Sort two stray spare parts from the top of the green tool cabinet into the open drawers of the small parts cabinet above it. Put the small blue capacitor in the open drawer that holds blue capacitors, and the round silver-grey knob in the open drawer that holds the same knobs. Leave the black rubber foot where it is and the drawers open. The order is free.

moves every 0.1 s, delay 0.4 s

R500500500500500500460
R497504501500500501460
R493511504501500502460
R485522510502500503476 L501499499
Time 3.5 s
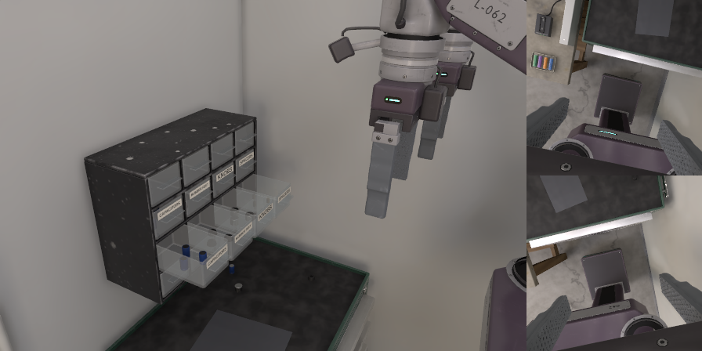C526 R582570420500600500550500586110e634530399 L545566366500600500550500586110e582532328

R477533515503500505500
R472540518504500507500
R470542519504499508500
R470543520504499508500 L500500500
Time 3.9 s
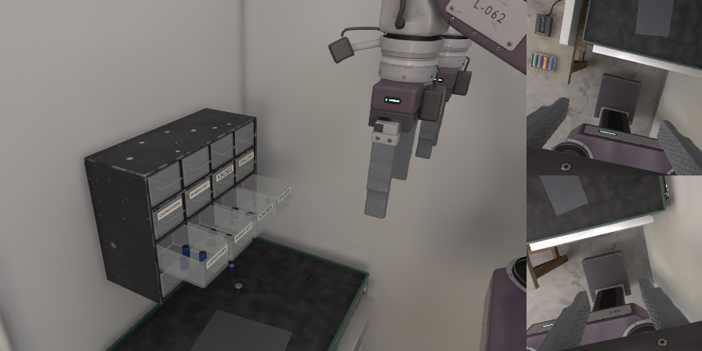C526 R579575422498600501550500586047e634530399 L546566366500600500550500586110e582532328

R470543520505499508500
R470543519505499509500
R470543519505499509500
R470543519505499509500
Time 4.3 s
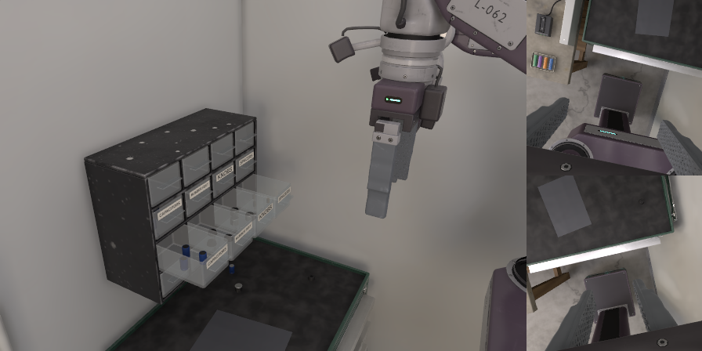C526 R567592431488599506550501587047e632530401 L546566366500600500550500586110e582532328

R470543519505499509500
R470543518505499510500
R470543518506499510500
R470542518506499510500
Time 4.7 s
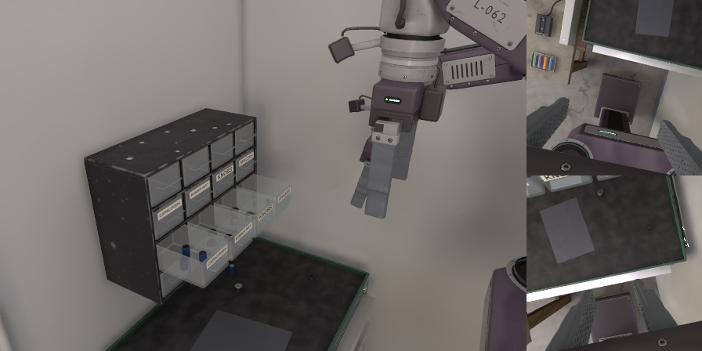C526 R556609438479597511549500587047e628531403 L545566366500600500550500586110e582532328

R469542518505499510500
R469542518505499510500
R469542518505499510500
R468541517505499509500
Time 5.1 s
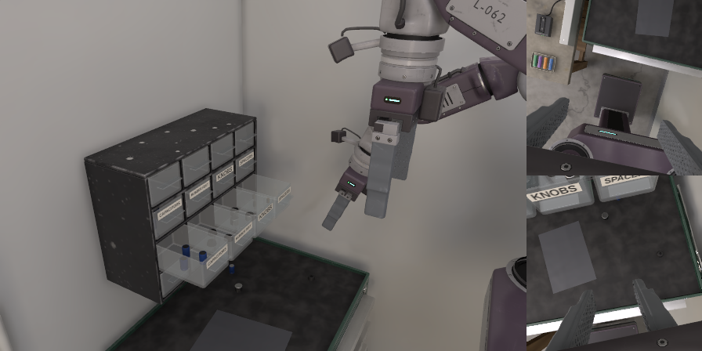C526 R541629447466592519547500588047e615536409 L545566366500600500550500586110e582532327

R467540517504499509500
R466539517504500508500
R466539518504500508500
R466538518503500507500
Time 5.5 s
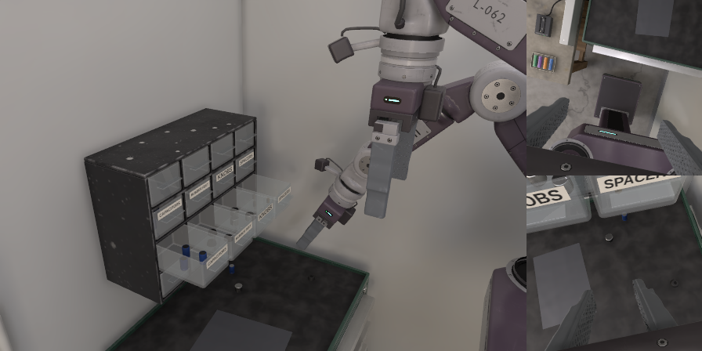C526 R530645454456587523546500589047e604542415 L545566366500600500550500586110e582532327

R466538517503500506500
R465538517503500505500
R465539516503500505500
R468537515502500504500
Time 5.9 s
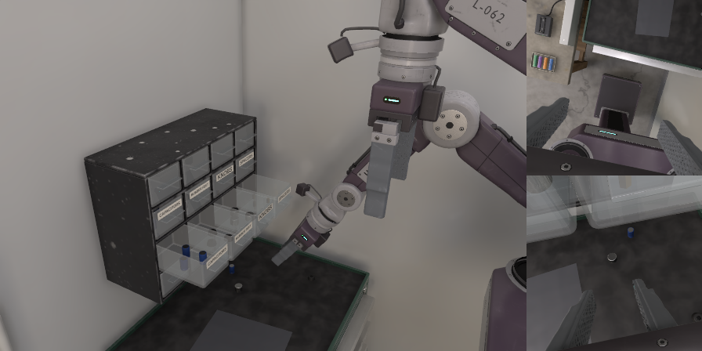C526 R516662462447580527546500589047e590557423 L545566366500600500550500586110e582532327

R472534513501500503500
R479526510501500502500
R487517506
R493508503
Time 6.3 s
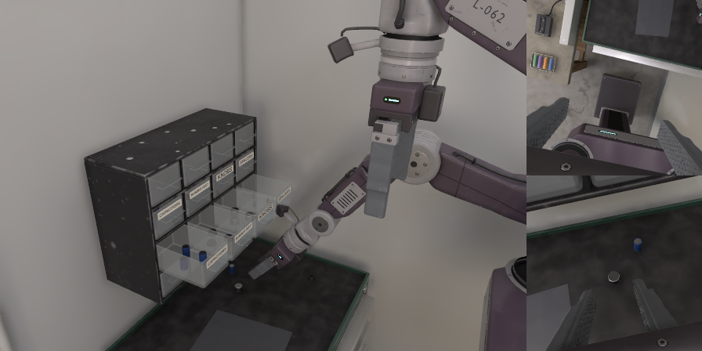C526 R501679469443576530546500589047e580578428 L545566366500600500550500586110e582532327

hold
R500499499
hold
hold
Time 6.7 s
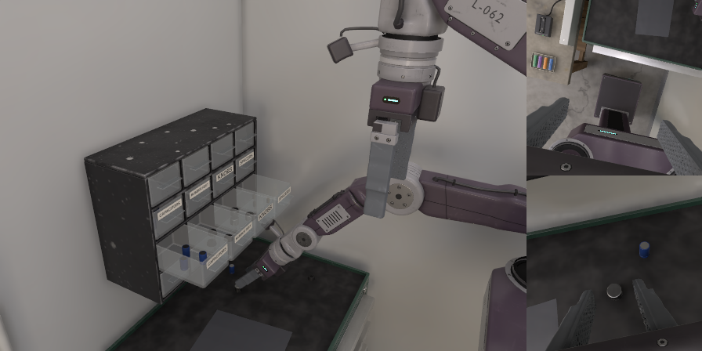C526 R493689473441575530546500589047e577597430 L545566367500600500550500586110e582532327

hold
hold
hold
R502498499
hold
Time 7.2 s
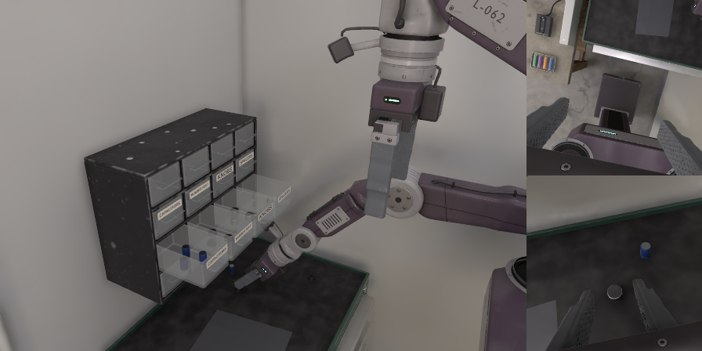C526 R493689473441575531546500589047e577597430 L545566366500600500550500586110e582532327

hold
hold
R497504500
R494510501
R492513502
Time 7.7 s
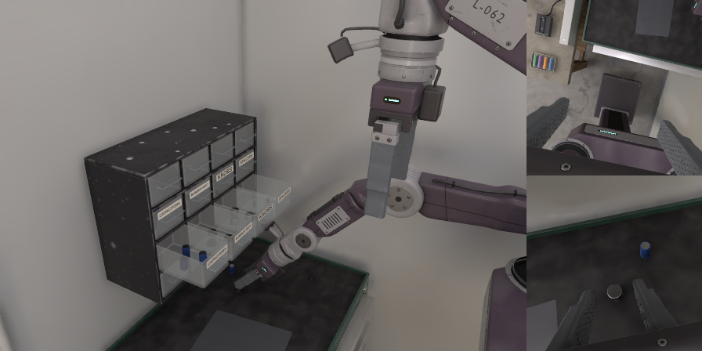C526 R493689473441575531546500589047e577597430 L545566366500600500550500586110e582532327

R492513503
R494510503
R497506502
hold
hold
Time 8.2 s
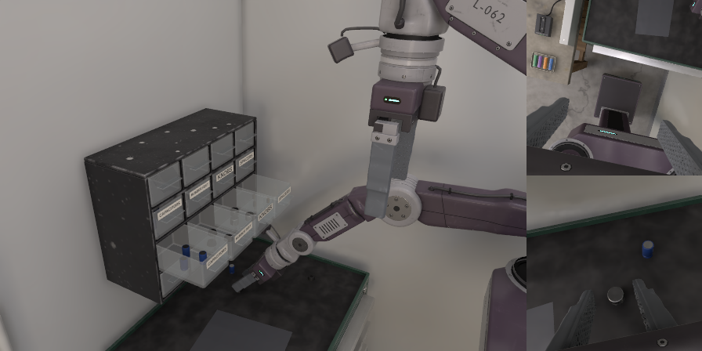C526 R490694474441575531546500589047e576607429 L545566366500600500550500586110e582532327

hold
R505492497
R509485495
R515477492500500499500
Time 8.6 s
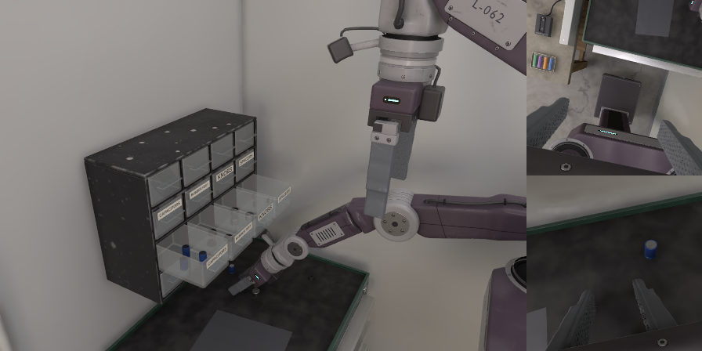C526 R489696475441575531546500589047e577611429 L545566366500600500550500586110e582532327

R521474489499500497500
R525478488497500494500
R525487488496500491500
R521494490495500490500
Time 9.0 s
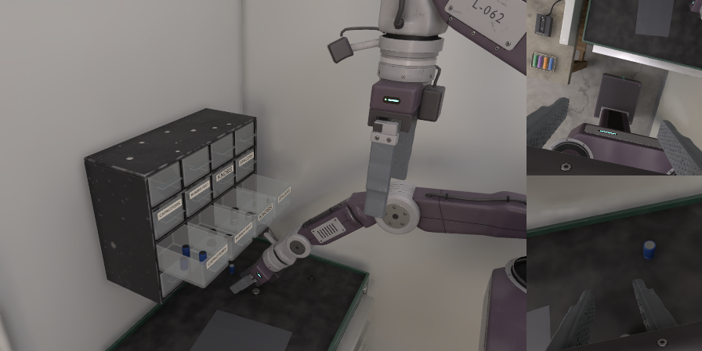C526 R491692474441575531546500589047e576600430 L545566367500600500550500586110e582532327

R517498492495500491500
R512503495496500493500
R507507498498500495500
R500514500499500497500
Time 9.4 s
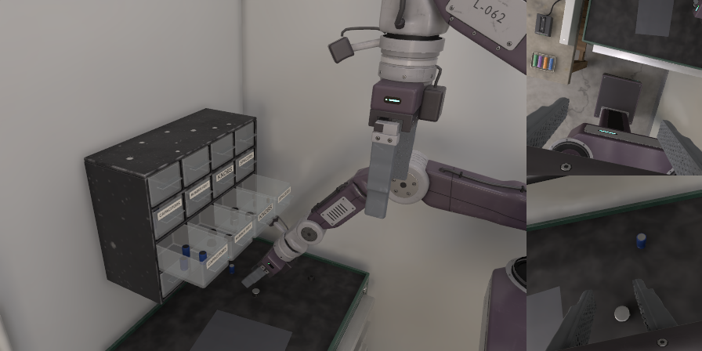C526 R500685469448581527546500589047e578586429 L546566366500600500550500586110e582532327

R494520502
R493521503
R494517503
R496511502
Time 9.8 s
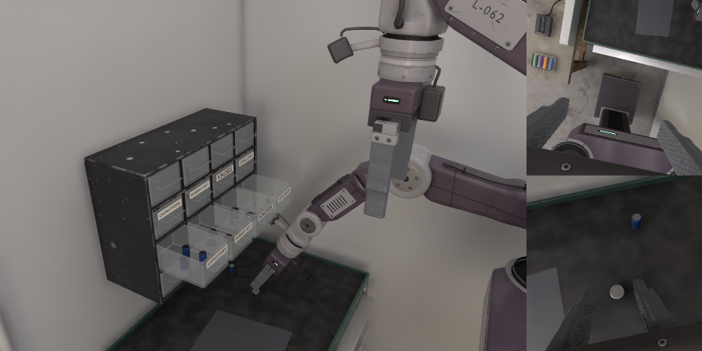C526 R504687468455586523546500589047e578588429 L545566366500600500550500586110e582532327

R498506501
hold
hold
hold
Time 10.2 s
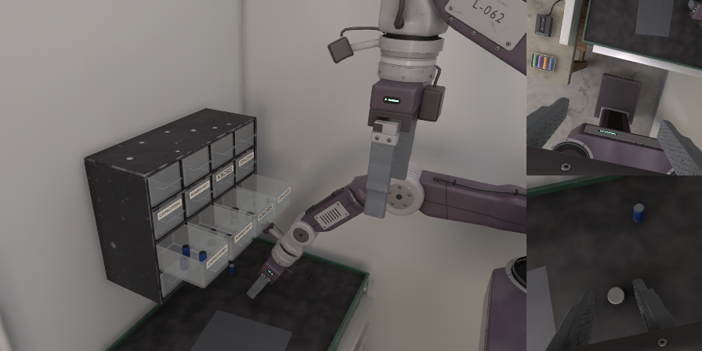C526 R501695469456587523546500589047e577597430 L545566366500600500550500586110e582532327

hold
R500499500500500500471
hold
hold
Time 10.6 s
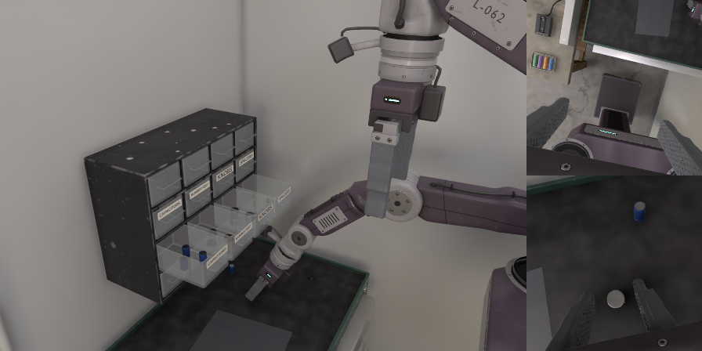C526 R501696469456587523546500589047e576599430 L545566366500600500550500586110e582532327

hold
R502498499
R504493498
R507487496
R512475493
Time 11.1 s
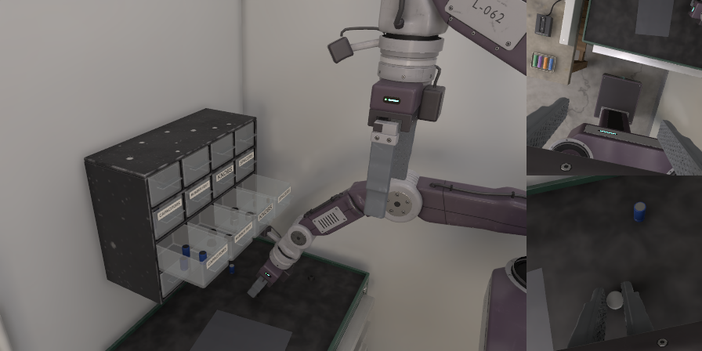C526 R500697470456587523546500589020e576600430 L545566366500600500550500586110e582532327

R518465490499500499500
R523458487499501498500
R527455485499501497500
R527453484498501496500
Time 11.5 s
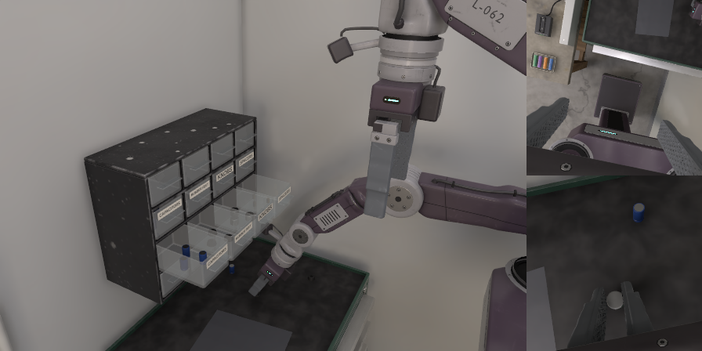C526 R502693469456587523546500589020e577591430 L545566367500600500550500586110e582532327

R526452485498501496500
R523451485498501496500
R521450485498502497500
R517448487498502497500
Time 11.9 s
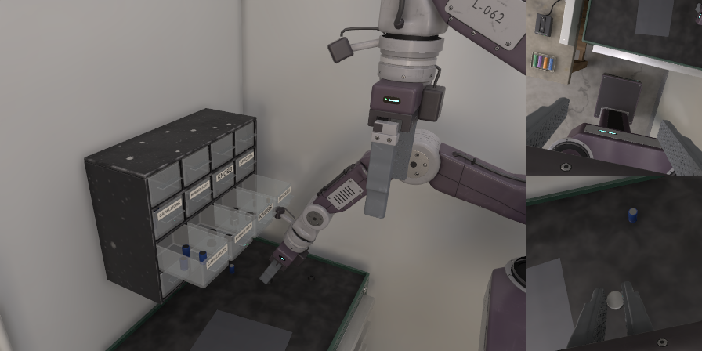C526 R512676463458588523547500588020e583570426 L545566366500600500550500586110e582532327

R513447488499502497500
R508446490499501497500
R504445492
R498445493499500498500
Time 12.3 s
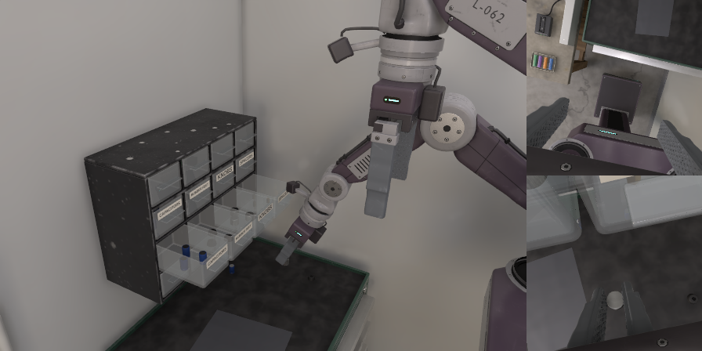C526 R520658458461590521549500587020e590556421 L545566366500600500550500586110e582532327

R493445494
R486446496
R480449497500501501500
R469457499501501502500
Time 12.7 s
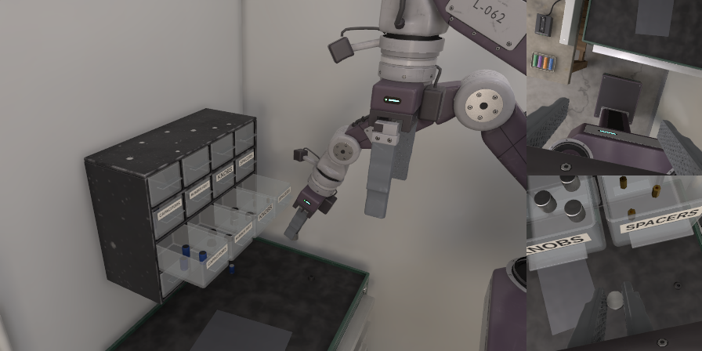C526 R523633453464591521550500587020e601544415 L545566366500600500550500586110e582532328

R460466500502500503500
R457484502502500503500
R460500503502500504500
R473510502
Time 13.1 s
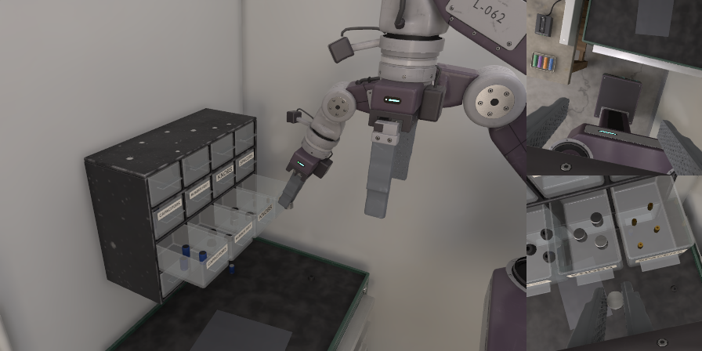C526 R516611452465591521551500586020e598547414 L545566366500600500550500586110e582532328

R487511500501500502500
R497506500
R501501499
hold
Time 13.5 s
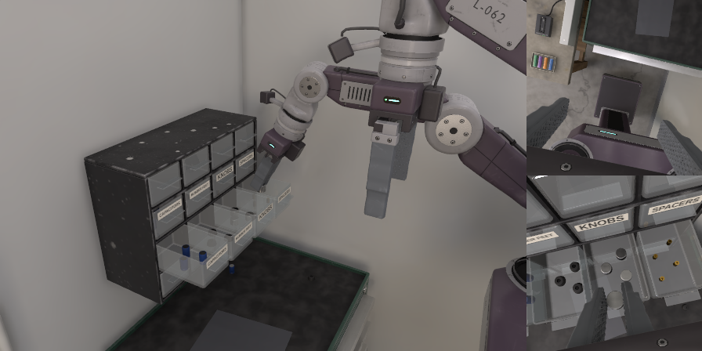C526 R500607453461589523551500586020e584562417 L545566366500600500550500586110e582532327

hold
hold
hold
R501506500
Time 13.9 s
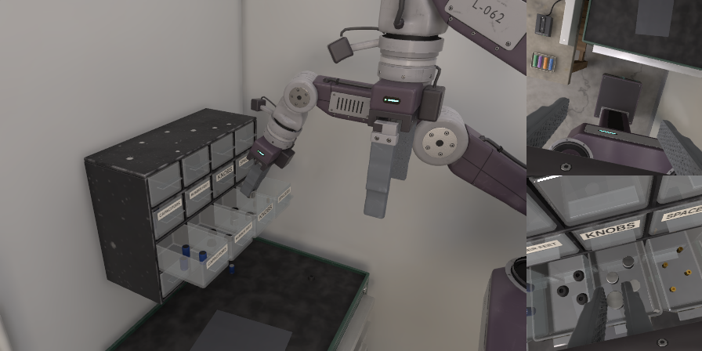C526 R498609453460589523551500586020e583563417 L546566366500600500550500586110e582532327

R502514500499500499500
R502523500498500497500
R502529499498500496500
R501530499498500496500
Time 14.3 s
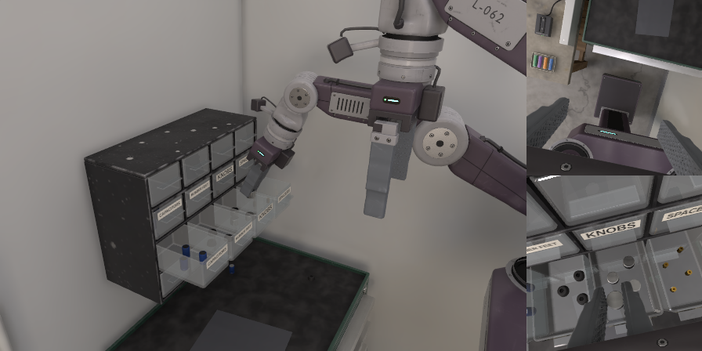C526 R497610453460589523551500586020e583563417 L545566366500600500550500586110e582532328

R501526499
R501520500499500499500
R502515499
R502510499
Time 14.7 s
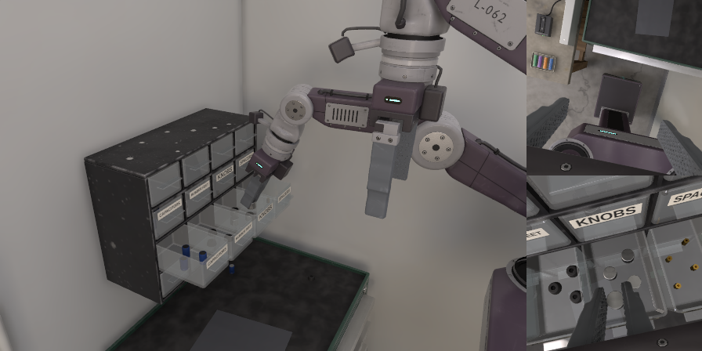C526 R498620454464591521551500586020e581567418 L545566366500600500550500586110e582532327

R502505499
hold
R501500500
hold
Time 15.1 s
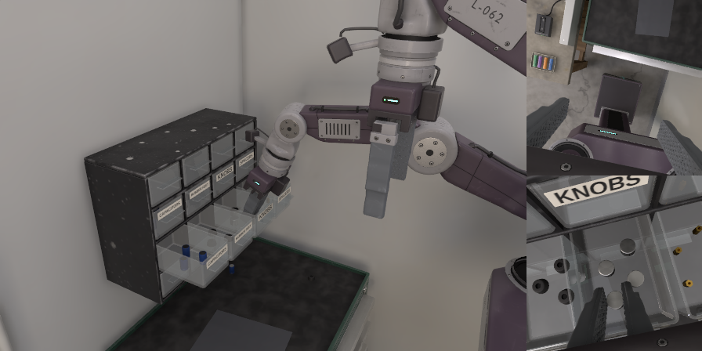C526 R497628454466592520551500586020e581568418 L545566366500600500550500586110e582532327

hold
hold
R501499499500500500503
hold
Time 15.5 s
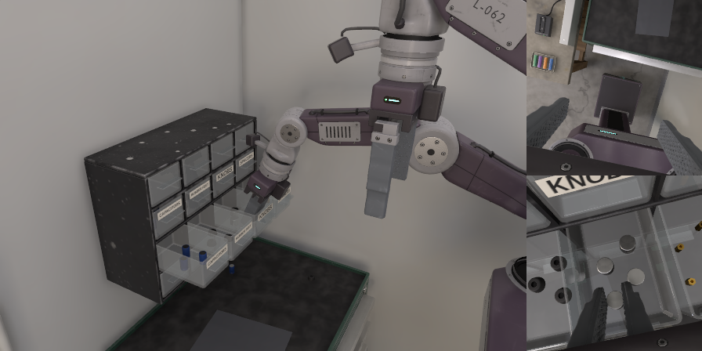C526 R498630454466592520551500586020e581567418 L545566366500600500550500586110e582532327

R502497499
R502494499
R501487500
R501480500501500501500
R502472499502500502500
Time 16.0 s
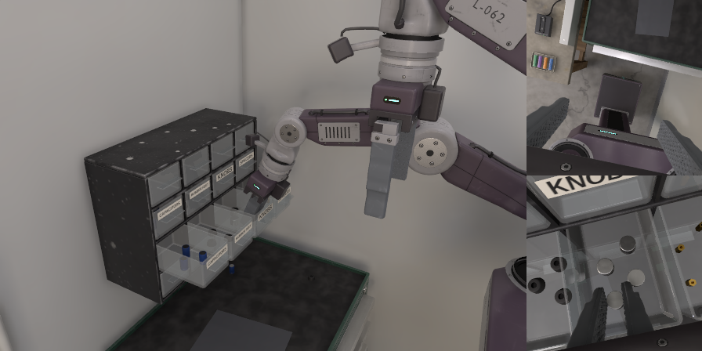C526 R497630454466592520551500586023e581568418 L545566366500600500550500586110e582532327

R502466499502500503500
R502468499502500504500
R502477499
R501487499501500502500
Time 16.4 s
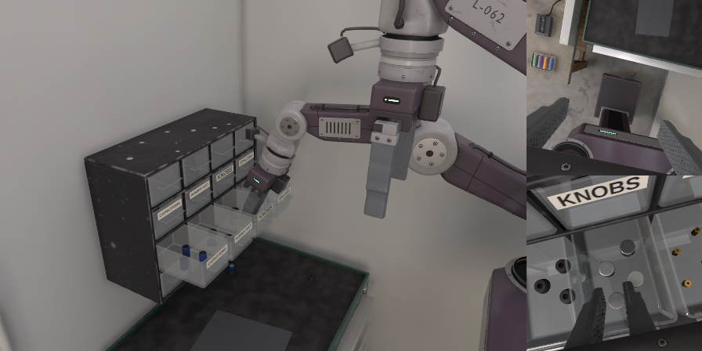C526 R497625454466592520551500586023e581568418 L545566366500600500550500586110e582532327

hold
R501498500
hold
hold
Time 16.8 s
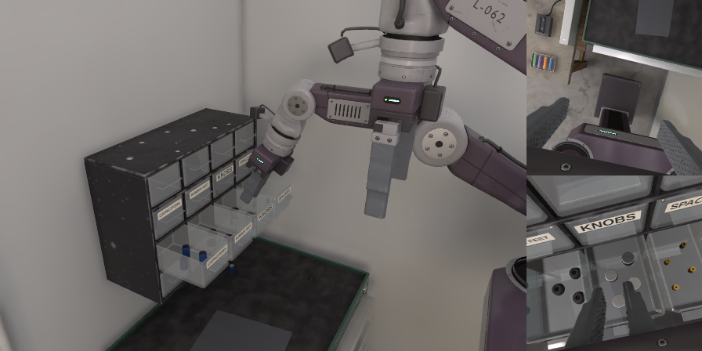C526 R498612453461589523551500586023e583563417 L545566366500600500550500586110e582532327

hold
hold
R504492499501499502519
R510486499502497504500
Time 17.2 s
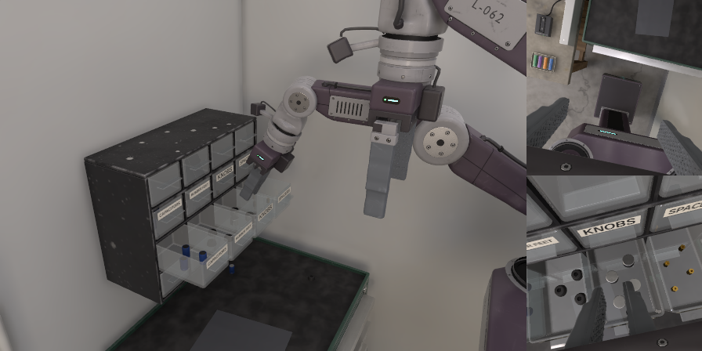C526 R498612454461589523551500586023e584562417 L545566366500600500550500586110e582532327

R524486498502496504500
R538493497501495502500
R548506497500496500500
R550519497500497499500
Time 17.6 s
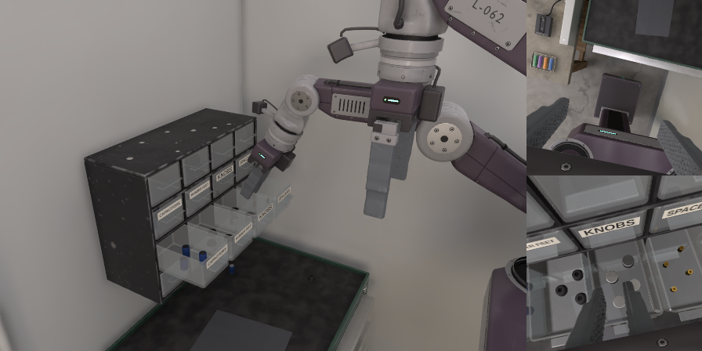C526 R499609454458588524549500587042e587557416 L545566366500600500550500586110e582532327

R546526496501499501500
R539525496502500504500
R528519497502500505500
R518512497502500504500
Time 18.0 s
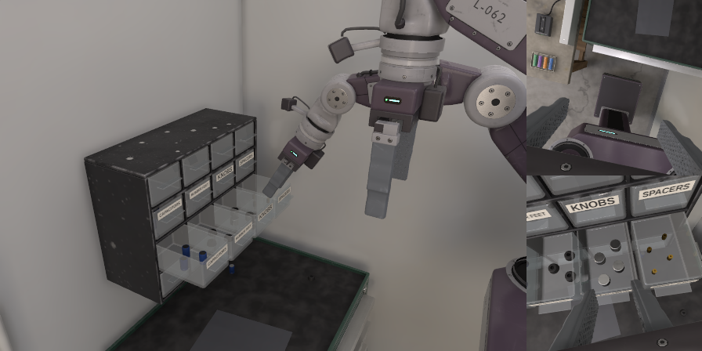C526 R514609452455586522544500590042e601544413 L546566366500600500550500586110e582532327

R509506498
hold
hold
hold
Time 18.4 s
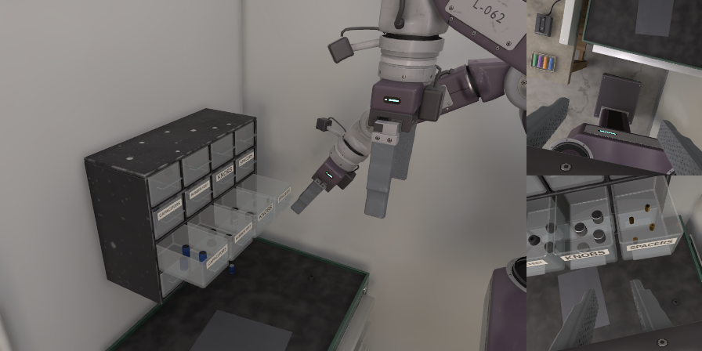C526 R528619451448582525544500590042e615536409 L545566366500600500550500586110e582532328

hold
hold
R501502499e500503500 L501503499e500503500
R501508499e500509500 L501509499e500509500
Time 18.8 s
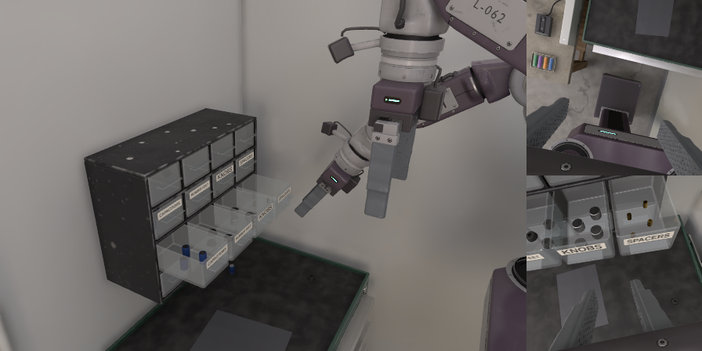C526 R529620451449582525544500590042e615535409 L545566366500600500550500586110e582532328

R501516499e500517500 L501515499e500517500
R501521500e500521500 L501521499e501521500
R500526500e499523501 L501526500e502522498
R500525500e498523501 L501526500e502521498
R501522499e500522500 L501522499e501521499
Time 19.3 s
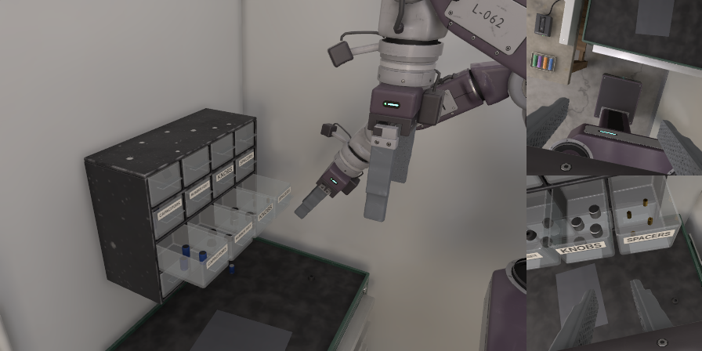C526 R529622451449582525544500590042e615539409 L545569366500600500550500586110e582535327

R501522499e500521500 L501521499e501521499
R501520499e500521500 L501520499e500521500
R501519499e501521500 L501520499e500521500
R501519499e501521500 L501520499e500521500
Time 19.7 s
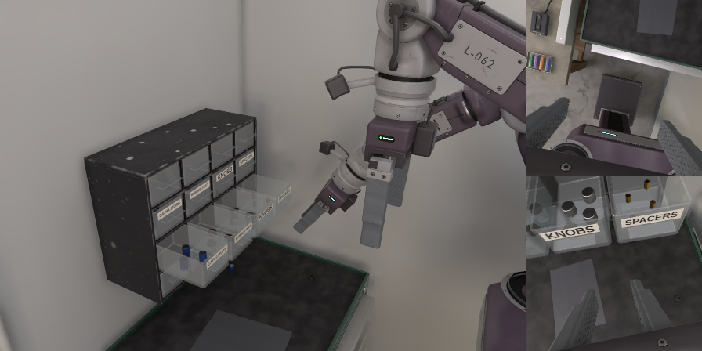C526 R529633451449582525544500590042e615549409 L545579367500600500550500586110e583544327

R501520500e501521500 L501520499e500521500
R501520500e500521500 L501520499e500521500
R501520499e500521500 L501520500e500521500
R501520499e500521500 L501520500e500521500
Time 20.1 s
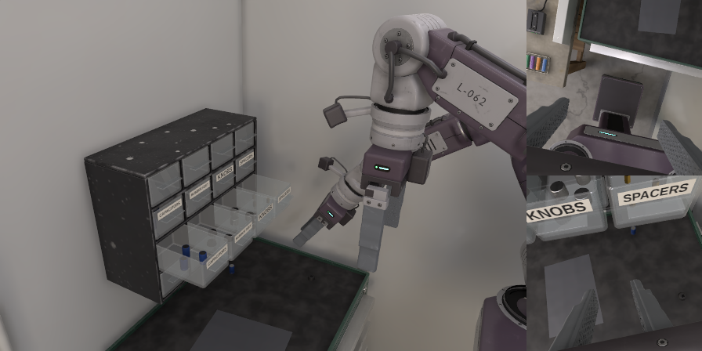C526 R529642451449582525544500590042e615558409 L545588366500600500550500586110e583553327

R501520499e500521500 L501520499e500521500
R501517500e502521500 L501517499e498522502
R501511500e503517499 L501511499e497520503
hold
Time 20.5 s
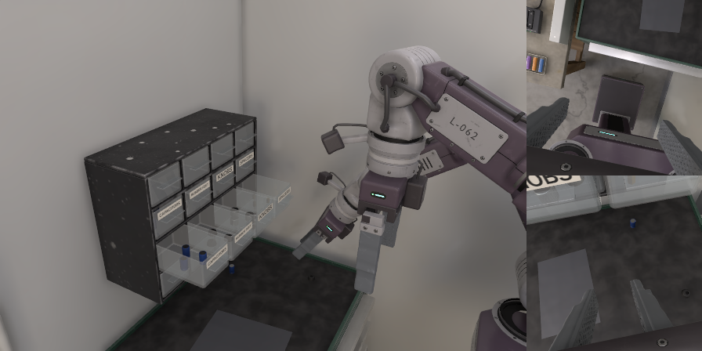C526 R529651451449582525544500590042e615566409 L545597366500600500550500586110e583562327

hold
hold
hold
hold
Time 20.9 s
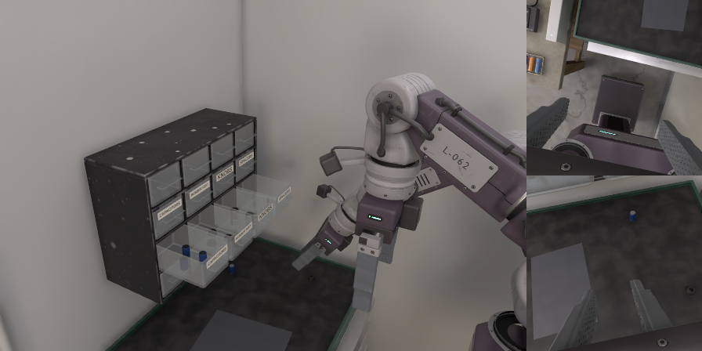C526 R529657451449582525544500590042e615573409 L545603366500600500550500586110e582569328

R495505505501500502500 L498502494500497500500
R488510513502501504500 L494504488500494500500
R478518523504503508500 L490505481500491500500
R471524531505504511500 L488506477500490500500
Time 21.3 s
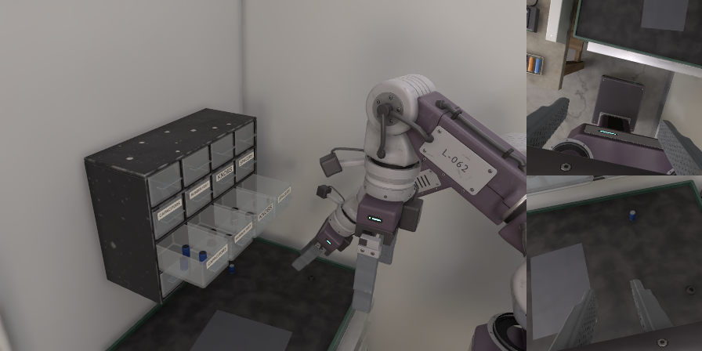C526 R529657451449582525544500590042e615573409 L545603366500600500550500586110e582569328

R467526535506503513500 L487506475500489500500
R465524537507503513500 L487506476500488501500
R464522538505503510500 L487506475499488501500
R464520538503503506500 L488506475499488500500
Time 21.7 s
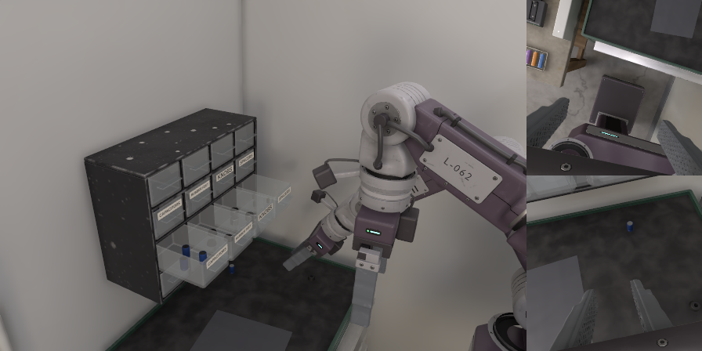C526 R521664460442575531547500588042e607578414 L542605359500600500540500592110e584568324

R464521537502503503500 L488506475500488500500
R465522535 L487507475500488501500
R468522530501502501500 L488507475499489501500
R472522525 L489506476499489500500
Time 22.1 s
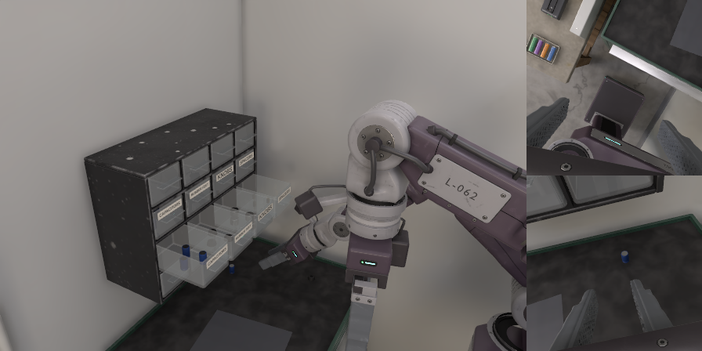C526 R507673474435566538550500587042e597587422 L536608351500600500526500597110e585568321

R481517517 L492504481499491500500
R489512509 L494502487500494500500
R496505503 L498501493
hold
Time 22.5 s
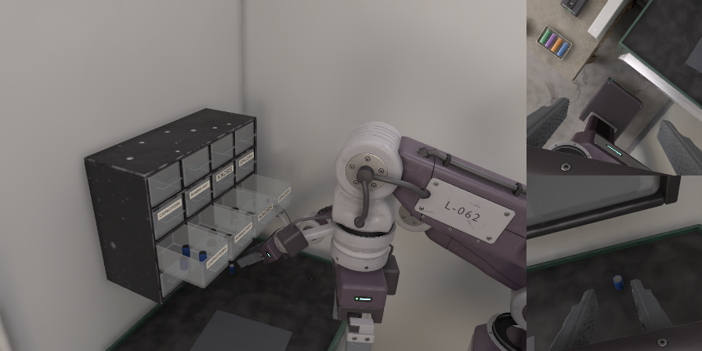C526 R491684489435565540553500585042e584611431 L530611339500600501507499600110e585568319

R501498500500500500500 L502499499499500501500
L501499500
hold
hold
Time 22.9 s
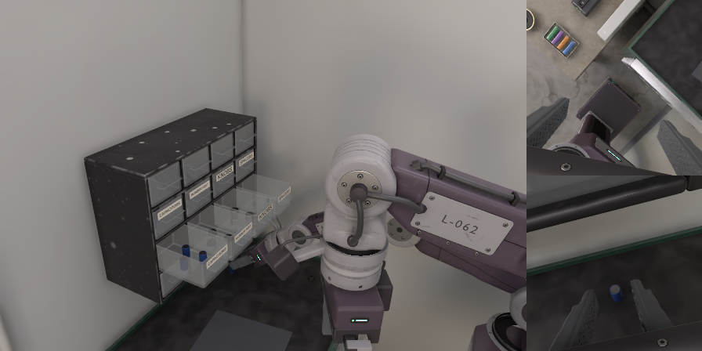C526 R488687491435564541553500585042e582617433 L528612336501600501501499600110e584568319

R497505501
R493510503
R491513505
R491512506
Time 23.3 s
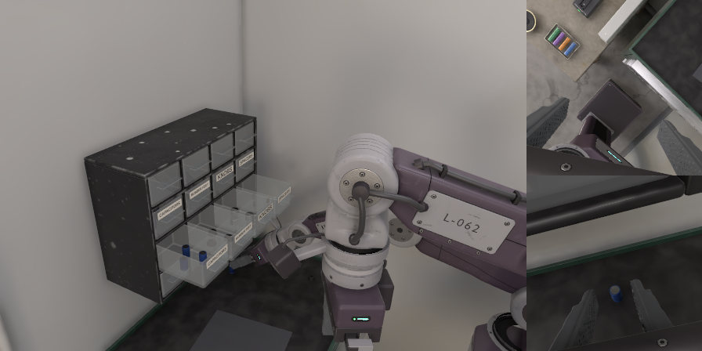C526 R488687492435564540553500585042e582617433 L528612336500600500501500600110e584568319

R493509504
R496506502
hold
hold
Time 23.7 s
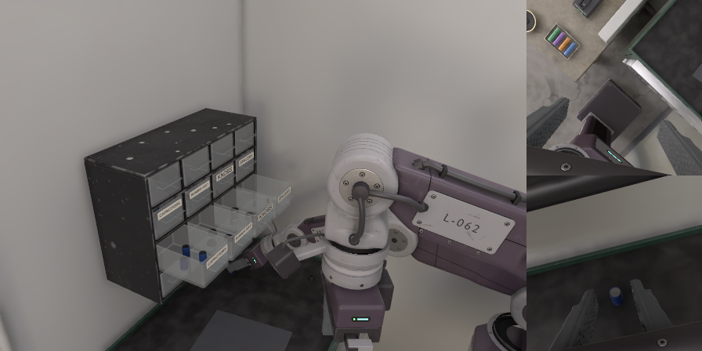C526 R485692493435565540553500585042e581624434 L528612336500600500501500600110e584568319

hold
hold
R501499500500500500472
hold
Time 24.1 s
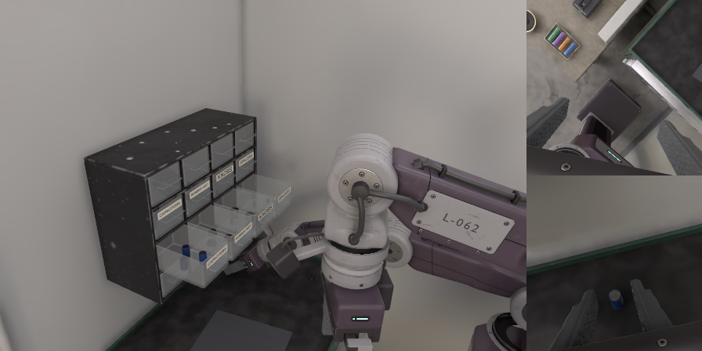C526 R483694494435564540553500585042e579632434 L528612336500600500501500600110e584568319

hold
hold
R502498499500500500497
R505494497
R508488493
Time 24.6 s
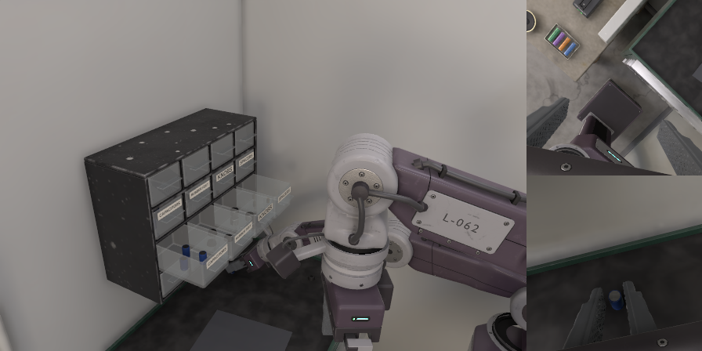C526 R483694494435565540553500585015e580632435 L528612336500600500501500600110e584568319

R514479482500499500496
R519472471500498500508
R520469461499496499500
R517471453499494498500
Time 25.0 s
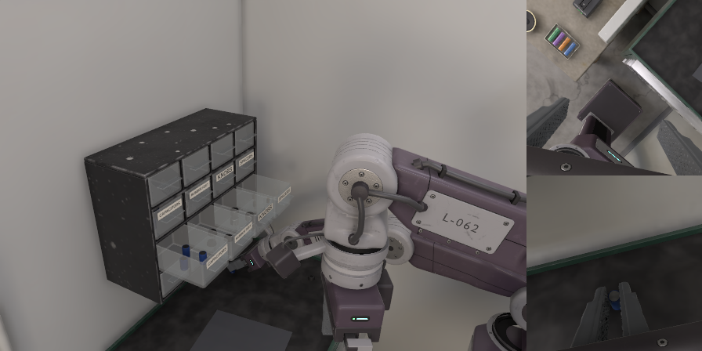C526 R485692493435564540553500585015e580626434 L528612336500600500501500600110e584568319

R513475447499493498500
R509479444498492497500
R506482443498492496500
R504483441498493495500
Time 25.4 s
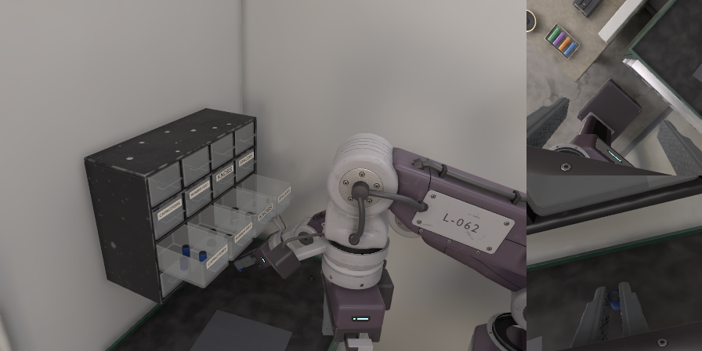C526 R492680478433565537548500588015e585604427 L528612336500600500501500600110e584568319

R503485439498495495500
R502487439498498495500
R501490440498501495500
R501492442498504495500
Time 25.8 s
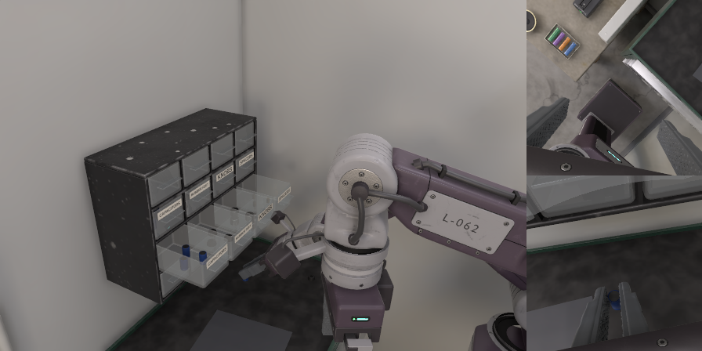C526 R494673456433569528538500592015e590592417 L528612336500600500501500600110e584568319

R500493443498505496500
R499493443498503497500
R500494445499498499500
R500495449500495500500
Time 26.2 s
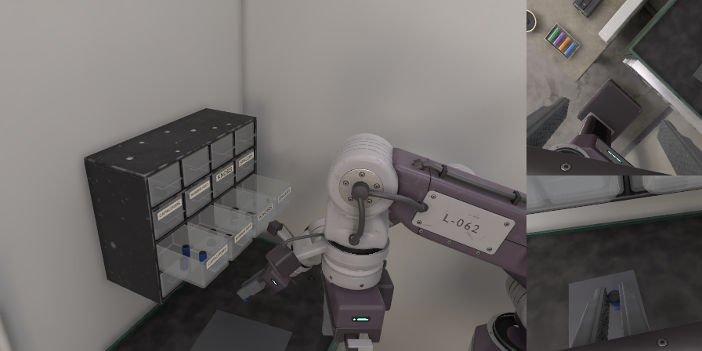C526 R494668434437573526538500592015e592587408 L528612336500600500501500600110e584568319

R501497462500496501500
R501498476500499502500
R501499486500505502500
R501499490500511501500
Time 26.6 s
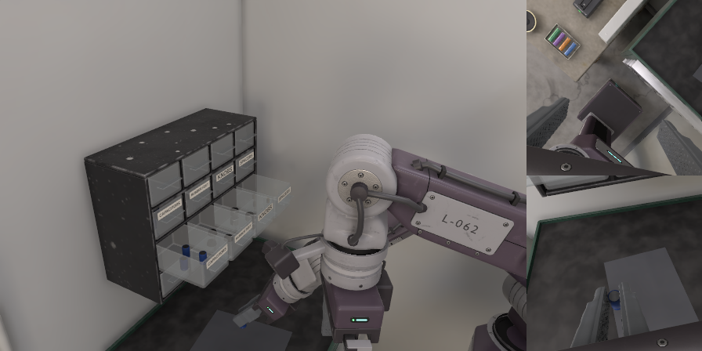C526 R493666408440576526539500592015e592586394 L527612336500600500501500600110e584568319

R501499493501511501500
R501499495501507501500
R501499498500503501500
hold
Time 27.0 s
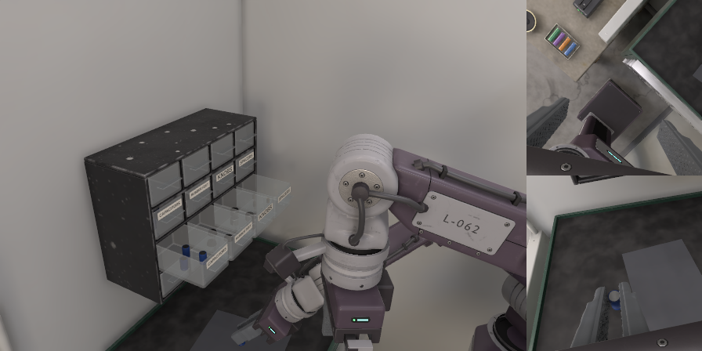C526 R493665400440575530545500589015e591588389 L528612336500600500501500600110e584568319

hold
hold
hold
hold
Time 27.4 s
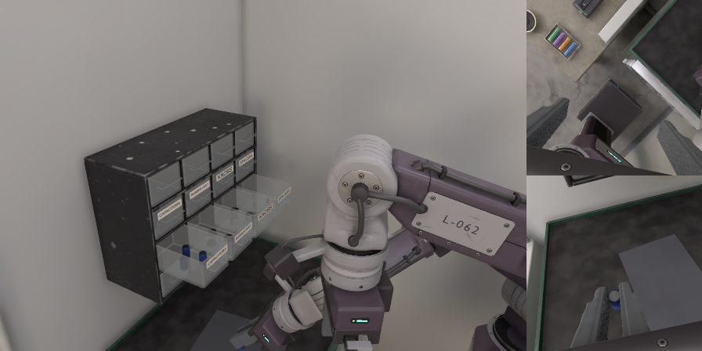C526 R493665399442574534550500586015e590589387 L527612336500600500501500600110e584568319

R501499501
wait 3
R502498500 L502498500
R502494500e500496499 L502495500e500496500
R502489501e500491499 L502490501e500490500
R501485501e499486500 L502485501e500485500
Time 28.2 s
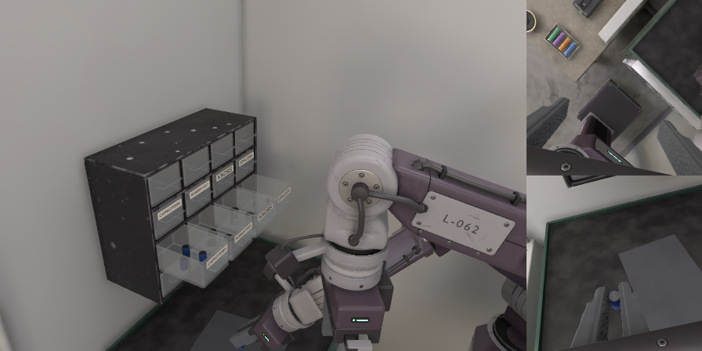C526 R493665399442574534550500586015e590589387 L528612336500600500501500600110e584568319

R501481501e499482499 L502480501e500481500
R502476500e500479499 L501476500e499479500
R502472500e501477500 L501472500e497479501
R502474500e501478500 L502474500e498479501
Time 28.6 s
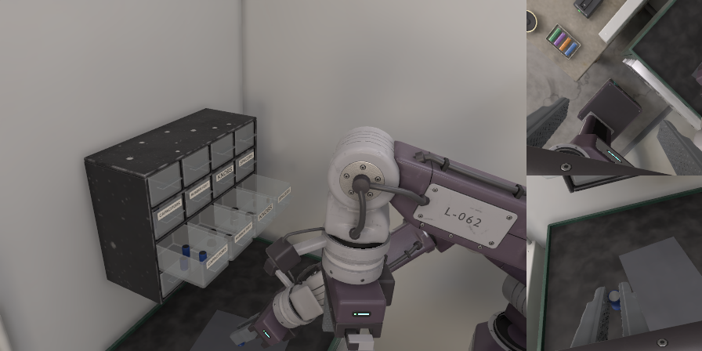C526 R493662399442574534550500586015e590587387 L528609336500600500501500600110e584566319

R501477501e499479500 L502478501e500479500
R501479501e499480499 L502479501e501479500
R501478501e499480499 L502478501e500479500
R502479500e500480499 L502479501e500479500
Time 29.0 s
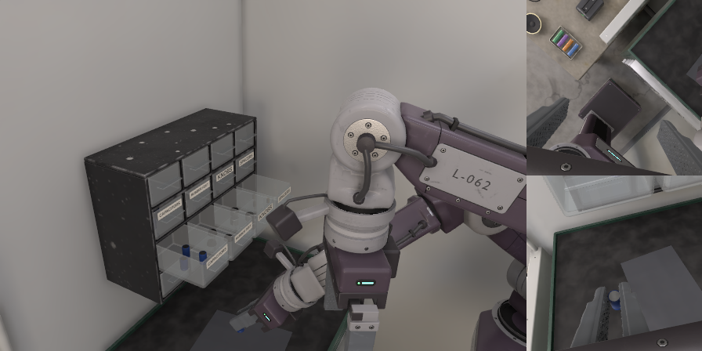C526 R493651399442574534550500586015e590576387 L528598336500600500501500600110e583556319

R502478500e500479499 L502478500e500479500
R502479500e499480499 L502479500e500479500
R501479501e499480500 L501479500e500479500
R501478501e499480500 L501479501e500479500
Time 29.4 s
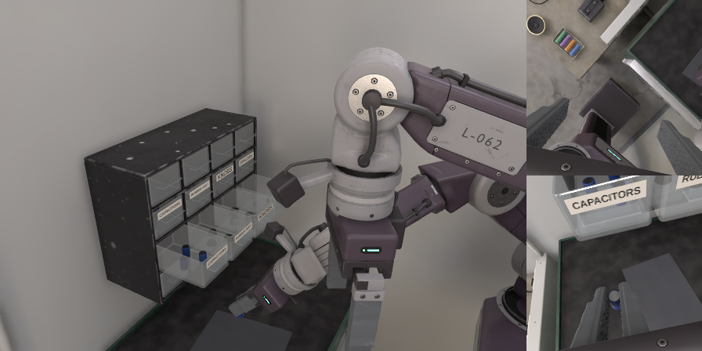C526 R493643399442574534550500586015e590570387 L528590336500600500501500600110e583549319

R502478501e499479500 L502479501e500479500
R502478501e500479499 L502478501e500479500
R502479500e499480499 L502478501e500479500
R502478500e499480499 L502478500e500479500
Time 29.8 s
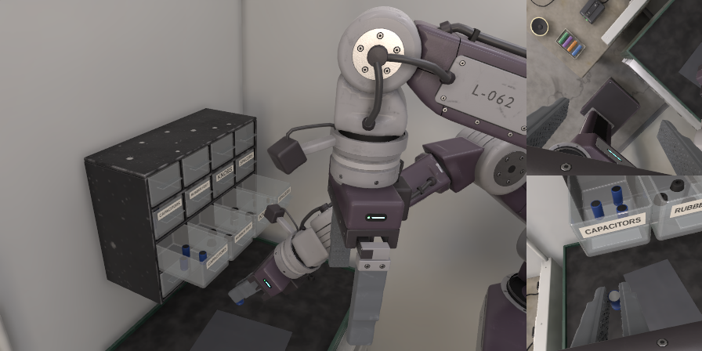C526 R493634399442574534550500586015e590559387 L527580336500600500501500600110e583538319

R502478500e499480499 L502479500e500479500
R501478501e499480500 L502479500e500479500
R501478501e499480500 L502478501e500479500
R502479501e499480499 L502478501e500479500
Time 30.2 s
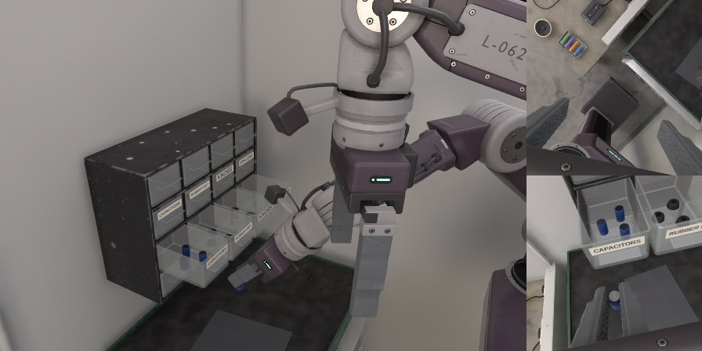C526 R493626399442574534550500586015e590552387 L528573336500600500501500600110e583532319

R502479500e499480499 L502479501e500479500
R502479500e499480499 L502479501e500479500
R502479501e499480499 L502479501e500479500
R502482501e499481499 L502482500e501479500
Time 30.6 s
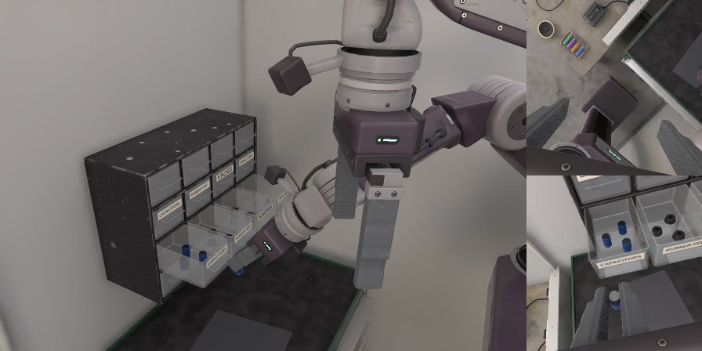C526 R493616399442574534550500586015e590541387 L528563336500600500501500600110e583521319

R501486501e498483499 L502486500e503480499
R501491500e498489499 L502491501e502487499
hold
hold
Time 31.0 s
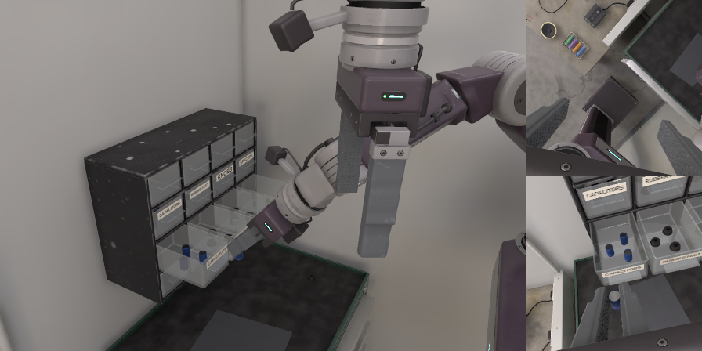C526 R493608399442574534550500586015e590532387 L528555336500600500501500600110e583512319

R501498501500499500500
R499497502500497500500
R497497503500493499500
R496496503500491499500
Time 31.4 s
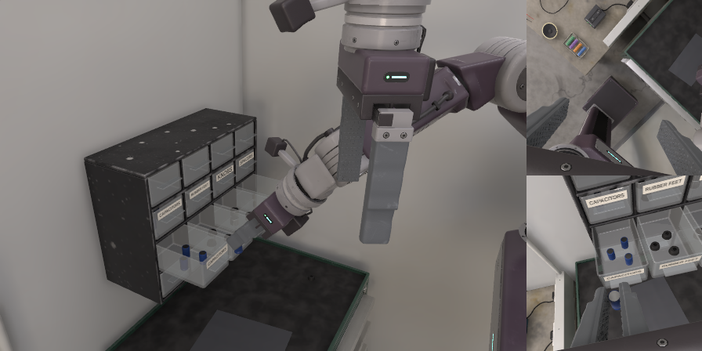C526 R493606399442574534550500586015e590530387 L528553336500600500501500600110e584508319

R494496504499495500500
R492496505499502500500
R487495508500507500500
R481494510501509501500
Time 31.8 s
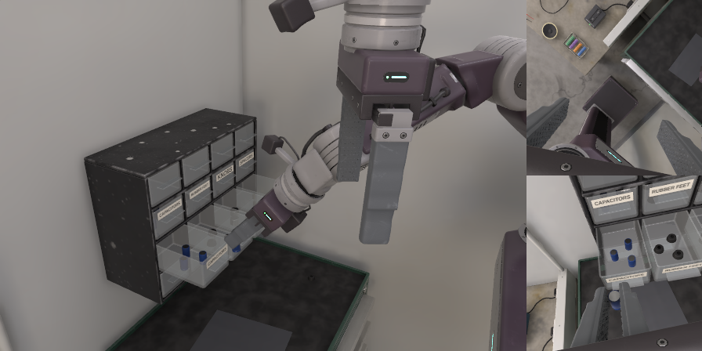C526 R491606400440574530544499590015e590529388 L528553336500600500501500600110e584509319

R472495516502507503500
R466497521502504504500
R466502523
R471507521500499501500 L502499501
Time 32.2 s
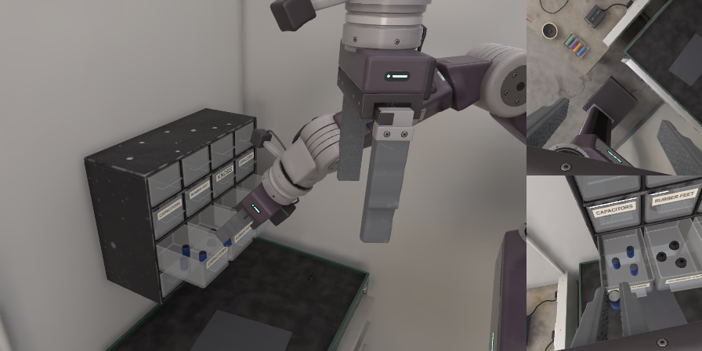C526 R485604403442575533549500587015e585534389 L528553336500600500501500600110e584509319

R482509514499498500500
R493509507
R499505501500499500500
hold
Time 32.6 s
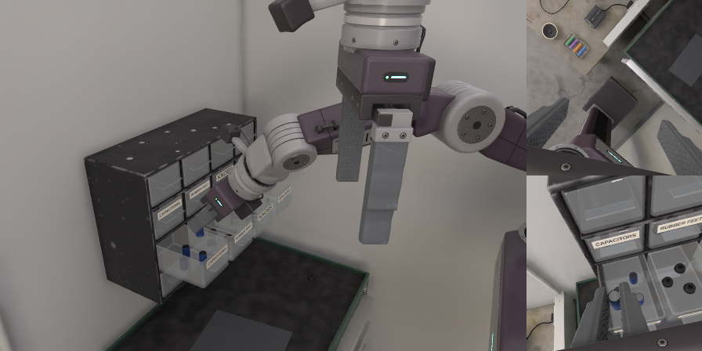C526 R471605412442573536552500585015e575550392 L527553336500600500501500600110e584509319

hold
R502499501
hold
hold
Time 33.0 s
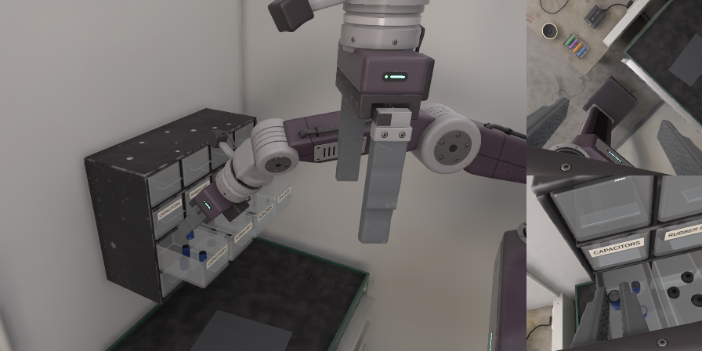C526 R469608413442574534551500586015e573556393 L528553336500600500501500600110e584508319

hold
R502498501
hold
hold
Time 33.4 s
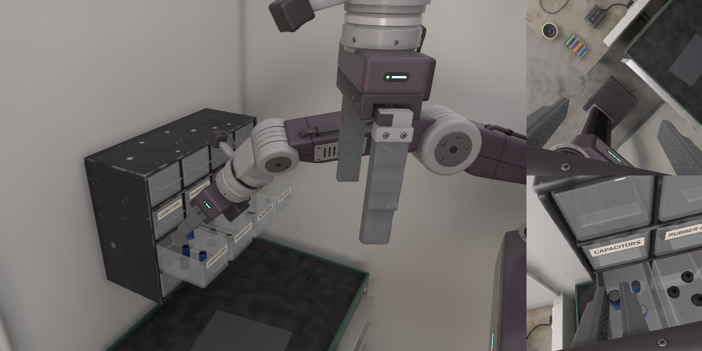C526 R469608413442574534551500586015e573556393 L527553336500600500501500600110e584509319

hold
R502499501
hold
R502503501
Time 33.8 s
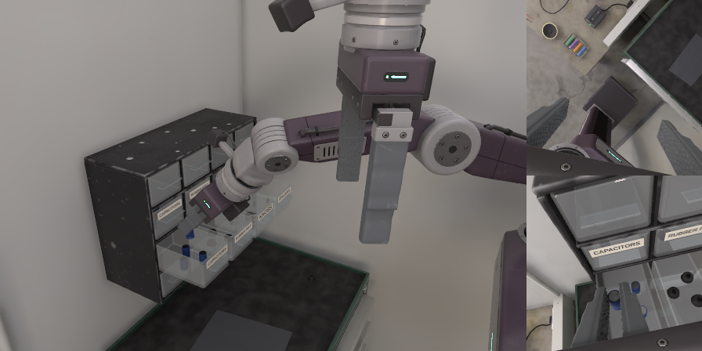C526 R469608413442574534551500586015e573556393 L528553336500600500501500600110e584509319

R503509500499500499500
R503518500499500498500
R502526501499500498500
R501529501499500499500
R502528501499500499500
R502523500
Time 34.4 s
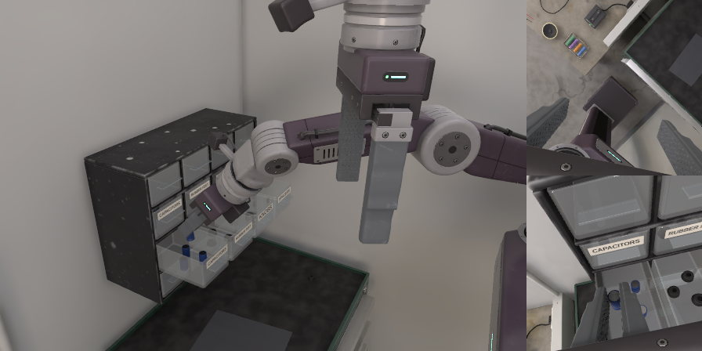C526 R469610413442574534551500586015e572556393 L527553336500600500501500600110e584509319

R502518500
R503513500
R502507500500500500500
R502503500
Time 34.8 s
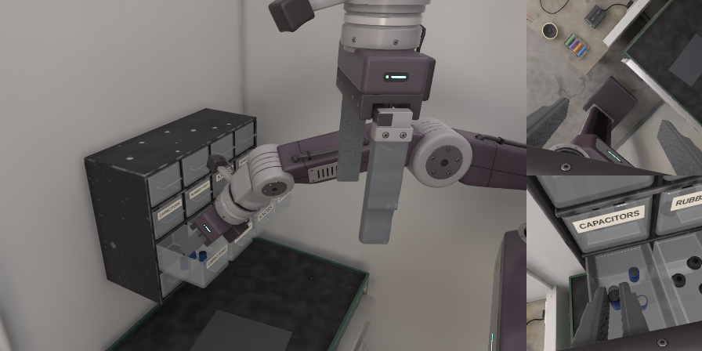C526 R469622414444576533551500586015e571562394 L527553336500600500501500600110e584509319

hold
hold
R502500501500500499510
R502500501500500499504
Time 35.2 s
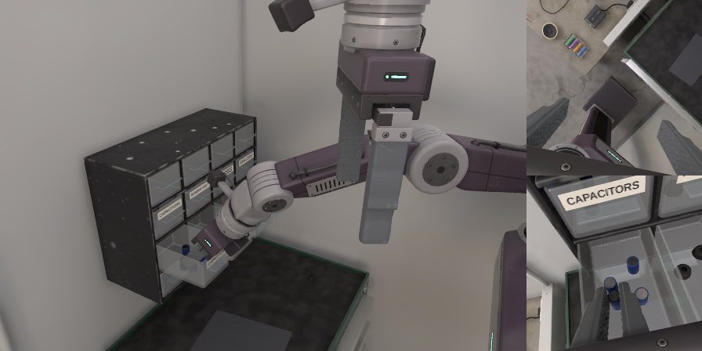C526 R469628413444576533551500586015e570565394 L528553336500600500501500600110e584509319

R502499501
R501493500
R502485500500500501500
R502473500
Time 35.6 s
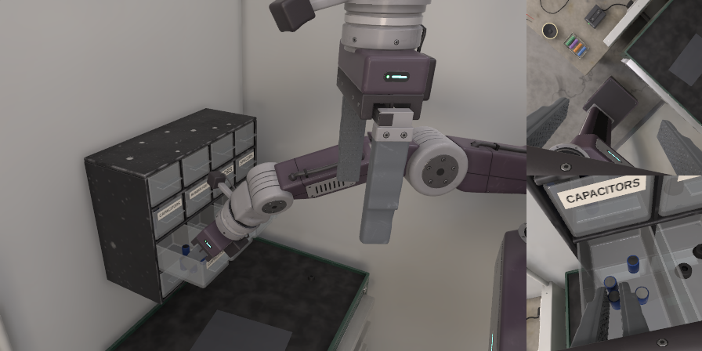C526 R469628413445577533551500586015e570565394 L528553336500600500501500600110e584509319

R503464500500500501500
R502465500501500502500
R502473501
R502486501
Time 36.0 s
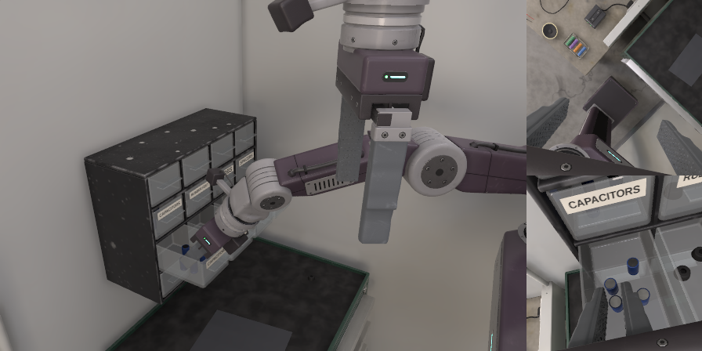C526 R469626414445577533551500586019e570564394 L527553336500600500501500600110e584509319

hold
R501499501
hold
hold
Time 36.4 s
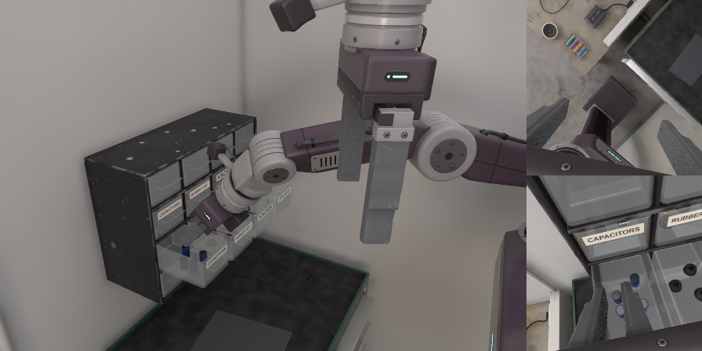C526 R469612413443575533551500586019e572558394 L528553336500600500501500600110e584509319

R509493499500500500540
R517488497500499500540
R531482495499497499540
R544480495498496497540
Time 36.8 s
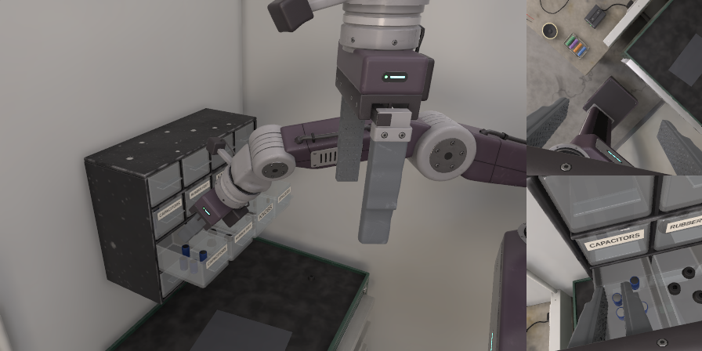C526 R469612414443575534551500586019e572558394 L527553336500600500501500600110e584509319

R552480495498495496540
R554483495498494495539
R551487496498494495500
R545491497498495495500
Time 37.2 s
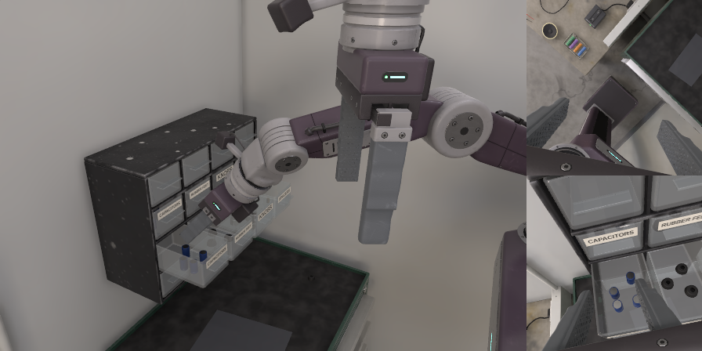C526 R475608412443575532549500587059e577545393 L527553336500600500501500600110e584509319

R533495498498497496500
R521497499499498497500
R510499500
hold
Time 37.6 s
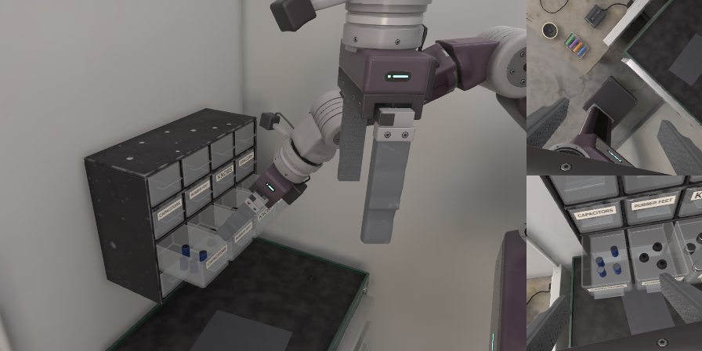C526 R498600409444579525541500591110e597522395 L528553336500600500501500600110e584509319

R501500500
hold
hold
hold
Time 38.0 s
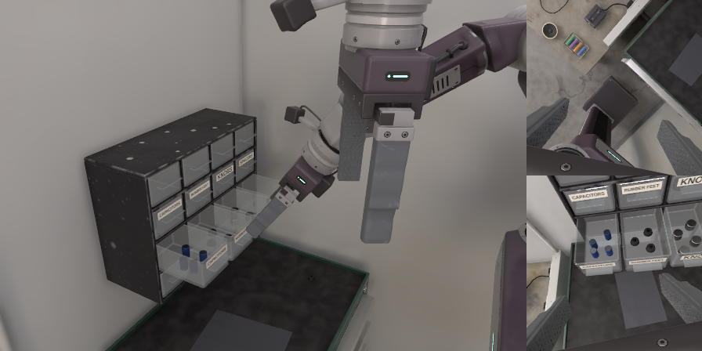C526 R506599409446581522538500592110e601519395 L528553336500600500501500600110e584509319

hold
R502499499
hold
hold
hold
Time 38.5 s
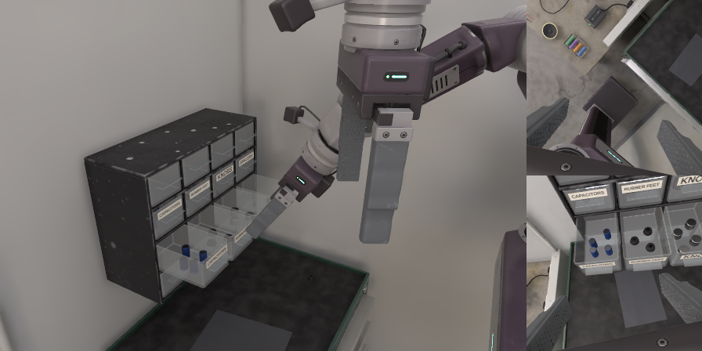C526 R506599408446581522538500592110e601520395 L528553336500600500501500600110e584509319

hold
hold
hold
hold
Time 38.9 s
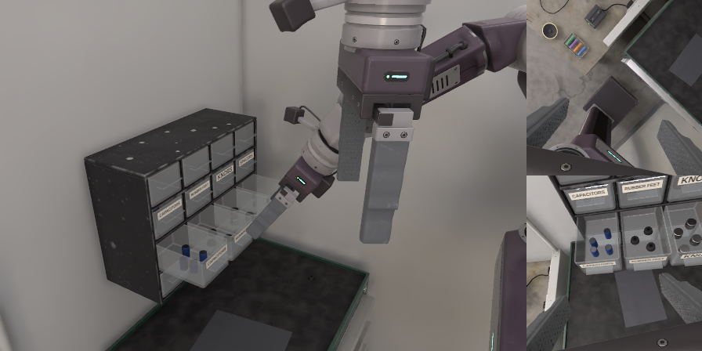C526 R506599408446581522538500592110e601520395 L528553336500600500501500600110e584509319

hold
hold
hold
hold
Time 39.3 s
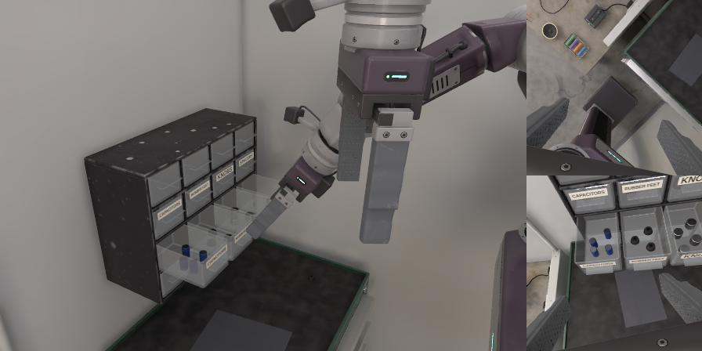C526 R506599408446581522538500592110e601520395 L528553336500600500501500600110e584509319

hold
hold
hold
hold
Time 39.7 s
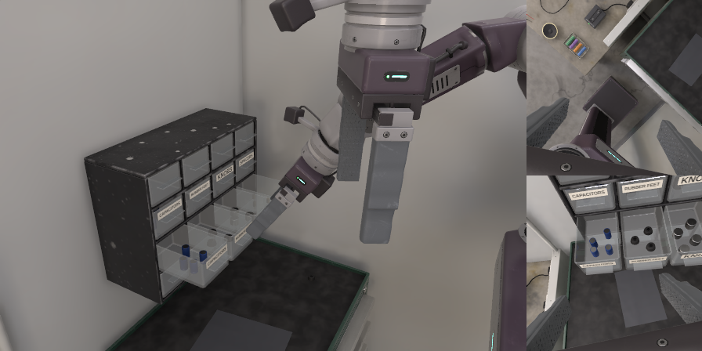C526 R506599408446581522538500592110e601520395 L528553336500600500501500600110e584509319

done
